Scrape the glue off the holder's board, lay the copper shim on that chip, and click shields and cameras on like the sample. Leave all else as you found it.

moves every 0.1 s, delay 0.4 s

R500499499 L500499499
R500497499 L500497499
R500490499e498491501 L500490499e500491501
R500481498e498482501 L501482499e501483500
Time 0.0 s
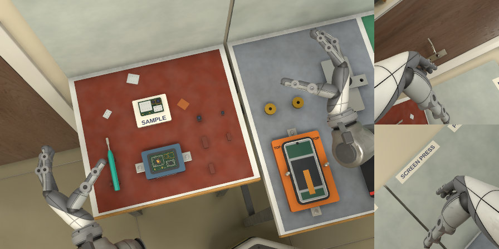C576 R561737355415492552551471581104t509490633i525612635m507613635r489613631e652695307 L438740299522489597597490477104t509510633i525388635m506387635r489387631e447815194

R501474498e499476500 L501474498e500476501
R501472498e501476499 L500473498e498475503
R500474499e500477499 L500473499e498476503
R500477499e498478501 L500477499e500478501
R500478500e498478501 L500478499e500479500
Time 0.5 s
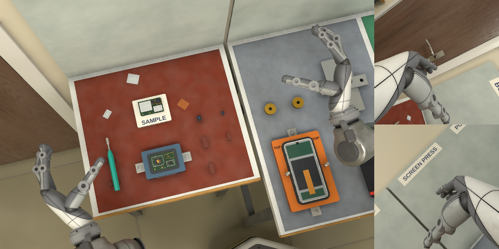C576 R561732355415492552551471581104t509490633i525612635m507613635r489613631e653692307 L438735299522489597597490477104t509510633i525388635m506387635r489387631e447812195

R501478499e498479501 L500479499e501479500
R501483499e495480504 L500483499e503482497
R500491499e494488504 Le504490496
L500498499
hold
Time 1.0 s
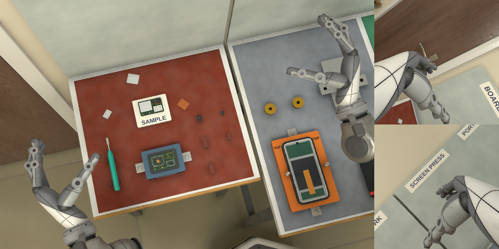C576 R561719355415492551551471581104t509490633i525612635m507613635r489613631e653678307 L438721299522489597597490477104t509510633i525388635m506387635r489387631e446797196

hold
R501499498
hold
B499507495
B498519486
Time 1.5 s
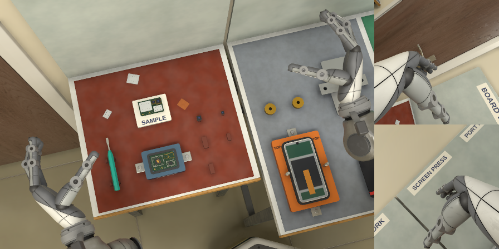C576 R561717355415492552551471581104t509490633i525612635m507613635r489613631e652675308 L438720299522489597597490477104t509510633i525388635m506387635r489387631e447795194

B496533475
B495545467
R497497496 B494555460
B493562454
B493565452
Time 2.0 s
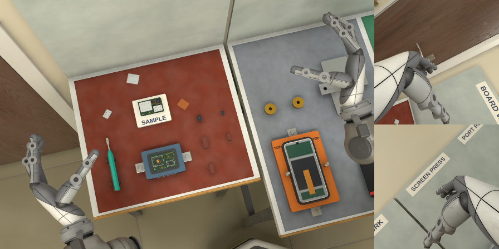C576 R563717352417492555554471579104t509490633i525612635m507613635r489613631e651675300 L437719300525489596596491474104t509510633i525388635m506387635r489387631e442795195

B494565452
B494562454
B494555459
B495546466
B496534475
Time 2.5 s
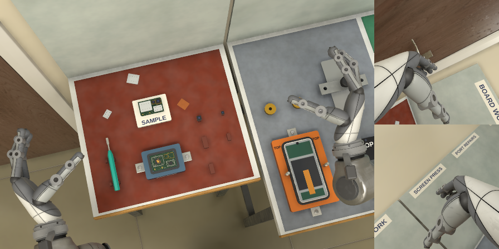C576 R562717333426492567566471569104t509490633i525612635m507613635r489613631e642675269 L430719302540489591591490459104t509510633i525388635m506387635r489387631e419795197

B497520485
hold
hold
hold
hold
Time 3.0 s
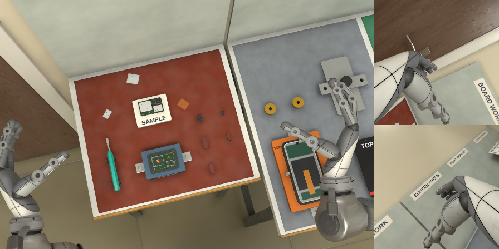C576 R559717320434492575573471561104t509490633i525612635m507613635r489613631e632675248 L424720304550489586586490449104t509510633i525388635m506387635r489387631e403795202

hold
hold
hold
hold
hold
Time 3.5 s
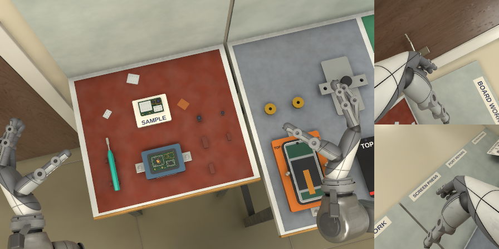C576 R560717320434492575573471561104t509490633i525612635m507613635r489613631e632675248 L426719304550489586586490449104t509510633i525388635m506387635r489387631e403795202

Ri498500500m499486499r500495501
Ri495500500m498458489r499471498
Ri493500500m499441463r499437474
Ri494500499m501454449r500440447
Rm501480460r506468450
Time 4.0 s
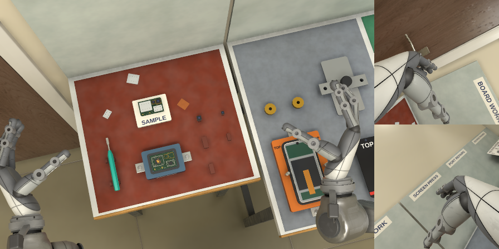C576 R560717320434492575573471561104t509490633i524612635m506609635r489612632e632675248 L425719304550489586586490449104t509510633i525388635m506387635r489387631e403795202

Rr502495470
Rr500500490
Rr500500495
hold
Li498500500m499513500r500505501
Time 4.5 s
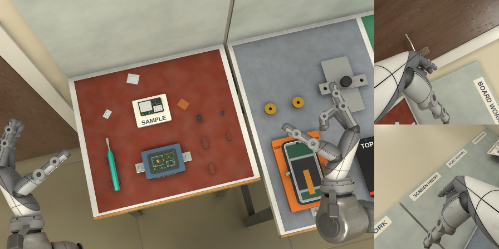C576 R560717320434492575573471561072t509490633i517608636m506547583r489543579e632675248 L425719304550489586586490449104t509510633i525388635m506387635r489387631e403795202

Li495500500m498542489r499529498
Li493500500m500559463r499563474
Li494500500m501546449r500560447
Lm502520460r506532450
Lr502505471
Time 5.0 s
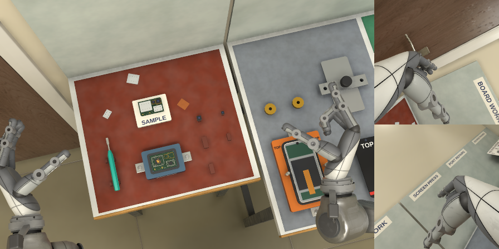C576 R560717320434492575573471561072t509490633i517608636m506547581r490544572e632675248 L425719304550489586586490449096t509510633i523388635m505407634r488398632e403795202

Lr500500490
Lr500500494
hold
hold
hold
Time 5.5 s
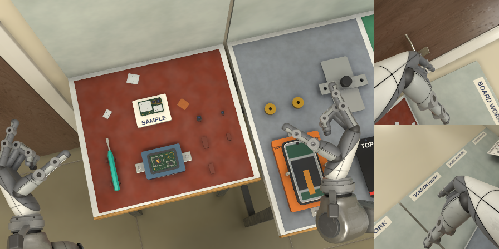C576 R560717320434492575573471561072t509490633i517608636m506547581r490544572e632675248 L425719304550489586586490449074t509510633i517388634m506453581r490456575e403795202

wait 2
L501499499500500501500
L507498500500502505500
L517497502500505511500e494493505
L527497504499507518500e491489508
L536498505499509526500e487484510
L544500505500512533500e482478511
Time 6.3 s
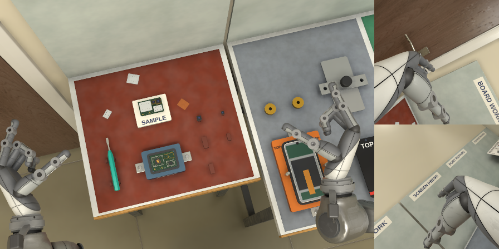C576 R560717320434492575573471561072t509490633i517608636m506547581r490544572e632675248 L427719304551490586585493448074t509510633i517388634m506453581r490456571e402794202

L549504503500514539500e479473512
L551509501501516544500e476468512
L551515498503517549500e474464511
L547522496505519552500e473460510
L540528494506519554500e473457508
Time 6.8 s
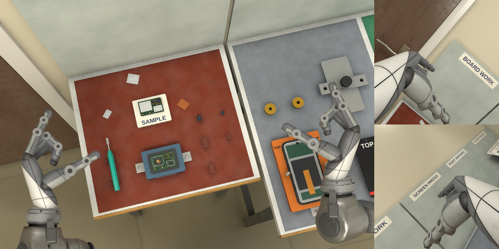C576 R560717320434492575573471561072t509490633i517608636m506547581r490544572e632675248 L446721307563519576569530435074t509510633i517388634m506453581r490456571e395786207

L530533492506520555500e474454506
L520536491507520554500e476452504
L510537491508520552500e476451501
L501536491508521550500e478451498
L492534492508520547500e480453495
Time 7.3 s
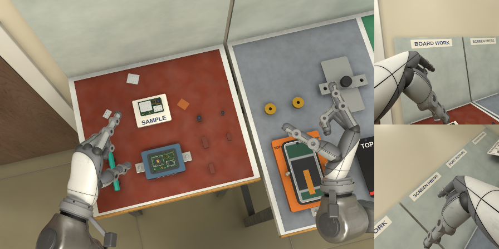C576 R560717320434492575573471561072t509490633i517608636m506547581r490544572e632675247 L467733305547562563506569428074t509510633i517388634m506453581r490456571e385771212

L486531492507519542500e483456493
L482527492506518537500e486460492
L480522493505516532500
L480518494504514527500
L482514494503511522500
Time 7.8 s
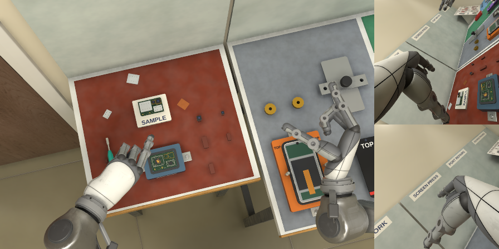C576 R560717320434492575573471561072t509490633i517608636m506547581r490544572e632675248 L467752302504575565428547450074t509510633i517388634m506453581r490456571e375748212

L485510495502509517500
L490506496501506511500
L494503498500503506500
L498501499500501502500
hold
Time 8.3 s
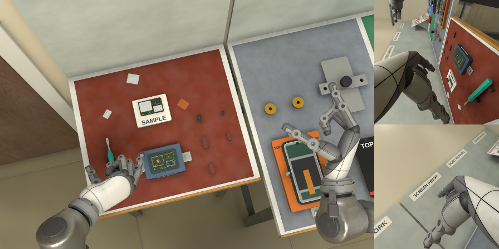C576 R560717320434492575573471561072t509490633i517608636m506547581r490544572e632675248 L456763299484566574403505475074t509510633i517388634m506453581r490456571e368729207

L500499499
hold
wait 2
L500499498
L500498498
hold
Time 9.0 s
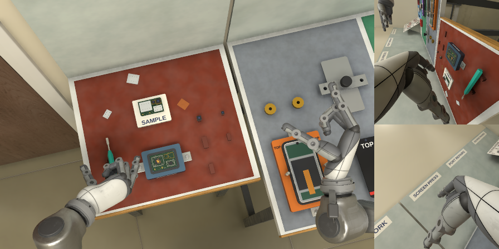C576 R560717320434492575573471561072t509490633i517608636m506547581r490544572e632675248 L455763299483564575403500477074t509510633i517388634m506453581r490456571e368727206

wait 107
R501498499
R503496501
R506494503500499499500
R509491505e507496490
R512489506499499499500e510495486
R514487507499499499500e513496482
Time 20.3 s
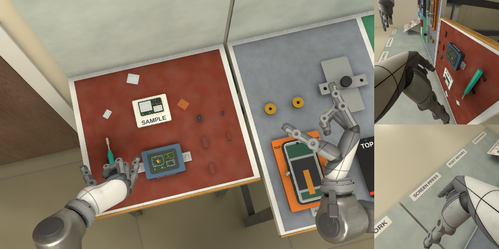C576 R560717321434492575573471561072t509490633i517608636m506547581r490544572e633675247 L455763299483564574403500477074t509510633i517388634m506453581r490456571e368727206

R518486508498499499500e517499478
R520486508498498499500e519502476
R522487508497498500500e521505475
R523488509496497500500e523509474
R522490508495496501500e524514474
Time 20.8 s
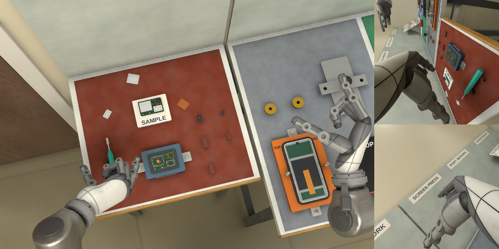C576 R565713324433494574572470563072t509490633i517608636m506547581r490544572e638673241 L455763299483564574403500477074t509510633i517388634m506453581r490456571e368727206

R521494507494495502500e524519476
R518499506493494502500e523525480
R513503506492492502500e522530484
R506507505491490503500e519534490
R499512504490488503500e516538496
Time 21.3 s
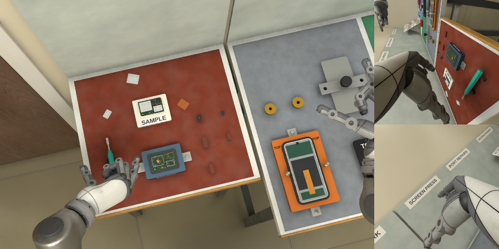C576 R576707329428499570568475569072t509490633i517608636m506547581r490544572e652680225 L455763299483564575403500477074t509510633i517388634m506453581r490456571e368727206

R493519503491486500500e513543502
R484528503494483495500e510548510
R477539503495482491500e505552518
R468546503495482489500e499551526
R461550502495481487500e492549531
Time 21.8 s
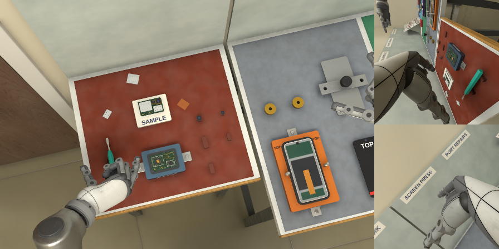C576 R579711332417505556556490583072t509490633i517608636m506547581r490544572e662699220 L455763299483564574403500477074t509510633i517388634m506453581r490456571e368727206

R455549500495481486500e487541536
R452549499495481484500e483535537
R450546496496481484500e479528539
R452541495497482484500e477521538
R456538493498484484500e476516536
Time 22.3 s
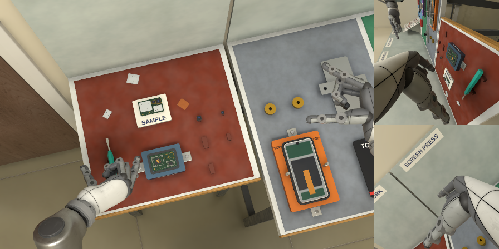C576 R564734333406524526525492596072t509490633i517608636m506547581r490544572e660724233 L455763299483564574403500477074t509510633i517388634m506453581r490456571e368727206

R461532493499486484500e476511533
R467527494499488486500
R473522495499490488500
R479517495499492490500
R485511496500494492500
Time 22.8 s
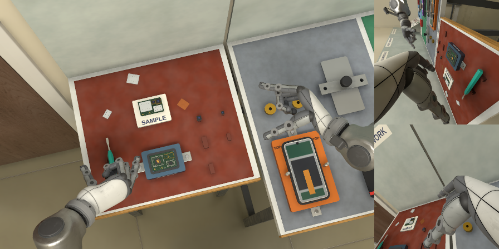C576 R541756330412547498495496600072t509490633i517608636m506547581r490544572e651734248 L455763299483564574403500477074t509510633i517388634m506453581r490456571e368727206

R491506497501497495500
R496502498
hold
hold
hold
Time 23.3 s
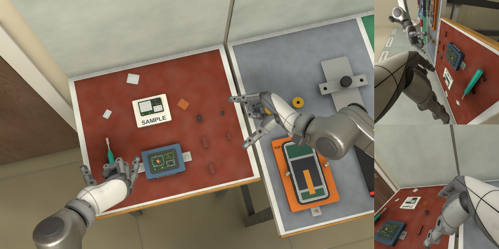C576 R528768328424563482477500597072t509490633i517608636m506547581r490544572e642736260 L455763299483564574403500477074t509510633i517388634m506453581r490456571e368727206

hold
R500498498
hold
hold
hold
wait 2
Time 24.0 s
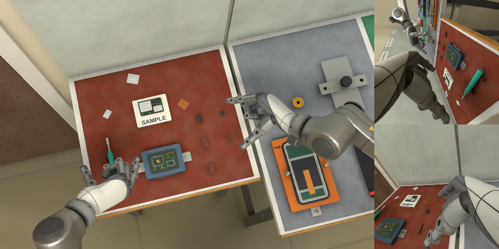C576 R528769327425564482477500597072t509490633i517608636m506547581r490544572e642736260 L455763299483564574403500477074t509510633i517388634m506453581r490456571e368727206

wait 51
Rt501504501i500501500 L500502498500500501500t501496500i500507501
Rt501508501i499497500 L500504498500500502500t501492501i499511501
R500499498500499500500t502510501i500494500 L501507498499500503500t502490501i500512501
Rt502510500i500491500 L501509498499500504500t502490500i500510500
Rt502509500i500491499 L501510498499500505500t502490500i500510500
Rt502509497i500490496 L500511498499500506500t502490500i500510500
Rt502509493i500490492 L500513497499500506500t502490500i500510500
Rt503510490i500491490 L500515497498499507500t502489500i500511500
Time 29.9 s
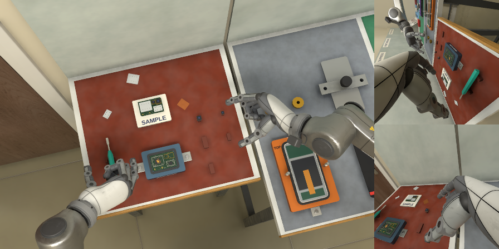C576 R528769327425564482476500597059t510500634i516602636m506547581r490544572e642736260 L455766298481565574403497477058t510501634i516401635m506453581r490456571e368727207

Rt502510491i500491492 L501515497498499507500t502490500i500511500
Rt502510495i500491496 L501515498499500507500t502491500i500511500
Rt502508498i501490499 L501513498499500506500t501493500i500505500
Ri501494499 L500512498498500505500t501493500i500504500
Rt501503500i501494500 L500509499499500505500t499500500i500505499m500500499
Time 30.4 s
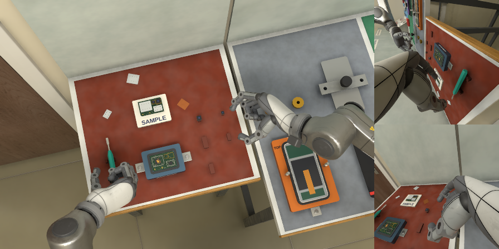C576 R528769327426564482476500597034t514516626i516585626m506547581r490544572e642736260 L455773298473564572404486477033t513484634i516417635m506453581r490456571e370729210

Rt500503500 L499508500499500504500t500490498i501516497m500500497r500500498
Rt501505500 L499507501t500499500i499501500m501500500r499500500
L498506502t500499500i500498500m500500501r500500501
Rt500505499i500494498m500500499r500500499 L498506502t500501501i499493501
Rt500501500i500499500m501500500 L498505502
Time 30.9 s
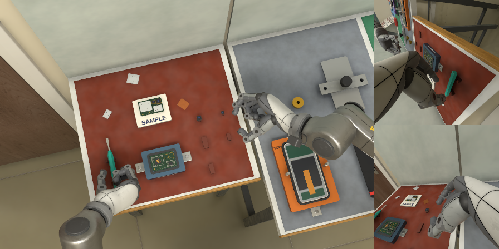C576 R528769327425564482476500597019t516526622i518573624m506547580r490544572e642736260 L455779297467562571406475478019t514475634i517428635m507453580r490456571e372732214

L498505502
Rm500500501 L498505502
R500499499499500499500 L498505503
L498505503
R499499499500500500500 L498505503
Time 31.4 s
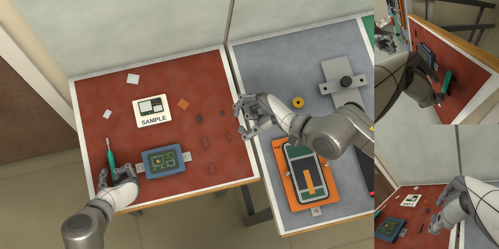C576 R528769327425564482476500597012t516531622i518570624m507547580r490544571e642736260 L454783299466562571406474478015t515472634i516428635m507453580r490456572e373734215

L498505503
L498504503
R500499499 L498503503
hold
L500500500
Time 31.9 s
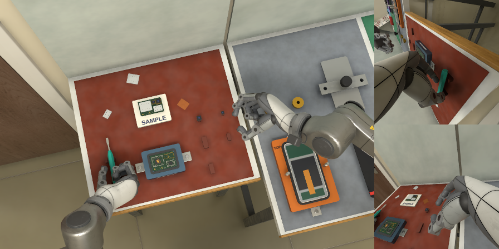C576 R528769327426564481476500597012t516530622i518571624m507547580r490544571e641736261 L453786301466562571406475478015t515472634i516428635m507453580r490456572e373736215

Li500499501
Li500498501
Lt500498500i500499500
Lt501495500i500503500
Lt501495500i500504500
Lt501496500
Lt501496500i501505500
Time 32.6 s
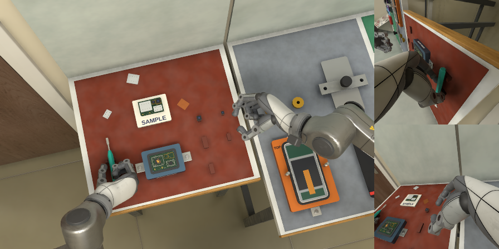C576 R528769327426564481476500597012t516530622i518571624m507547580r490544571e641736261 L452787302466562571406475478015t515471634i516428635m507453580r490456572e373737215

Lt501496500i501505500
Lt501496500i501505500
Lt500501500i500505500
Li500505500
Li500505500
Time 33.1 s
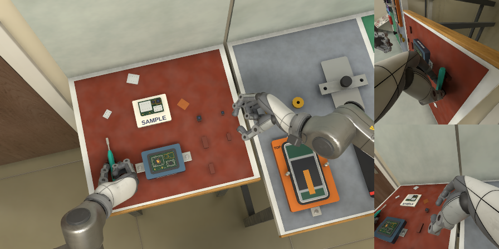C576 R528769327426564481476500597012t516530622i518571624m507547580r490544571e641736261 L452787302466562571406475478005t516465634i517434636m507453580r490456572e373737215

hold
Lt501487497i502510496m500500499r500500498
Lt503475491i504520490m500500496r500500497
Lt504467486i506528485r500500497
L500498499t503469487m500500497r500500497
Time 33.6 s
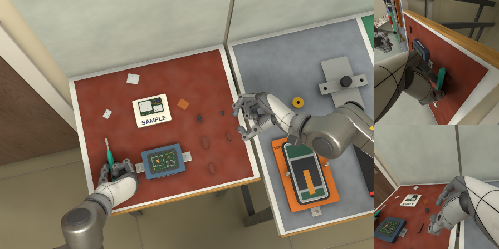C576 R528769327426564481476500597012t516530622i518571624m507547580r490544571e641736261 L452787302466562571406475478004t516466634i517440636m507453580r490456572e373737215

L501491499t503470488m500500497r500500497
L502483499499499499500t503471488m500500497r500500497
L505480498495498496500t503470487m500500497r500500497
L508479498490497493500t503470487m500500497r500499497
L511479498487497490500t503470487m500500497r500499497
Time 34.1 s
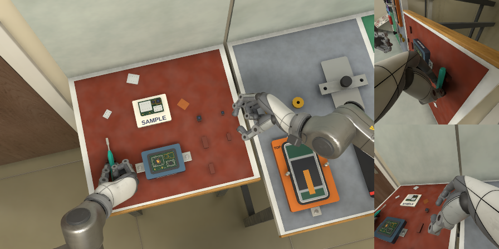C576 R528769327426564481476500597012t516530622i518571624m507547580r490544571e641736261 L452786302466562571406475478000t516463634i518441635m507453575r490456567e373736215

L514479498486496488500t503471487m500500497r500499497
L516481498485496488500t503471487m500500497
L518483497485496488500t503471487m500499497r499499498
L520486496485496488500t503471487
L521489495485496487500t503471488r500499499
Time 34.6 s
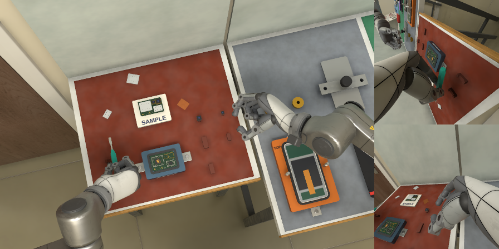C576 R528769327426564481476500597012t516530622i518571624m507547580r490544571e641736261 L456777301471575560404482477000t516463634i518441635m507452571r490455562e374727218

L522491495486496487500t503471488r500499500
L522493495486496488500t503471487
L522493495485496488500t503471487
L522493495485496488500t503471487
L521493495486496488500t503471487
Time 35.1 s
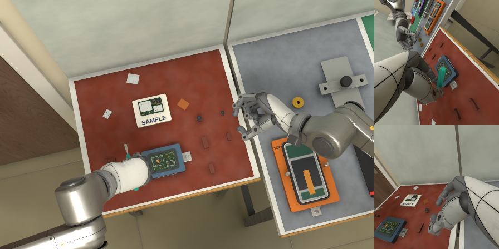C576 R528769327426564481476500597012t516530622i518571624m507547580r490544571e641736261 L468771298488593533404497472000t516463634i518441635m507451568r489454560e378717225

L519493495488497489500t503471488
L514495496491498492500t503471488
L509497497494498495500t503471488
L505499498497499497500t503471487
Lt503471487
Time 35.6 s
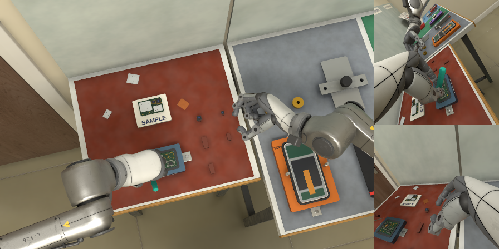C576 R528769327426564481476500597012t516530622i518571624m507547580r490544571e641736261 L480768295506599508407509465000t516463634i518441635m507451568r489453560e383717231

Lt503471487
Lt503471488
Lt503471488
Lt503471488
Lt503471487
Lt503471487
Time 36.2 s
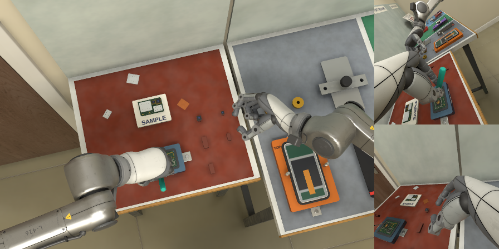C576 R528769327426564481476500597012t516530622i518571624m507547580r490544571e641736261 L483767295511599503408511463000t516463634i518441635m507451568r489453560e383718232

Lt503471487
L499499498t503471488
Lt503471488
L499499498499500500500t503471487
L500499499t503471487
Lt503471487
L499502499500501500500t503471488e503498503
L498507499499503501500t503471488
L498508500497504501500t503471487
L499506501494502499500t503471487
L499502502492501498500t503471487
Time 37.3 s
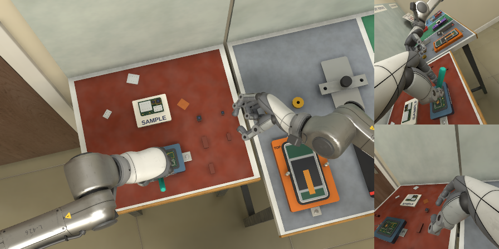C576 R528769327426564481476500597012t516530622i518571624m507547580r490544571e641736261 L483768294511599502408511463000t516463634i518441635m507451568r489453560e384718232

L499500502489500497500t503471488
L499499502490500498500t503471488
L499500502t503471487
Lt503471487
L499500497t503471487
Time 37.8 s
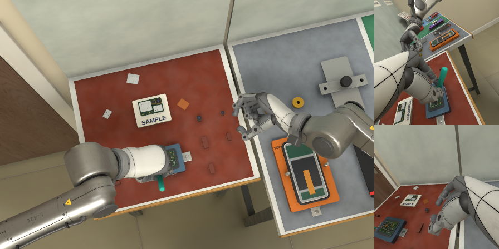C576 R528769327426564481476500597012t516530622i518571624m507547580r490544571e641736261 L482770295512599492406509466000t516463634i518441635m507451568r489453560e385719234

L500499494t503471488
L501499494t503471488
L501499496500500499500t503471487
L500500500t503471487
L500500503t503471487
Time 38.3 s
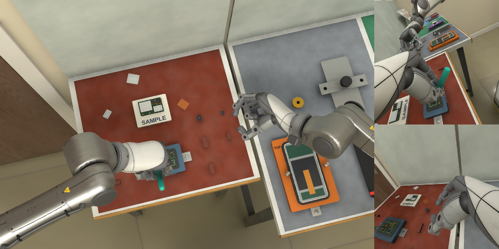C576 R528769327426564481476500597012t516530622i518571624m507547580r490544571e641736261 L482770295513598485407507465000t516463634i518441635m507451568r489453560e387719236

L500500504t503471488
L501499502t503471488
L501499498t503471487
L501499495t503471487
L500500494t503471487
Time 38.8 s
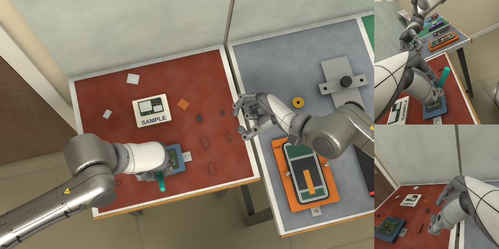C576 R528769327426564481476500597012t516530622i518571624m507547580r490544571e641736261 L483771296514598485407508465000t516463634i518441635m507451568r489453560e387720237

L500500496t503471487
L500500500t503471487
L500499503t503471488
L500499504t503471488
L501500502t503471488
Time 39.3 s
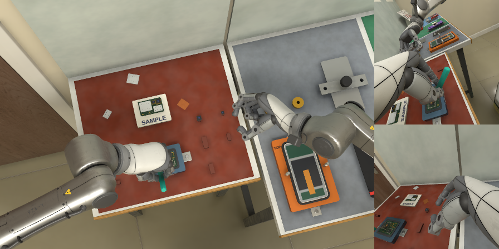C576 R528769327426564481476500597012t516530622i518571624m507547580r490544571e641736261 L483771294514598485407508465000t516463634i518441635m507451568r489453560e387720236

L501500498t503471487
L501499495t503471487
L500499494t503471487
Lt503471487
L499500499t503471488
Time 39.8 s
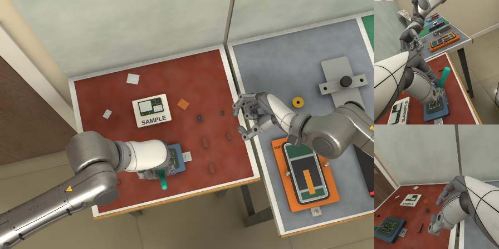C576 R528769327426564481476500597012t516530622i518571624m507547580r490544571e641736261 L484771296514598485407508465000t516463634i518441635m507451568r489453560e388720237

L499500503t503471488
L499500504t503471487
L499499502503500501500t503471487e501496502
L499499498509500502500t503471487
L500497494512500503500t503471488
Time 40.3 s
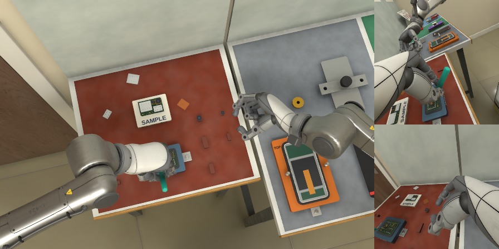C576 R528769327426564481476500597012t516530622i518571624m507547580r490544571e641736261 L484770295514598485407508465000t516463634i518441635m507451568r489453560e388720237

L500495491510500502500t503471488
L500490490506500501500t503471487
L500488488t503471487
L501490489t503471487
Lt503471487
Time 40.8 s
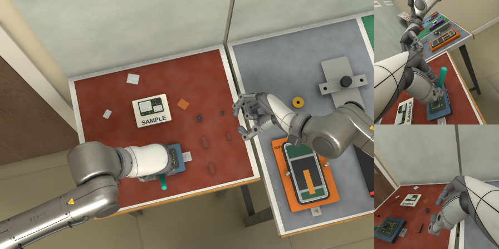C576 R528769327426564481476500597012t516530622i518571624m507547580r490544571e641736261 L484770295511599497406509466000t516463634i518441635m507451568r489453560e386718235

Lt502471487
Lt502471488
Lt502471488
L497500499502500501500t502471487
L494501500504501503500t502471487
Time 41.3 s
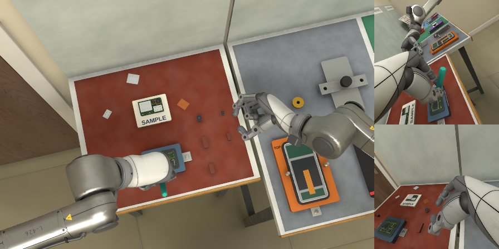C576 R528769327426564481476500597012t516530622i518571624m507547580r490544571e641736261 L484766292510599500406510466000t516463634i518441635m507451568r489453560e384716233

L489502501507502506500t502471487
L485504503510503509500t502471487
L482506504513503510500t502471487
L480507503514504511500t502471488
L479507503514504511500t502471488
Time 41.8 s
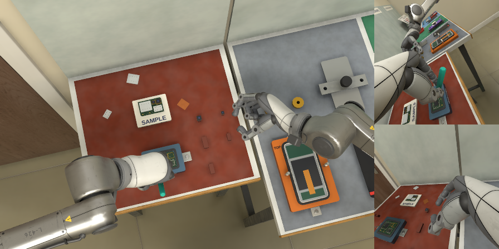C576 R528769327426564481476500597012t516530622i518571624m507547580r490544571e641736261 L482767292506600505406508468000t516463634i518441635m507451568r489453560e383715232

L479508504513504512500t502471487
L479508504514504512500t502471487
L480509504514504511500t502471487
L481510504514504511500t502471487
L481512503514504511500t502471488
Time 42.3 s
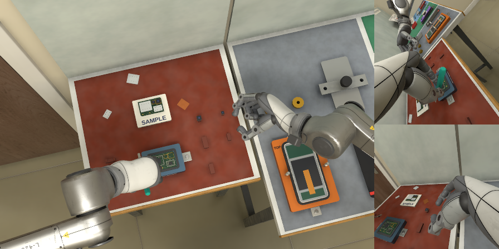C576 R528769327426564481476500597012t516530622i518571624m507547580r490544571e641736261 L471771296489595528403496475000t516463634i518441635m507451568r489453560e380715228

Re497502502 L481513503514504512500t502471488e494512492
L481514503514504512500t502471488
L483514503513503511500t502471487
L485515502513503510500t502471487
L488512502511503508500t502471487
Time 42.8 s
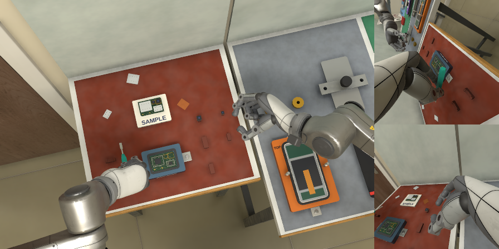C576 R528769327426564481476500597012t516530622i518571624m507547580r490544571e641736261 L460776300474581552404482479000t516463634i518441635m507451568r489453560e376720223

L491509501508502506500t502471487
L494505500505501504500t502471488
Lt502471488
Lt502471488
Lt502471487
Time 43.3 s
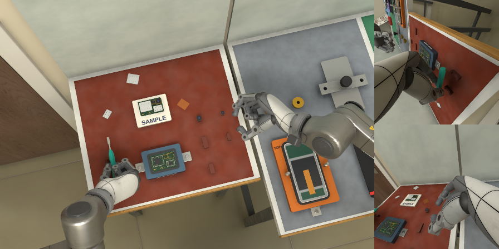C576 R528769327426564481476500597012t516530622i518571624m507547580r490544571e641736261 L453782302465564568407471479000t516463634i518441635m507451568r489453560e374729218

Lt502471487
Lt502471487
L500500499t502471487
L500503500499500502500t502471488
L500507500498500503500t502471488
L500508500t502471488
L500507500t502471487
L500505499t502471487
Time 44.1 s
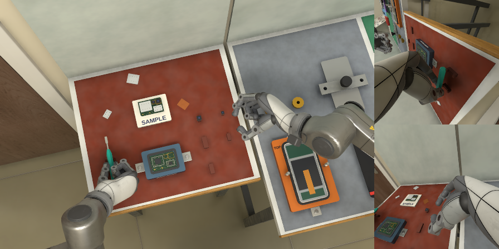C576 R528769327426564481476500597012t516530622i518571624m507547580r490544571e641736261 L452783302464563569407470479000t516463634i518441635m507451568r489453560e374730218

L500504499t502471487
L499503499t502471487
Lt502471488
Lt502471488
L500500499t502471488
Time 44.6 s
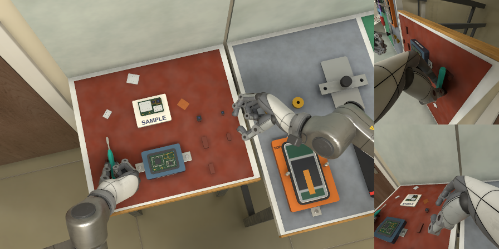C576 R528769327426564481476500597012t516530622i518571624m507547580r490544571e641736261 L452787302463563568408467480000t516463634i518441635m507451568r489453560e375732219

Lt501478492i504522490
Lt500492498i501508498
Lt500500499i500499500
Lt500500499
Li500499500
Lt500499500i500498500
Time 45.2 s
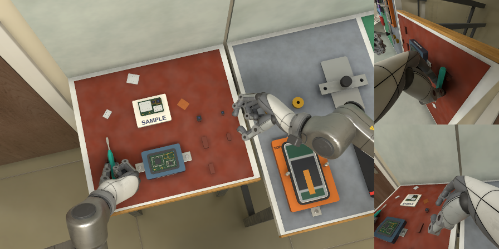C576 R528769327426564481476500597012t516530622i518571624m507547580r490544571e641736261 L452787302463563568408467480001t516464634i518441635m507451568r489453560e375732219

Lt500501500i500496500
Lt499505500i498489500m500501503r500501503
Lt498508500i498484500m500500505r500503506
Lt499506500i498483500m500501508r500503507
Lt500501500i499485501m500501506r500502507
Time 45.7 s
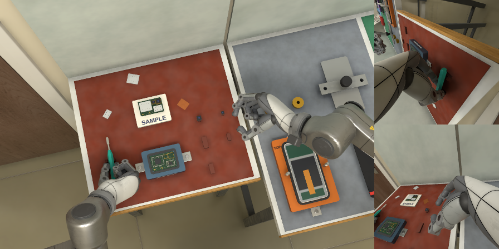C576 R528769327426564481476500597012t516530622i518571624m507547580r490544571e641736261 L452787303463563568408467480004t516466634i518440635m507451568r489453560e375732219

Li499487502m500499504
Li499488502m500500502r500500503
Li499488503m500500502
Lm500501503
Lm500500502
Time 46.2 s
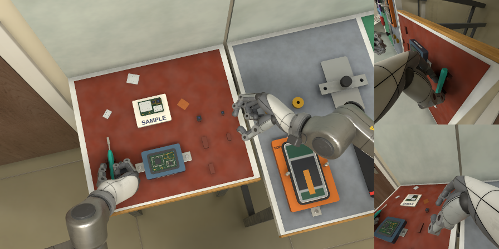C576 R528769327426564481476500597012t516530622i518571624m507547580r490544571e641736261 L452787302463563568408467480015t515473634i516429633m507453576r489457569e375732219

Lm500500502
Li499489502
hold
Li499489503
hold
Li500489502
L500502500
L501499497
L503494494
L504487492
L503481491500500501500i500496500
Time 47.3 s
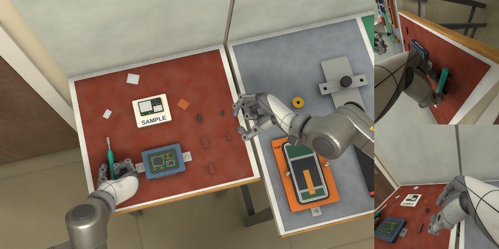C576 R528769327426564481476500597012t516530622i518571624m507547580r490544571e641736261 L452786302463563569408467480015t515472634i516428636m507453580r489457571e375732219

L502479492i500507499
L501481493i500509499
L501488495i500508499
hold
hold
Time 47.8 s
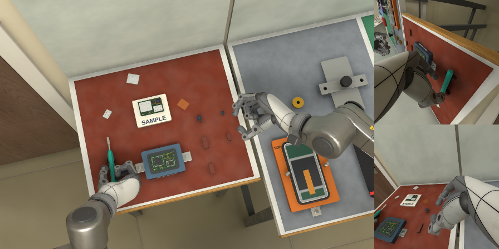C576 R528769327426564481476500597012t516530622i518571624m507547580r490544571e641736261 L454782300463563568408467480020t515472634i516417637m507453580r489457571e375729219

hold
Lt500501501i500499500
Lt498509502i499489502
Lt496522502i499475501
Lt495531499i500468498
Lt496528497i501474497
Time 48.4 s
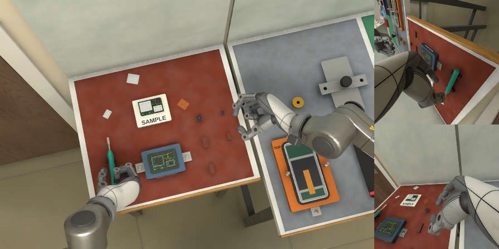C576 R528769327426564481476500597012t516530622i518571624m507547580r490544571e641736261 L454777298462563568408467480016t515472634i516426636m507453580r489457571e374726219

hold
hold
hold
Lt500501500
hold
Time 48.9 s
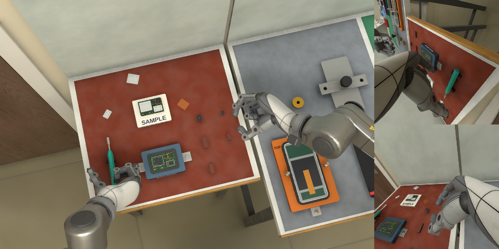C576 R528769327426564481476500597012t516530622i518571624m507547580r490544571e641736261 L454777298462563568408466480071t509508634i516389634m507453580r489457571e374726219

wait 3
R495501501500503498500 L499498500499498498500t501497501i500508501
R489502503499507496500 L498497502498496495500t501493501i500511501
R483503505499511493500 L496495503496494492500t502490501i500512501
R479505508499514491500 L494495504494492489500t502490500i500510500
R477505510499516490500 L493493505493490487500t502491500i500510496
R476505511499517490500 L493493505493489486500t502491497i500510492
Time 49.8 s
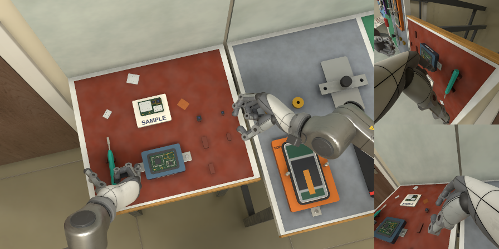C576 R527769328426565483479501598012t516530622i518571624m507547580r490544571e640733263 L454777298462564567408468478069t509508634i516394635m507453580r489457571e374726219

R476505511499517490500e462500528 L493493505493489486500t502491494i500510490
R475505511499518490500e459502528 L493493505492489486500t502490491i500509492
R475505511499518490500e453501528 L493493506492489486500t502491491i500509496
R474506510499517490500 L493493506492489486500t502490494i501510499e498494496
R475508509499517489500 L492493506493489486500t502491497i501505500e497494497
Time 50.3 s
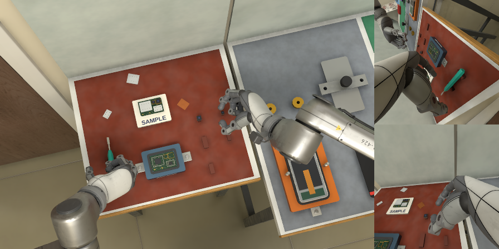C576 R517773333433574497501505600012t516530622i518571624m507547580r490544571e630728272 L451775300466577555407482468045t511493634i516411631m507453580r489457571e373724217

R477511509499517489500 L493493505493489486500t501493499i500505500
R479514507499517490500 L493494505493489485500t501495500i501504500
R482518506499517490500 L493495505492489485500t501496500
R485519505499516490500 L492494506492489486500i500501500
R487518504499514491500 L492494506493489486500t500499500i500502500
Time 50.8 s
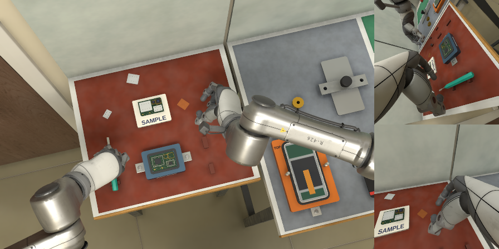C576 R504777340450585515534504594012t516530622i518571624m507547580r490544571e602728287 L448772303480591536414501449021t515476622i517425624m507453580r489457571e371720214

R491515502499510494500 L493494505493489486500t500496499i500505498m500500498r500500499
R495512500499507497500 L493494505493489486500t500499500i500500499m499500500r500500501
R499510499 L494494505493489486500t500498500i500498500r500500501
R501509499500501499500 L493495505492489486500m500500501
R501506499 L493495505492489486500
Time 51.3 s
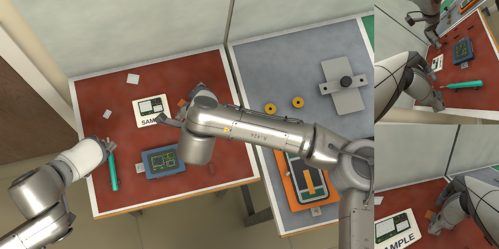C576 R496786344469592524558498581012t516530622i518571624m507547580r490544571e580731292 L444770306499598520428513432014t516472622i518430624m507453580r489457571e370720211

R501502499 L493494505492489486500
L493495505493489486500
L493495505493489486500
L493496505492489486500
L493497504492489486500
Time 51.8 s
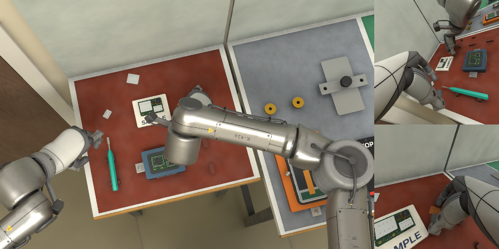C576 R495790344472593525562497579012t516531622i518571624m507547580r490544571e578732292 L441768308522597508447519418012t516469622i518429623m507453580r489457572e369720209

L493498504493489486500
Rt500499501 L494500504493489486500
L494502504492489486500
Ri499500499 L495502503492489486500
L495503503492489487500e499504497
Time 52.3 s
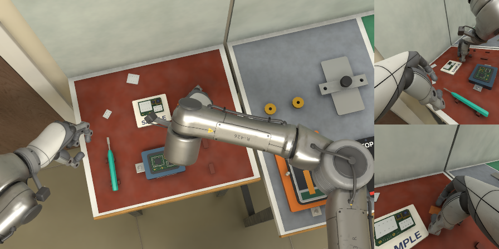C576 R495790344472593525562497579012t516531622i518571624m507547580r490544571e578732292 L438766311545589502469517407012t516469622i518429623m507453580r489457572e368722207

L496505502492489487500e499505497
Rt500498501 L497505502493489487500e499505497
L497506501494490488500
L497504501496493491500
L499503500497496495500
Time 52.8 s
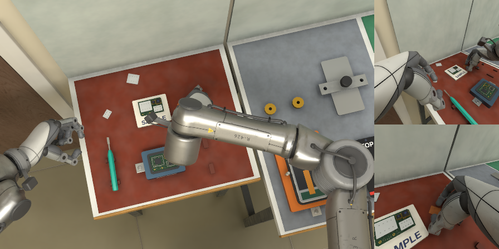C576 R495790344472593525562497579012t516531622i518571623m507547580r490544571e578732292 L435766313565576501491509401012t516469622i518429623m507453580r489457572e367724205

Ri500500501 L501501500499498498500
hold
L501499499500500500500
Rt500498502
hold
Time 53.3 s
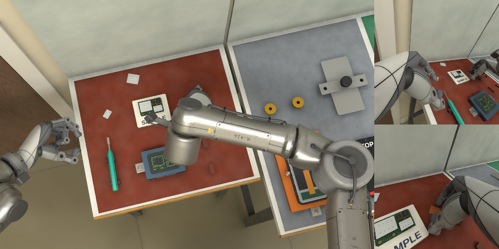C576 R495790344472593525562497579012t516531622i518571623m507547580r490544571e578732292 L434769314576564504505500400012t516469622i518429623m507453580r489457572e367726203

hold
hold
L502499500
L503499500
Rt500497501 L503499500
hold
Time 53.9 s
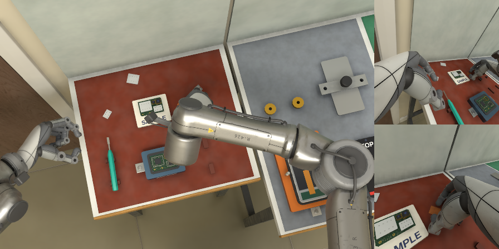C576 R495790344472593525562497579012t516531622i518571624m507547580r490544571e578732292 L434769314577564504505500400012t516469622i518429623m507453580r489457572e367726203

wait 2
Rt500503500i500496499
Rt501505500i501494500
hold
Rt501505500i501495500
Rt500504500i500495500
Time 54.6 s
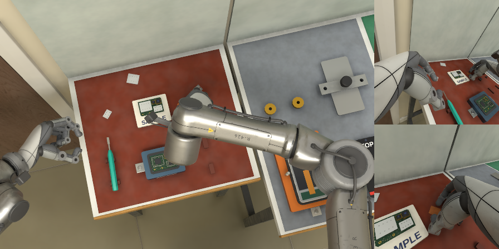C576 R495790344472593525562497579012t516531622i518570624m507547580r490544571e578732292 L435769314576564504505500400012t516469622i518429623m507453580r489457572e367726203

Rt500502500i500497499m500500499
Rt500505498i500495497m500500497r500500498
Ri501495497m500500496r500500497
R501498499t501506498i501494497r500500497
R501493498500499500500m500500497r500500497
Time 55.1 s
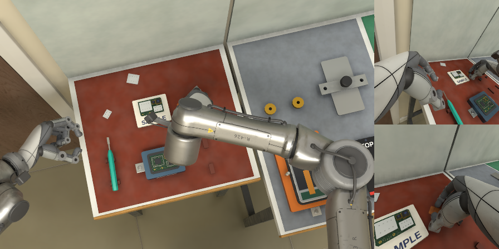C576 R495790344472593525562497579005t517535623i519566625m507547580r490544571e578732292 L435769314576564504505500400012t516469622i518429623m507453580r489457572e367726203

R500487496500496500500i501494498m500500497r500500497
R498484491500492500500t500504499i500496498m500500497r500500497
R495484484500488501500m500501498r499501498
R492486476500485501500
R490489471500482500500i501496499r500501500e513498499
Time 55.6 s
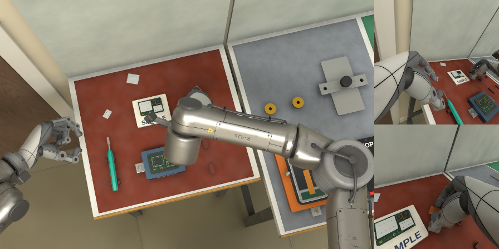C576 R495789344472593525561497579006t517535622i519566624m507547575r490544567e578732292 L435769314577564504505500400012t516469622i518429623m507453580r489457572e367726203

R489492469499481500500e512501498
R489493468499481500500
R488493468500481500500
R489495467500481500500t500505499i500495498
R488493468499481501500t500504499
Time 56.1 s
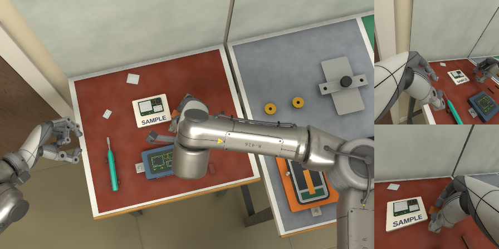C576 R490782332467593516536497593006t517535622i519566624m507548573r489545565e585728292 L435769314577564504505500400012t516469622i518429623m507453580r489457572e367726203

R488493469499481501500t500504499
R489495470499481500500
R491501474500483500500t500505499i501495498
R493508481500486500500t500506498
R496512488499490501500t500505498m500500499r500500499
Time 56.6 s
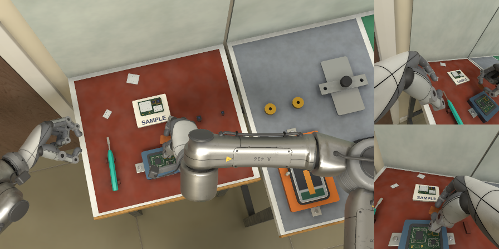C576 R483779315463593504504497600006t517535623i518566624m507548573r489545565e589726291 L435769314577564504505500400012t516469622i518429623m507453580r489457572e367726203

R499510494499494501500t500504498i501496498
R501506497t500504499m500500501r500500501
R501503499t500504499r500500501
R500502499t500504499
hold
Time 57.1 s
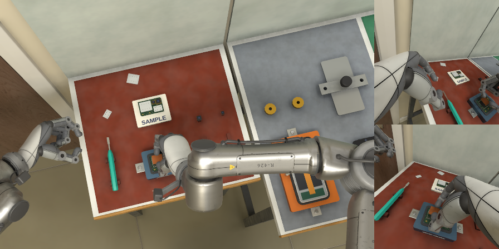C576 R480783306463593495482498598006t517535622i519566624m507548572r489545564e590728290 L435769314576564504505500400012t516469622i518429623m507453580r489457572e367726203

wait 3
R502499499
hold
R502499500
R502499500
hold
hold
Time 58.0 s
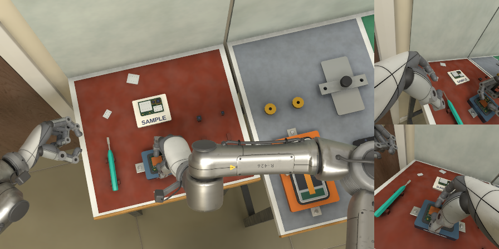C576 R480784306463593495481498598006t517535623i519565624m507548573r489545565e591729290 L435769314576564504505500400012t516469622i518429623m507453580r489457572e367726203

R501500499499499500500
R501502499498499501500
R501503499
R501502498
R501501498
R501500499
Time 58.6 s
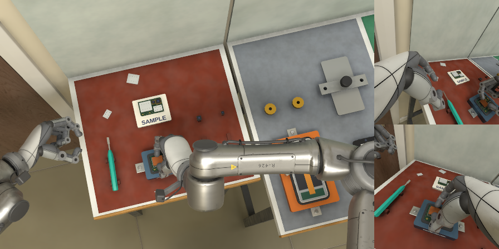C576 R480784306463593494481498598006t517535623i519565624m507548573r489545565e591729290 L435769314577564504505500400012t516469622i518429623m507453580r489457572e367726203

hold
hold
Rt500502499i500498499
Rt500501500i500500501
Rt500499500i500501500
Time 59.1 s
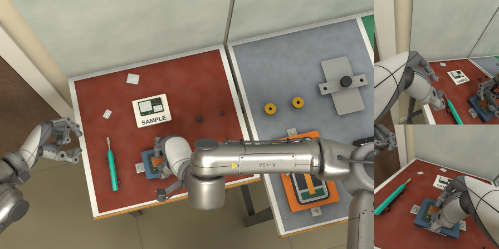C576 R480785306462592493481499598006t517535623i519566624m507548573r489545565e591730290 L435769314576564504505500400012t516469622i518429623m507453580r489457572e367726203

hold
Rt500498500i500502500
Rt500497500i500503500m500500501r500500501
hold
Rt500499500i499503500
R501498499m500499502r500499502
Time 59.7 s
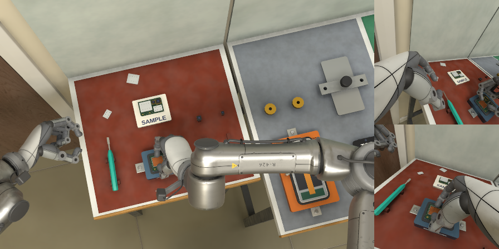C576 R480785306462592493481499598007t517534622i519566624m507548573r489545565e591730290 L435769314576564504505500400012t516469622i518429623m507453580r489457572e367726203

R501495499i499500500m500499504r500499504
R501493499m500500504r500499504
R501493499
R501495499i500499499m500500502r500500502
Rm500500502
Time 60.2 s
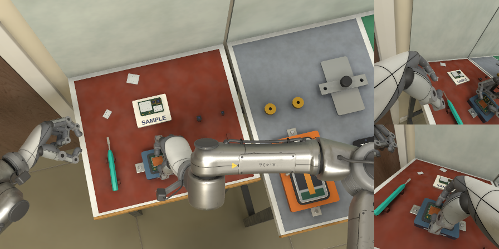C576 R480785306462592493481499598011t517532622i518570624m507547575r489545566e591730290 L435769314577564504505500400012t516469622i518429623m507453580r489457572e367726203

R501498500
hold
hold
R498499510500503501500t500497500i500504500
R494499522500507501500t499495500i499505500
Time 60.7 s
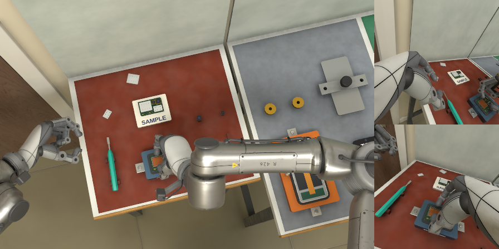C576 R480783306462592493481499598010t517532622i518569624m507547580r489544571e591729290 L435769314576564504505500400012t516469622i518429623m507453580r489457572e367726203

R489500534500510502500
R486500543501513502500
R485499549501515502500
R485498550502515503500
R485499550502516503500
R485500550502516503500
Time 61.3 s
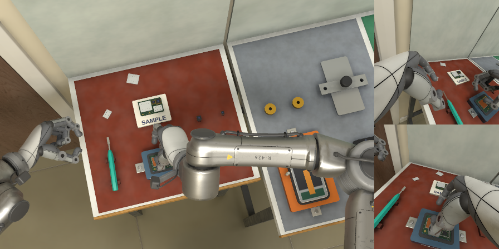C576 R477783317460592497491499600017t516527622i517574624m507547580r489544571e585730291 L435769314576564504505500400012t516469622i518429623m507453580r489457572e367726203

R484499551502516502500
R484500550502516502500
R486505542502514503500
R489510533502512503500
R495513521502509502500
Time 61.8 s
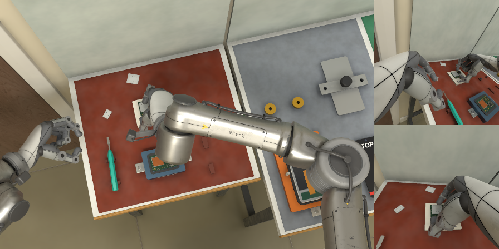C576 R468783343457590509517498598018t516527622i517574624m507547580r489544571e568730292 L435769314576564504505500400012t516469622i518429623m507453580r489457572e367726203

R498512510501505501500
R501511503e492512497
R501509500
R501505499
R501502499
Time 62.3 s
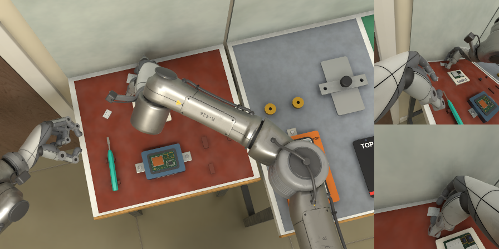C576 R462788361457588519537498593018t516527622i517574624m507547580r489544571e553733290 L435769314577564504505500400012t516469622i518429623m507453580r489457572e367725203

hold
hold
Rt500503501i500497500
Rt501504501i501495500
hold
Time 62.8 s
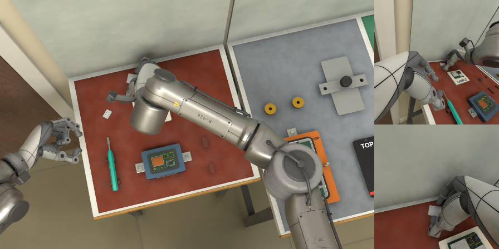C576 R462790362457588519538498593017t516527622i517574624m507547580r489544571e553735290 L435769314576564504505500400012t516469622i518429623m507453580r489457572e367726203

Rt501504500i501495500
Rt500504500i500495500
Rt500504501i500495500
Rt500500501i500499499
Rt500503499i500496498m500500498r500500498
Rt500504499i501495498m500500496r500500497
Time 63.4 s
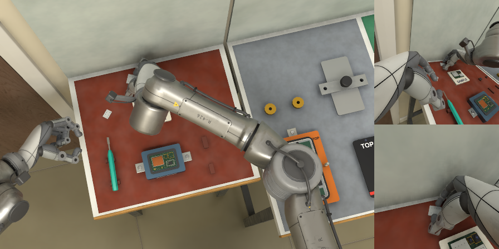C576 R462790362457588519538498593010t517532622i518568624m507547580r489544571e553735290 L435769314577564504505500400012t516469622i518429623m507453580r489457572e367726203

Rt500505499r500500497
R502498499t500505499m500500497r500500497
R502492498t500505499m500500497r500500497
R504485491501498500500t500505499m500500497r500500497
R507480481501495500500t500503499i500497498m500500497r500500497
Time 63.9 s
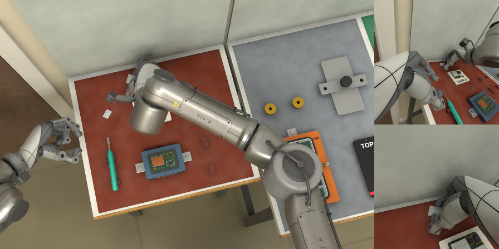C576 R462790362457588519538498593010t517531622i518568624m507547577r489544568e553735290 L435769314577564504505500400012t516469622i518429623m507453580r489457572e367726203

R512481468500492500500r500501498
R516486457499490500500t500503499
R518491449499488500500t500504499i501496499
R519493447499487500500
R519492446499488500500t500505499i501495498m500501499r500501499
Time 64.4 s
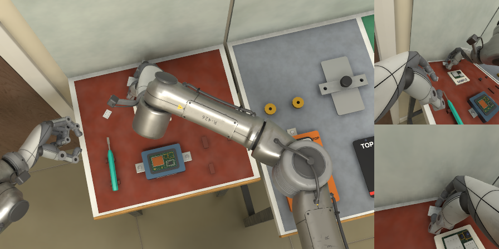C576 R464784355456588518532497595010t517531622i518568624m507547572r489544564e561732292 L435769314577564504505500400012t516469622i518429623m507453580r489457572e367726203

R519493446499488500500t500505499m500501498e534499498
R518493446499488500500t500505499e531499497
R518493447499488500500r500500499e528500496
R516497453499489499500
R513507462499490499500
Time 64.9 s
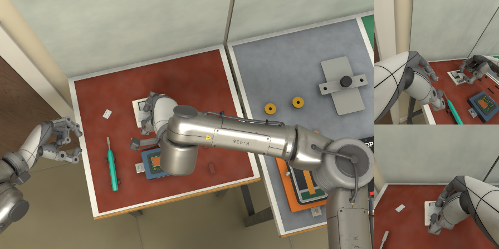C576 R473780328453588509513497599010t517531622i519567624m507548571r489546563e581730292 L435769314577564504505500400012t516469622i518429623m507453580r489457572e367726203

R508512475499492500500
R505512487
R503508495t500504499i500497499
R501504498m500499501r500500502
R501502499m500499502r500499502
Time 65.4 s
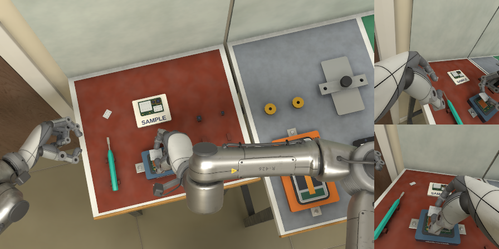C576 R480781307453588500495497600010t516531622i519567624m507548570r489546562e592731290 L435769314577564504505500400012t516469622i518429623m507453580r489457572e367726203

Rt500503499m500500503r500499502
Rm500500502
hold
hold
R500501500498498500500
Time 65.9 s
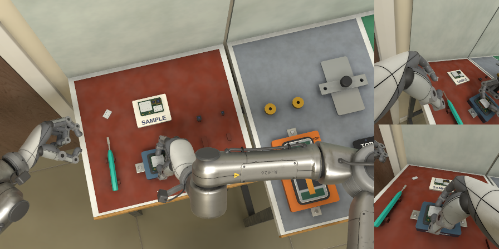C576 R480784306453588499494498600010t517531622i518567624m507547572r489545564e592732290 L435769314577564504505500400012t516469622i518429623m507453580r489457572e367726203

R499503501497497500500
R500504501498497500500
R501503500
hold
hold
Rt500503499i500498499r500500501
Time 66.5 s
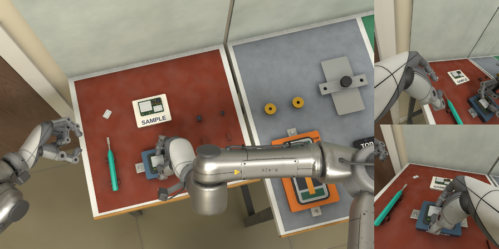C576 R480785306453588496491500600010t517531622i518567624m507547573r489545564e593733290 L435769314576564504505500400012t516469622i518429623m507453580r489457572e367726203

R501498499t500501500i500499500
R501497499t500499500i500501500r500500499
R500495499r500500499
R500496500501499498500t500498500i500501500
R500497501503499495500t500498500i500504500m500500503r500499503
R499497503505499491500t500499500m500500505r500499505
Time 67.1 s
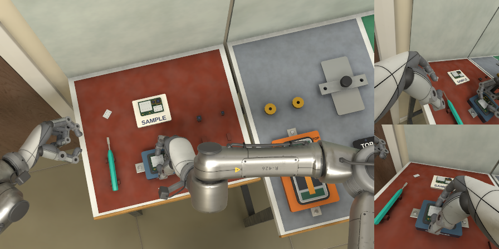C576 R480785306453588495490500600010t517532622i518568624m507547573r489545565e593733289 L435769314576564504505500400012t516469622i518429623m507453580r489457572e367726203

R497496504507498489500m500500505r500499505
R497496504508497487500m500500504r500500504
R497497504508497486500
R497497503508498487500
R498497503507498489500
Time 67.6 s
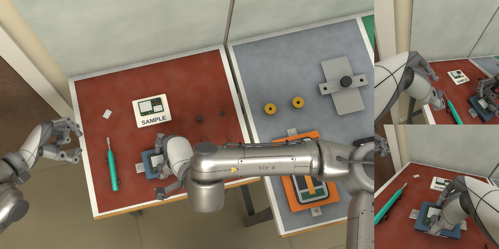C576 R479784308461592499489497599014t516529622i518572624m507547577r489544568e588728291 L435769314576564504505500400012t516469622i518429623m507453580r489457572e367726203

R499498502505498492500
R500498501503499495500
R501499500502500497500
hold
hold
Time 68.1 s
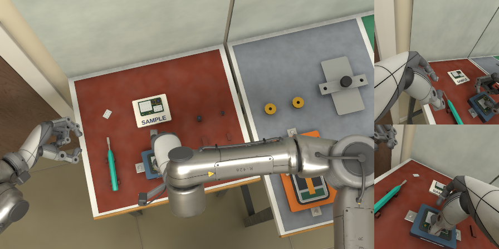C576 R478783310481598510482487598014t516530622i518572624m507547580r489544571e578722293 L435769314577564504505500400012t516469622i518429623m507453580r489457572e367726203

R501500500500500501500
R501502500
R501503500
R501502499
R501503499
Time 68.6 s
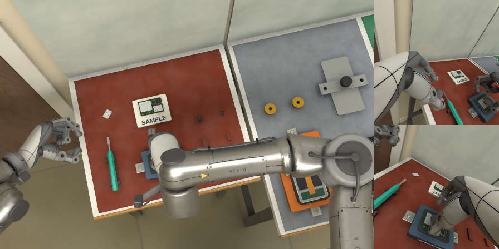C576 R478783311485598512481485597014t516530622i518572624m507547580r489544571e576721293 L435769314577564504505500400012t516469622i518429623m507453580r489457572e367726203

R501504499
R501505500
R501507501
R500509501
R501511502t500499502
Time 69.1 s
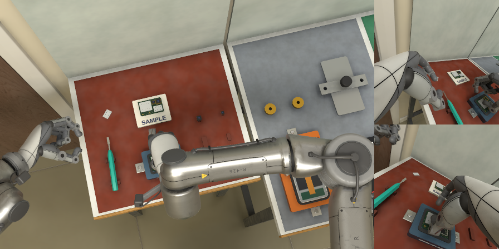C576 R478785311484598512481485597014t516530622i518572624m507547580r489544571e576722293 L435769314577564504505500400012t516469622i518429623m507453580r489457572e367726203

R501513502
R501514503t499499504
hold
hold
R501509501t499499505
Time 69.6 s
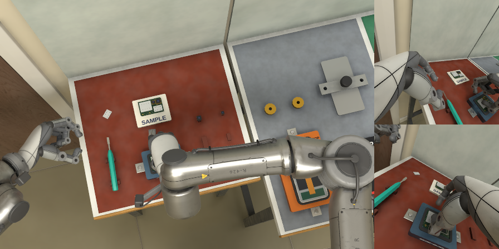C576 R478785311484598511481486597013t517530620i518572624m507547580r489544571e576723293 L435768314576564504505500400012t516469622i518429623m507453580r489457572e367726204

R501504500
R501499500t499498506
R502495499
R503492497
R505490495t500498501
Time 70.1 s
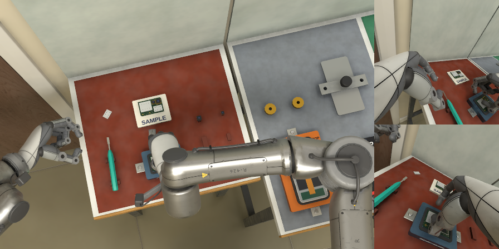C576 R478785311484598511481487597013t517530620i518572624m507547580r489544571e576723293 L435769314576564504505500400012t516469622i518429623m507453580r489457572e367726204

R504491496t500500498
R503495497t500501497
Rt500501497
hold
R502499500 Lt500499500i500501500
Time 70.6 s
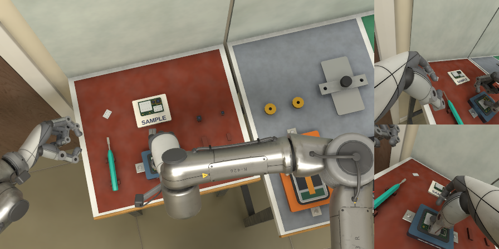C576 R479782310484598512481485597015t516529626i518572624m507547580r489544571e577720293 L435769314577564504505500400012t516469622i518429623m507453580r489457572e367726203

R510496502499500504500
R520493506497499507500 Lt500496499i500503499m500500499r500500499
R532489511495498511500 Lt500499500i500501500m499500500
R539486514494498515500 L503499500t500499500m500500501
R544485515493498517500 L503501502499497502500t500496499i500504499m500500499r500500499
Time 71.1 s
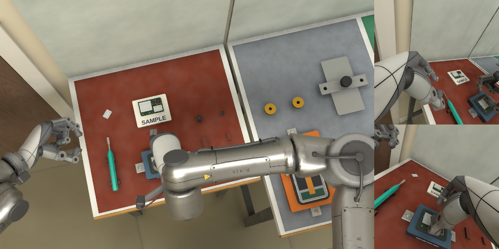C576 R480781310483598512482485597014t516530622i518572624m507547580r489544571e580720293 L434769314577564504505500400011t517469622i518430623m507453580r489457572e367726203

R545485515493497517500 L504502504498493503500t500501500i500499500m500499500r500500501
R545485515492497517500 L505503506497490505500t500497499i500503499m500500499r501500500
R546486515492497517500 L508504508496487506500t500501501i500500501m500500501r500500501
R546485516492497518500 L509505511495485507500t500498500i500502500r500500499e507512515
R544486516493497518500 L510505512495484508500t500495499i501505498m500500498r500500497e509516518
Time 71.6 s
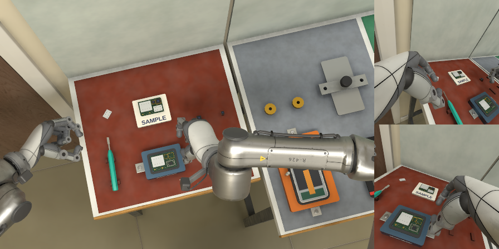C576 R496775316462593502481490598014t516530622i518572624m507547580r489544571e604720287 L435769315575566505508499400006t517465621i518432623m507453579r489457570e367726204

R541489515493498517500 L509505513496483508500t500501500i500500501m500500501r500500501e511516521
R536495514494498516500 L508506513496483508500i500498501r500500502
R527503511495499513500 L508506513495484508500t499504501r500500502
R517510507496499510500 L508506513495484508500
R507509502 L508506512495483508500
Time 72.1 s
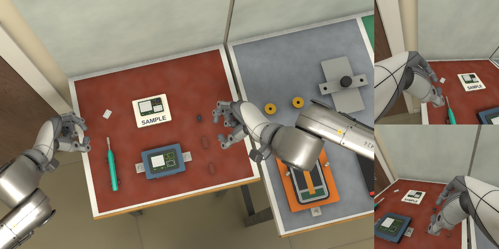C576 R518767323437577488478497597014t516530622i518572624m507547580r489544571e632719271 L438772321564575517532494405002t518463621i519435622m507453578r489457569e369728209

L508507511495483508500
L508507511495484508500
L508509510495484509500
L507510510495484509500
L507511509495484509500
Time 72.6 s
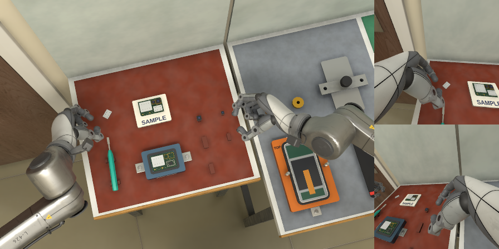C576 R528769327426565482476500597014t516530622i518572624m507547580r489544571e642728262 L442776328547584526559492420008t517466622i519432624m507453580r489457572e376734221

L506512508494483508500e531503530
L506513507494483508500e532501529
L506513507495485508500
L505511506496487507500
R499499499 L503510504497491505500
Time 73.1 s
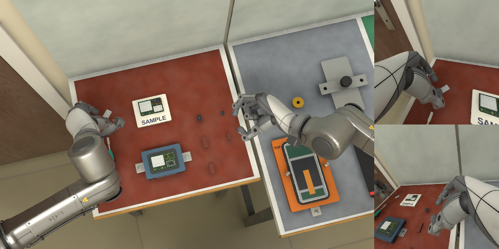C576 R528769327426565482476500597014t516530622i518572624m507547580r489544571e642729262 L445782334524593529582497443008t517467622i519432624m507453581r489457572e392737239

L502508502498495503500
L500508500
L499508499
L499506498
hold
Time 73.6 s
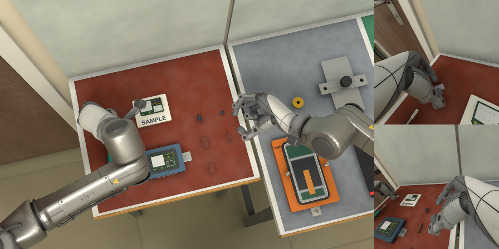C576 R528769327426564482476500597014t516530622i518572624m507547580r489544571e642729262 L446788337509596526592502460008t517467622i519432624m507453581r489457572e403738248

hold
Li499501500
hold
R498499499 Lt500500501
R497499499
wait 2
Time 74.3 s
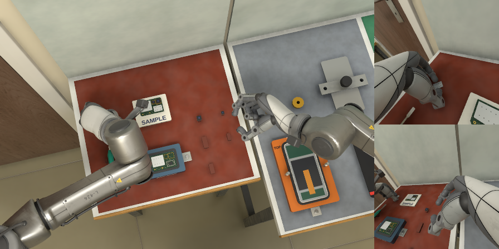C576 R528769327426564482476500597014t516530622i518572624m507547580r489544571e642729262 L446790337508596526592503461007t517466622i518432623m507453581r489457572e404740248

Lt500501501
hold
Lt500498500i500503500
Lt501496500i501505500
hold
Lt501496500i501505500
Lt501496500i500505500
Lt500500501i499500500
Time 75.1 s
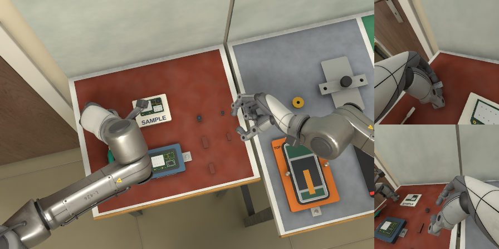C576 R527769327426564482476500597014t516530622i518572624m507547580r489544571e641729262 L446790337509596526592502461004t517464622i518434624m507453580r489457572e404740248

L500501499t500497499i500503498m500500499r500500499
Lt500495498i501504497m500500496r500500497
L500499499r500500497
L501494498i501506498m500500496r500500497
L503487496500502500500t500496499i500505499m500500497r500500497
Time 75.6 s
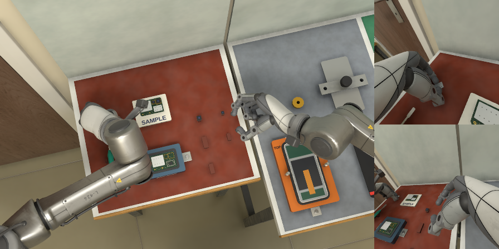C576 R527769327426564482476500597014t516530622i518572624m507547580r489544571e641729262 L446790337508596526592503461001t518462622i519437624m507453580r489457571e404739248

R499498498 L508482492500507500500t500497499i500503499m500500497r500500497
L515482487500512500500t500497499m500499497r500499497e491489496
L524486480500516500500t500497499e491492495
L529490475500518500500t500497499m500499500e492496495
L533493472500518499500e493498495
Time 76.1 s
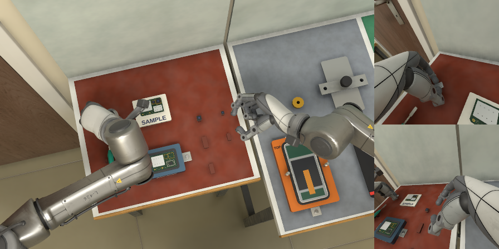C576 R527769327426564482476500597014t516530622i518572624m507547580r489544571e641729262 L448786336509596525590503457001t518462622i519437624m507453574r489457566e403738248

L533494472500519499500e494497496
L534493472500519499500i501504498r500500501e495496497
L534493473499519499500t500496499i501505498
L534493473499519500500t500495498m500500499r500499499
L534494473500519500500t500495498m500500498
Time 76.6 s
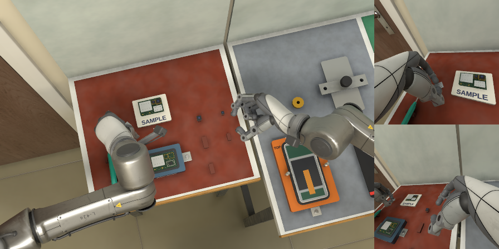C576 R527769327426564482476500597014t516530622i518572624m507547580r489544571e641728262 L463781324517596522573503432001t518462622i519437624m507452573r489456564e399735245

L533495473500519499500t500495498i501505498r500499498
L529498476499518499500t500495498m500500498
L521506482499515499500t500495498r500500499e500504499
L513512488500511499500t500496499r500500499e499505498
L506512494500506499500t500495499
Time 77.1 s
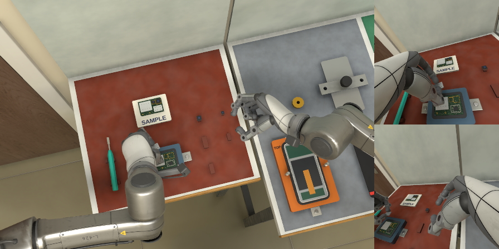C576 R527769327426564482476500597014t516530622i518572624m507547580r489544571e641729262 L480779312522596516549503413001t518462622i519437624m507452572r489455564e399734245

L502508497t500497499i500504498
L500505499t500497499m500500502r500500501
Lt500497499r500501502
Lt500496499i501503499m500500502
hold
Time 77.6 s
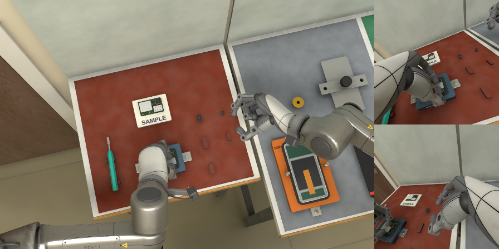C576 R527769327426564482476500597014t516530622i518572624m507547580r489544571e641729262 L488783305526596511531502405001t518462623i519437624m507452570r489454562e399736245

hold
hold
hold
L498499498
hold
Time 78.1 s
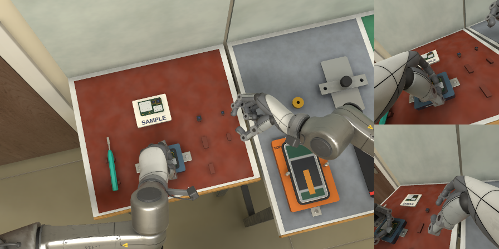C576 R527769327426564482476500597014t516530622i518572624m507547580r489544571e641729262 L488784305526596511531502405001t518462623i519437624m507452572r489455564e399737245

hold
L499499499
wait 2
L498501499500500499500
L497503498500500497500
L498504498500501497500
L499504498
L499503499500500499500
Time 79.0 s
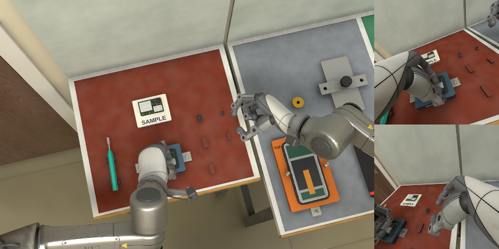C576 R527769327426564482476500597014t516530622i518572624m507547580r489544571e641729262 L488783305526596511531502405001t518462623i519437624m507452572r489455564e398737244

hold
hold
L500499499t500497499m500501501r500500501
Lt500499499i500501499m500500501
L500497499t500501500i500499500m500499500r500500499
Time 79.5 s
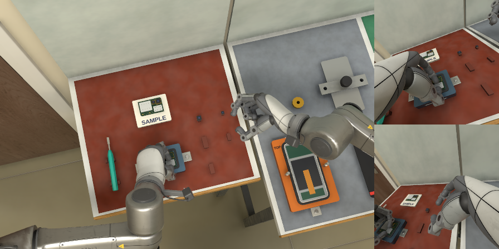C576 R527769327426564482476500597014t516530622i518572624m507547580r489544571e641729262 L487785304529595510530501405001t518462623i519437624m507452572r489455564e397739243

L499495499500500501500m500499499r500500499
L499495500501500504500t500501500i500499500
L500496502503500507500t499503500i499497500m500501503r500501503
L501497505504500511500m500501505r500501505
L500497506505500513500m500501506r500501506
L501497505504501511500
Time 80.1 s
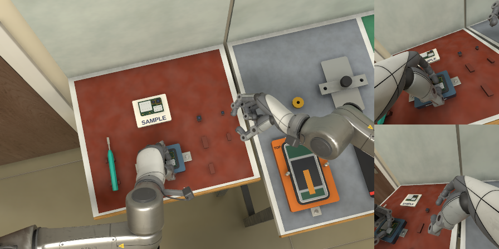C576 R527769327426564482476500597014t516530622i518572624m507547580r489544571e641729262 L487784305527596511531502405003t517463623i519436624m507452572r489455564e397738243

L500498503503501508500r500500502
L500498501502500505500m500500502r500500501
hold
L499499499
hold
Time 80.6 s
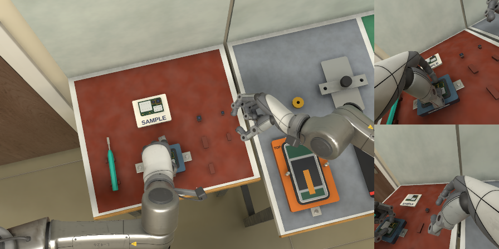C576 R527769327426564482476500597014t516530622i518572624m507547580r489544571e641728262 L487783308510598517528514405006t517465623i518433624m507453579r489457570e403735249

hold
L499500499500500499500
L499501499
L499502499
L499503499
L499503499
L500504499e500501500
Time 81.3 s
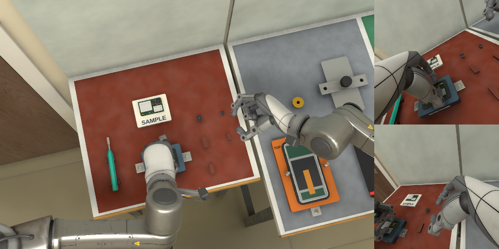C576 R527769327426564482476500597014t516530622i518572624m507547580r489544571e641729262 L487783308508598518529515405006t517465623i518433624m507453580r489457571e404735249

L500506499e500501500
L499507500
L499509501t500501501
L499511501
L498513501t500501502
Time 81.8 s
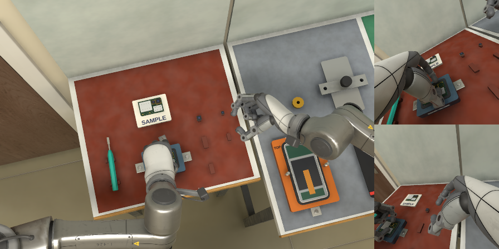C576 R527769327426564482476500597014t516530622i518572624m507547580r489544571e641728262 L487785308508598518528515405005t517464622i518433624m507453580r489457571e404735249

L498514502t500501503
hold
Lt499501505
L499509501
L499504500
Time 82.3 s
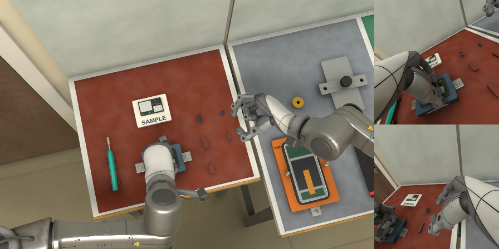C576 R527769326426565482476500597014t516530622i518572624m507547580r489544571e641729262 L487786308509598518528515405005t517464619i518433624m507453580r489457571e404736249

L499499500t499502506
L499495499
L499492496
L498490493t500502501
L498491494t500500499
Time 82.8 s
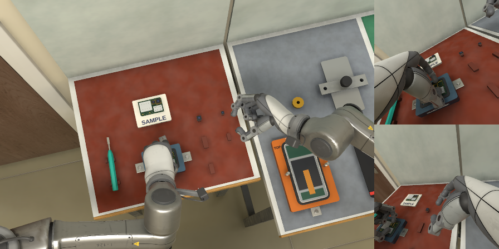C576 R527769327426564482476500597014t516530622i518572624m507547580r489544571e641729262 L487785308509598517528514405005t517464622i518433624m507453580r489457571e404735249

L499495496t501499497
hold
hold
R498501501501501497500t501502500i500498500 L489496500500501496500t500500499e487497491
R496503503502502494500t501505500i500495500 L478492502500503492500e471495479
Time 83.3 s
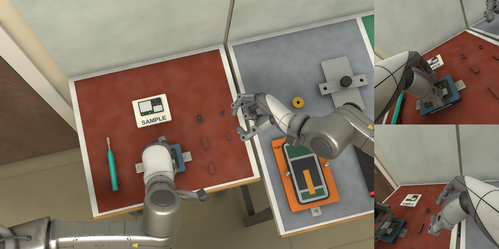C576 R527769327426564482476500597014t516530622i518572624m507547580r489544571e641728262 L486782307508598518529515405006t517466625i518433624m507453580r489457571e403734249

R493505505502502489500t501505500i500495500 L465489503500505487500e457495465
R491507507503503485500t500501500i500499500 L457486504500506484500e450495454
R491509510504503483500t501504499i501496499m500500499r500500499 L452484505500506482500e451494448
R491509510504504482500t500502500i500498500m500500501r500500501 L452484505500507482500e457490448
R492511510504504482500t500503499i500497499m499500500r500500501 L452485505500507481500e465488451
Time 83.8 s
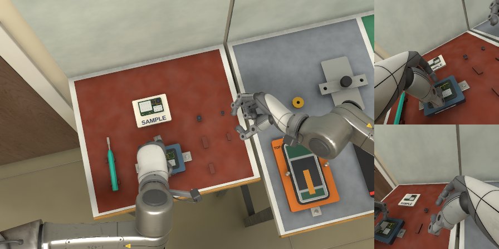C576 R526770328429568484478500597009t517533622i518569624m507547580r489544571e639724265 L481780307516597517527512404006t517465622i518433624m507453580r489457571e393732241

R492511509504504482500t500500501i499500500m500500501 L451484505500507481500e471485454
R492512508504504481500 L451484506500507481500e477481459
R493513506504504481500t500499500 L453485506500507481500e483476469
R494513505504503484500 L458489505500506483500
R495511504503503486500 L462492505500505485500
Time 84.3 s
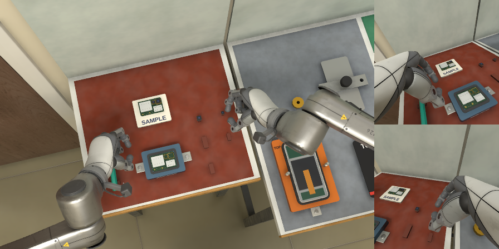C576 R523777334451587492484500599004t517537622i518565623m507547580r489544571e627716275 L459772310546588512518504402006t517465622i518433624m507453580r489457571e372726216

R497510502502502489500 L471499504501504487500e498494494
R498509501502502492500 L481506503501503490500e499513499
R499509500 L491510500500502494500
R499507500501500498500
R501506498
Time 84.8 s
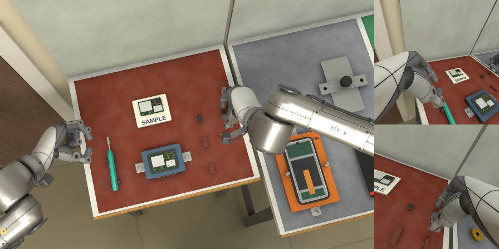C576 R521783338475597499489498599005t517536622i518566624m507547580r489544572e616714281 L440767313569572506508500400006t517465622i518433624m507453580r489457571e367716205

R501503499500500500500 L502498499500500500500
hold
R500500499
hold
hold
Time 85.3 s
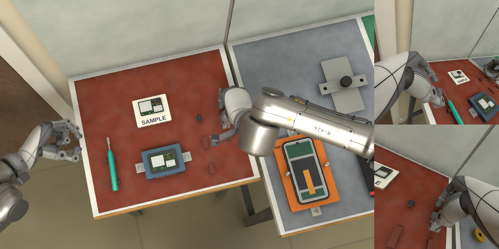C576 R520788338482598501490497599005t517536622i518566624m507547580r489544572e612715284 L434769314577564504505500400006t517465622i518433624m507453580r489457571e367720204

hold
hold
hold
R502499499 L503499499
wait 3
Rt500502500i500498500
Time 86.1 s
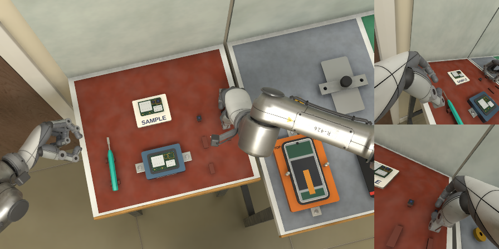C576 R520788338482598501490497599005t517536622i518566624m507547580r489544572e612716284 L434769314577564504505500400006t517465622i518433624m507453580r489457571e367720204

Rt501504500i501495500
Rt501504500
Rt501504500i501495500
Rt501504500i500495500
Rt501504500i500495500
R501498499t500504500i500496500
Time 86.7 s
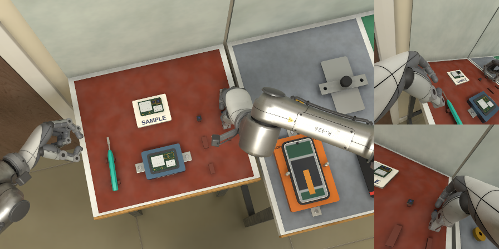C576 R521788338482598501490497599001t518538622i519563624m507547580r489544572e612716283 L435769314577564504505500400006t517465622i518433624m507453580r489457571e367720204

R500493499t500502499i500497498m500500499r500500499
R497488497t500503498i501497497m500500497r500500497
R490482490m500500496
R481481483t500503499r500500497
R470486474i500497499m500500497r500500497
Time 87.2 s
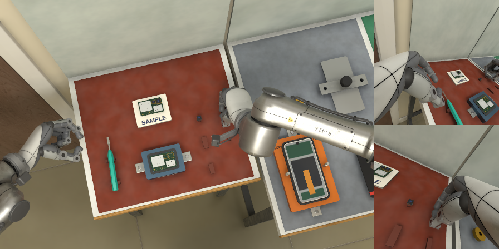C576 R521788338482598501490497599000t518542623i519559625m507547580r489544572e612715283 L435769314577564504505500400006t517465622i518433624m507453580r489457571e367720204

R462491468500499500500
R458494465
R458494465
R458495464
R460496466
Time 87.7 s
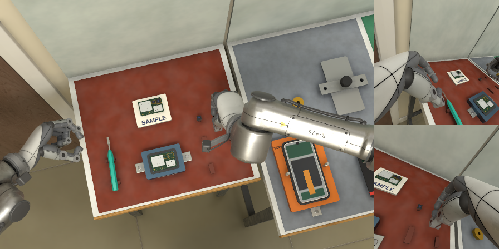C576 R511781330482598501490497599000t518541623i519559624m507547575r489544567e605712286 L435769314577564504505500400006t517465622i518433624m507453580r489457571e367720204

R467503471500499499500
R476510478
R487511488
R496509495
R500506498
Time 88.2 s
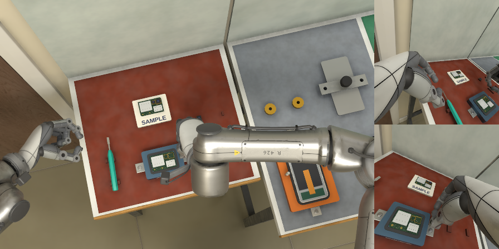C576 R492778315482598501490497599000t518541623i519559624m507547575r489544566e590712291 L435769314577564504505500400006t517465622i518433624m507453580r489457571e367720204

hold
hold
R501500499
hold
hold
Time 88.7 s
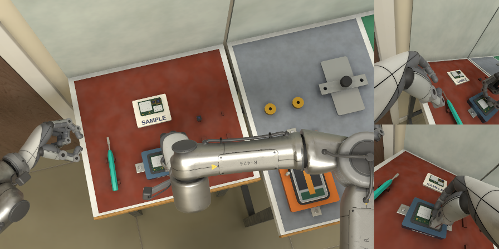C576 R485783309483599501489497599000t518541623i519559624m507547575r489544566e581715292 L435769314577564504505500400006t517465622i518433624m507453580r489457571e367720204

hold
R502500501497501501500
R503501502494501502500
R503502502493502503500
R503502501494501503500
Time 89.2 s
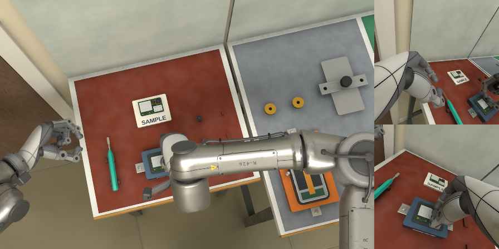C576 R484784309483599501489497599000t518541623i519559624m507547575r489544566e581715292 L435769314577564504505500400006t517465622i518433624m507453580r489457571e367720204

R502502500
R502502500t500502499i500498499m500500499r500501499
R502502499500501500500
Rt500502500
R501501499
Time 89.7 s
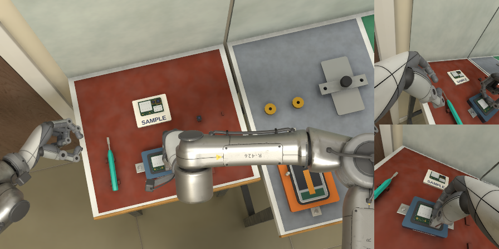C576 R485785309479597492490506599000t518543622i519557623m507547574r489544566e584717292 L435769314577564504505500400006t517465622i518433624m507453580r489457571e367720204

hold
hold
Rt499498501i500501500m499500502r500500501
R501500499t499495501i499505500m499499503r500499504
Rt499492501i499508501m500500506r500499506
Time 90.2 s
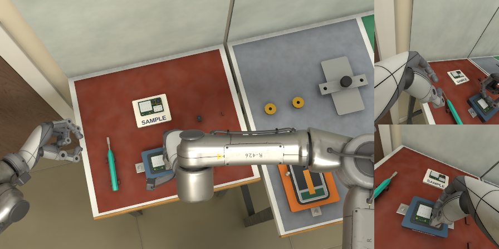C576 R485785309479597492491506599000t519544621i519557623m507547574r489545565e584717292 L435769314577564504505500400006t517465622i518433624m507453580r489457571e367720204

R501499499t499492501
R501497499t499494501
R502493499t500498500i500501500
R505493499
R508494500
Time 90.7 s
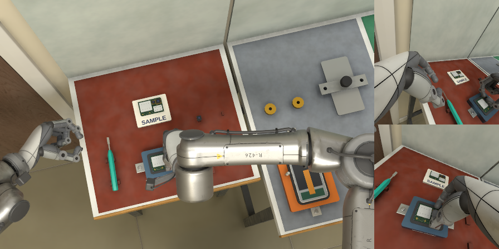C576 R485785309479598492491506599002t518537622i519564624m507547579r489544571e584717292 L435769314577564504505500400006t517465622i518433624m507453580r489457571e367720204

R507497500
hold
hold
hold
R499499500503498499500
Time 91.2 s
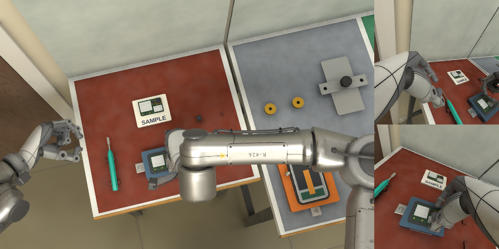C576 R487783309479597492491506599005t517536622i519565624m507547580r489544571e586716292 L435769314577564504505500400006t517465622i518433624m507453580r489457571e367720204

R497499502506496498500
R494499503509495497500
R493499504511495496500
R495500503510495497500
R497501502507496498500
R499501501504498499500
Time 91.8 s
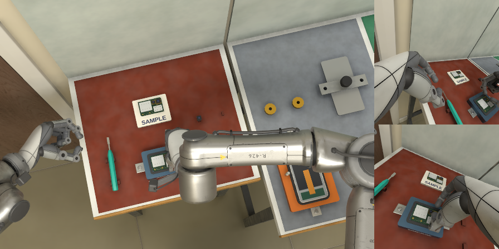C576 R487783310481598495489503599005t517536622i519565624m507547580r489544571e585715292 L435769314577564504505500400006t517465622i518433624m507453580r489457571e367720204

R500502500
R501504499
R501505499
R501505500
R501507501
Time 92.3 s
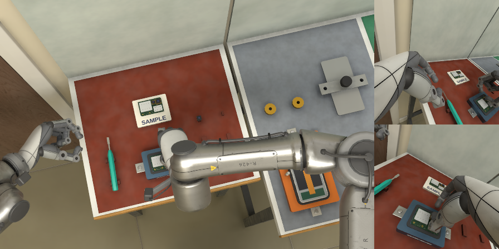C576 R484784312486599508481489598005t517536622i519565624m507547580r489544571e581714292 L435769314577564504505500400006t517465622i518433624m507453580r489457571e367720204

R501508501t500499502
R501510502
R501512502
R501514503
R501514503t500498505
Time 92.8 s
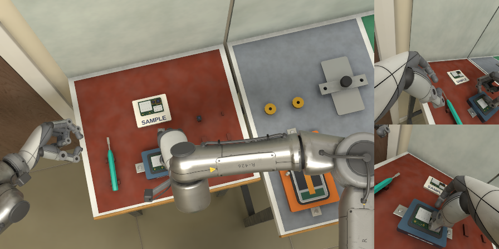C576 R484785312485599508481489598004t518536620i519565624m507547580r489544571e580715292 L435769313577564504505500400006t517465622i518433624m507453580r489457571e367720204

R501513503
R501509502
R502504501
R502499500t499498506
R502495499
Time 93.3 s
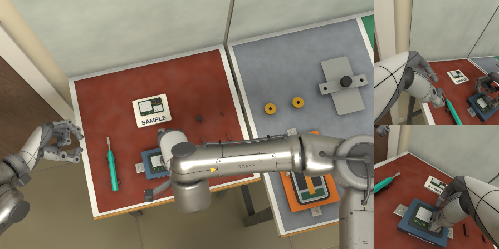C576 R484786312485599508481489598004t518536619i519565624m507547580r489544571e580716292 L435768313577564504505501400006t517465622i518433624m507453580r489457571e367720205

R504492497t499497504
R505489495
R504491495t500499499
Rt501501497
Rt501502496
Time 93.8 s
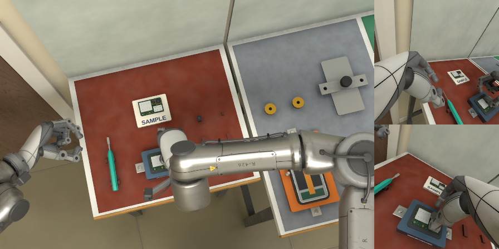C576 R484784312486599508481490598004t517536625i519565624m507547580r489544571e581714292 L435769314577564504505500400006t517465622i518433624m507453580r489457571e367720204

R501499500
hold
hold
hold
R502499500
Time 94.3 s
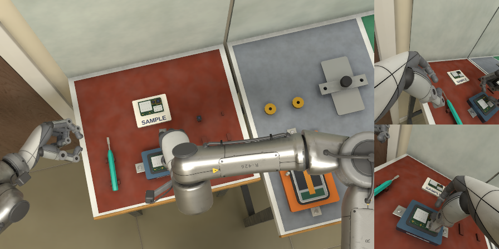C576 R485781311486599508481489598005t517536623i519565624m507547580r489544571e582713292 L435769314577564504505500400006t517465622i518433624m507453580r489457571e367720204

hold
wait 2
R509499508499501500500t500499500i500501500
R518499519498501501500
R529499530497501501500
R535500537497501502500
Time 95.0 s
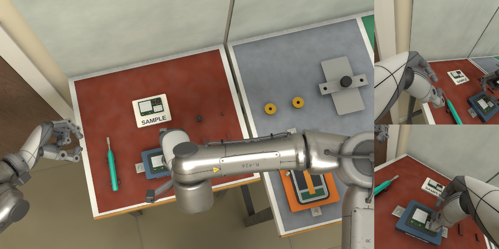C576 R485781311486599508481489598004t517536622i519565624m507547580r489544571e582713292 L435769314577564504505500400006t517465622i518433624m507453580r489457571e367720204

R537501539496502502500
R534504537496502502500
R525508527497502501500
R515514516498501501500
R507514506
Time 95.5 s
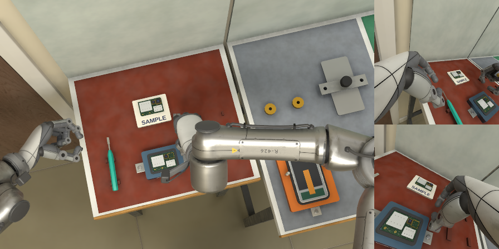C576 R495781322485599505483493598005t517535622i519566624m507547580r489544571e593712290 L435769314577564504505500400006t517465622i518433624m507453580r489457571e367720204

R503510502
R501505499
R500502499
hold
hold
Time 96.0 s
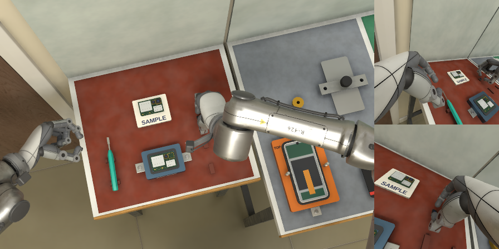C576 R506787335483598500485498599005t517535622i519566624m507547580r489544571e601716288 L435769314577564504505500400006t517465622i518433624m507453580r489457571e367720204

hold
hold
hold
R500500498
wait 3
Rt500503500i500496500
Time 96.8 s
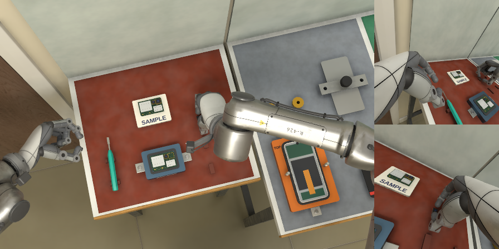C576 R506788335483598500485497599005t517535622i519566624m507547580r489544571e601717288 L435769314577564504505500400006t517465622i518433624m507453580r489457571e367720204

Rt501505500i500495500
Ri501494500
Rt501505500i501494500
Rt500501500i500499499
Rt500502499i500498498m500500499r500500499
R501497499t500503499m500500497r500500497
R500492498t500504499i500496499
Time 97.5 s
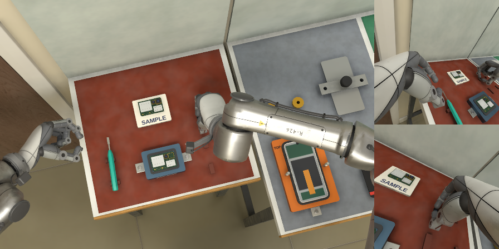C576 R506788334483598500485497599000t518539622i519561624m507547580r489544571e601717288 L435769314577564504505500400006t517465622i518433624m507453580r489457571e367720204

R497486494m500500497r500500497
R493482488
R487482479
R479485469
R473489462
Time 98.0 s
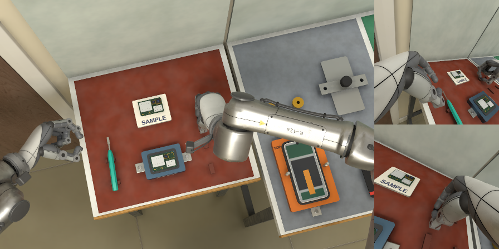C576 R506786334483599500485497599000t518539623i519561624m507547577r489544569e601715288 L435769314577564504505500400006t517465622i518433624m507453580r489457571e367720204

R472492460
R475497463
R481505470
R488510481
R495511490
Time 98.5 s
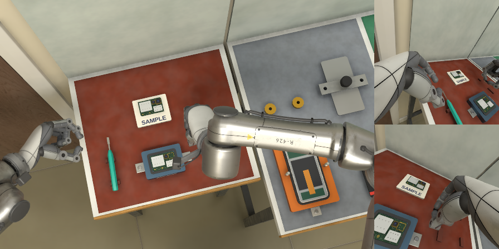C576 R496779320482598500486497599000t518539623i519561625m507547576r490544567e593711290 L435769314577564504505500400006t517465622i518433624m507453580r489457571e367720204

R499508496
R501504498
R501501499
hold
hold
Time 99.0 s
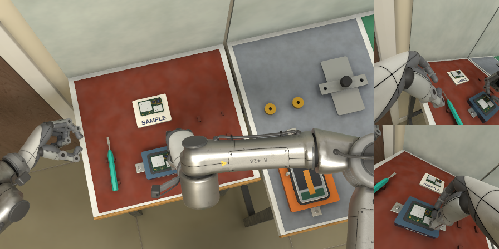C576 R488782310483599500486497599000t518539623i519561625m507547576r490544567e586713292 L435769314577564504505500400006t517465622i518433624m507453580r489457571e367720204

hold
R501501499500501504500
R502502499500502507500
R502504500501502506500
R501503500
R500502499500500501500
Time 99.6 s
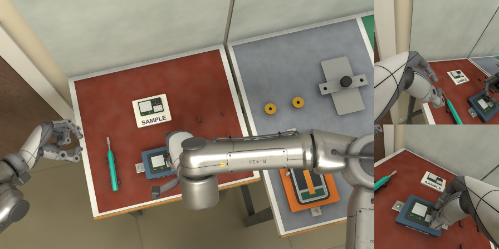C576 R488783309482598500485497599000t518539623i519561625m507547576r490544567e586714292 L435769314577564504505500400006t517465622i518433624m507453580r489457571e367720204

R501500499
hold
hold
hold
hold
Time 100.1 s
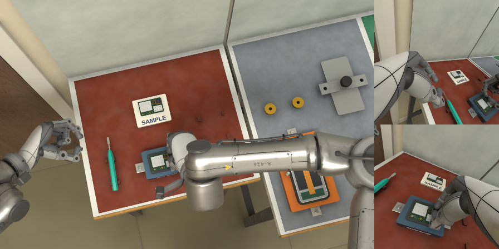C576 R488785310476597501488496599000t518539623i519561625m507547576r490544567e588717291 L435769314577564504505500400006t517465622i518433624m507453580r489457571e367720204

hold
R502500500
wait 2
R501500499
hold
Rt500502499i500498499
Rt500499500i500499500
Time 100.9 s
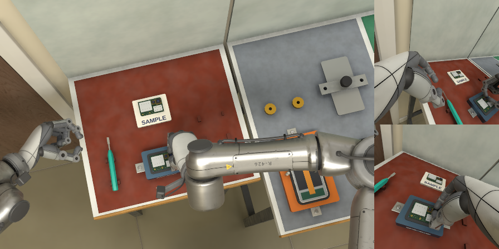C576 R488785310476597501488496599000t518539623i519561624m507547576r490544567e589717291 L435769314577564504505500400006t517465622i518433624m507453580r489457571e367720204

R501499499i500501500
Rt500499500
R501498499t500499500i500502500
R501495499t499497500i499504500m500500502r500500501
R502494499i499504500r500500503
R505494499m499500502r500500503
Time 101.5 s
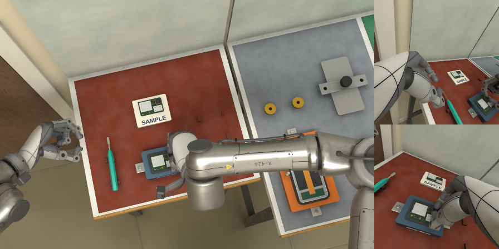C576 R488785310476597501488496599000t518538623i519561624m507547576r490544567e589717291 L435769314577564504505500400006t517465622i518433624m507453580r489457571e367720204

R506496499i500501499m499500502r500500503
Rm500500502
Rm500500502
Rt500500499
hold
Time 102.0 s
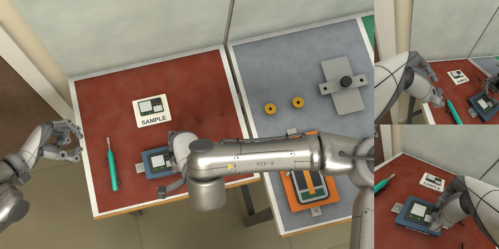C576 R489783309476597501488496599005t517536623i518566624m507547578r489544570e590716291 L435769314577564504505500400006t517465622i518433624m507453580r489457571e367720204

R500499501501500499500
R499499502503499497500
R497498504504498496500
R495498505505497494500
R495498505505497494500
R497500504505498496500
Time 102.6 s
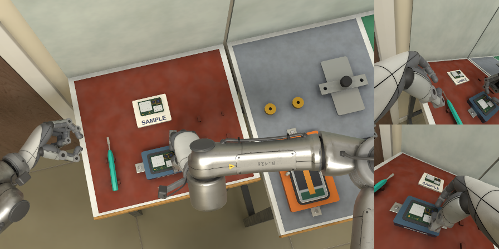C576 R489783310477597502487495599005t517536622i518566624m507547580r489544571e589715291 L435769314577564504505500400006t517465622i518433624m507453580r489457571e367720204

R499501502503499498500
R501502500
R501503499
R501504499
R501504500
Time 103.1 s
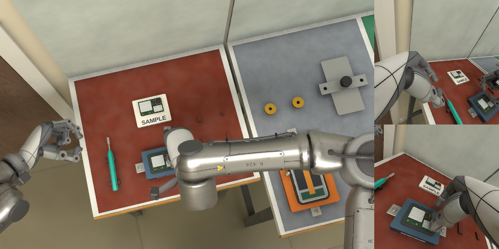C576 R487783313485598509483489598005t517536622i518566624m507547580r489544571e584713292 L435769314577564504505500400006t517465622i518433624m507453580r489457571e367720204

R501506501t500500501
R501508501
R501509501t500499502
R501511502
R501513503
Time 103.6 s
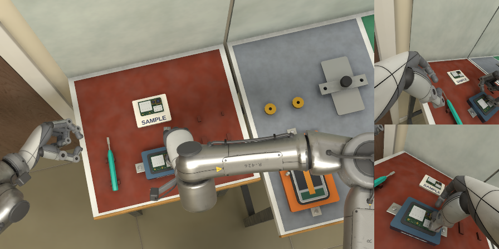C576 R487785313485599509482489598004t517536621i518566624m507547580r489544571e583714292 L435769314577564504505500400006t517465622i518433624m507453580r489457571e367720204

R501514503t499498504
hold
R501511502
R501506501t499498505
R501502500t499498506
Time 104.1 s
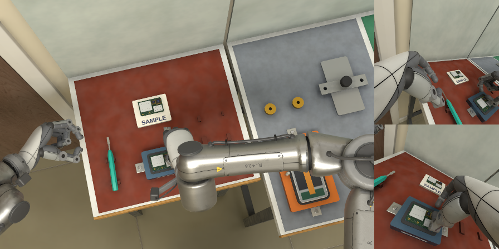C576 R487785313485598508482489598004t518536620i518566624m507547580r489544571e583715292 L435768313577564504505501400006t517465622i518433624m507453580r489457571e367720205

R501497499
R503493497
R505490495
R505490495
R503493496t500501497
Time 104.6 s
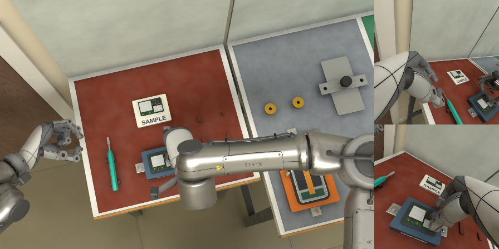C576 R487784313485599508482489598004t517536624i518566624m507547580r489544571e583714292 L435769314577564504505500400006t517465622i518433624m507453580r489457571e367720205

hold
hold
R501500500
hold
R503499500t500499499i500501500
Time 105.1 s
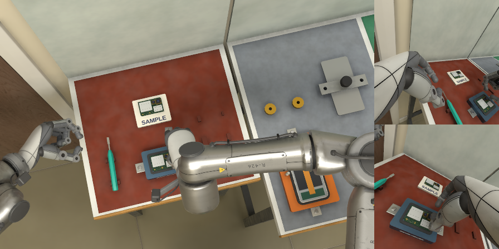C576 R488781312485599509482489598005t517535623i518566624m507547580r489544571e585712292 L435769314577564504505500400006t517465622i518433624m507453580r489457571e367720204

R509496502499499503500t499495499i499505500
R516493505497499507500t499492500i499508500
R526489509496498512500t498490500i498510500
R533486512495498515500t498489500i498510500e555500484
R537485513494498517500t498490500i499509500e562500478
R538485514493497517500e560501474
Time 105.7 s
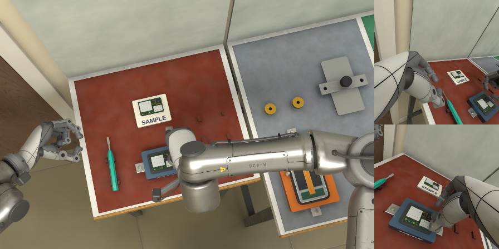C576 R490780313483598508482489598009t517533622i518569624m507547580r489544571e590712291 L435769314577564504505500400006t517465622i518433624m507453580r489457571e367720204

R538485514493497518500e554501472
R538485514493497518500t500499500e548500471
R538485514493497518500e543502471
R537486513493497518500
R534490512494498517500
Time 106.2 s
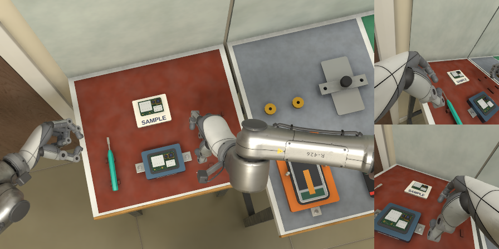C576 R504774318460592498481493598030t515519622i516582624m507547580r489544571e614712282 L435769314577564504505500400006t517465622i518433624m507453580r489457571e367720204

R530497512494498516500
R521505509496499513500
R514510507497499510500
R505507502498500506500
R501503500499500503500
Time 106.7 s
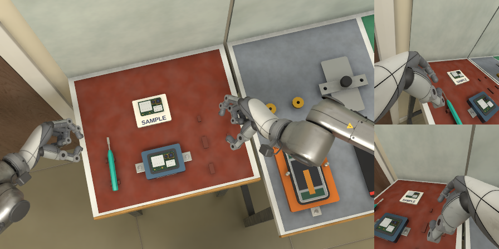C576 R521767324436575486477499597031t514518622i516583624m507547580r489544571e636713268 L435769314577564504505500400006t517465622i518433624m507453580r489457571e367720204

hold
hold
hold
hold
R499499498
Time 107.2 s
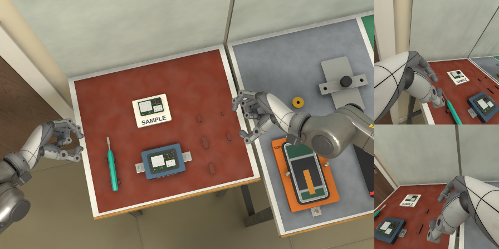C576 R527769327426565482476500597031t514518622i516583624m507547580r489544571e641724262 L435769314577564504505500400006t517465622i518433624m507453580r489457571e367720204

hold
hold
hold
hold
hold
hold
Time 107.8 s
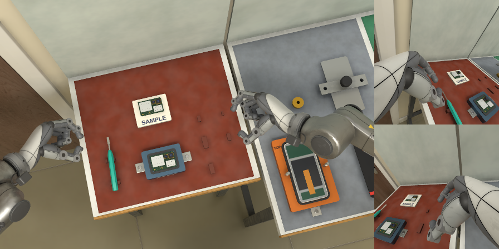C576 R527769327426565482476500597031t514518622i516583624m507547580r489544571e641724263 L435769314577564504505500400006t517465622i518433624m507453580r489457571e367720204

hold
hold
hold
hold
hold
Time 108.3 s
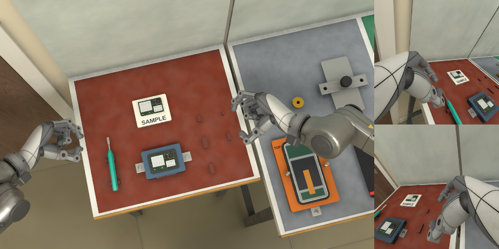C576 R527769327426565482476500597031t514518622i516583624m507547580r489544571e641724263 L435769314577564504505500400006t517465622i518433624m507453580r489457571e367720204

hold
hold
hold
hold
hold
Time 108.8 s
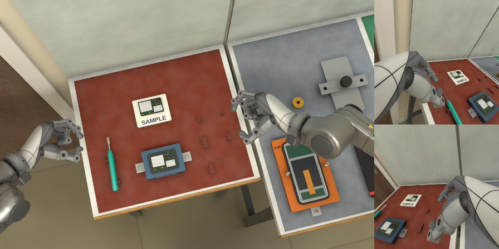C576 R527769327426565482476500597031t514518622i516583624m507547580r489544571e641724263 L435769314577564504505500400006t517465622i518433624m507453580r489457571e367720204

done
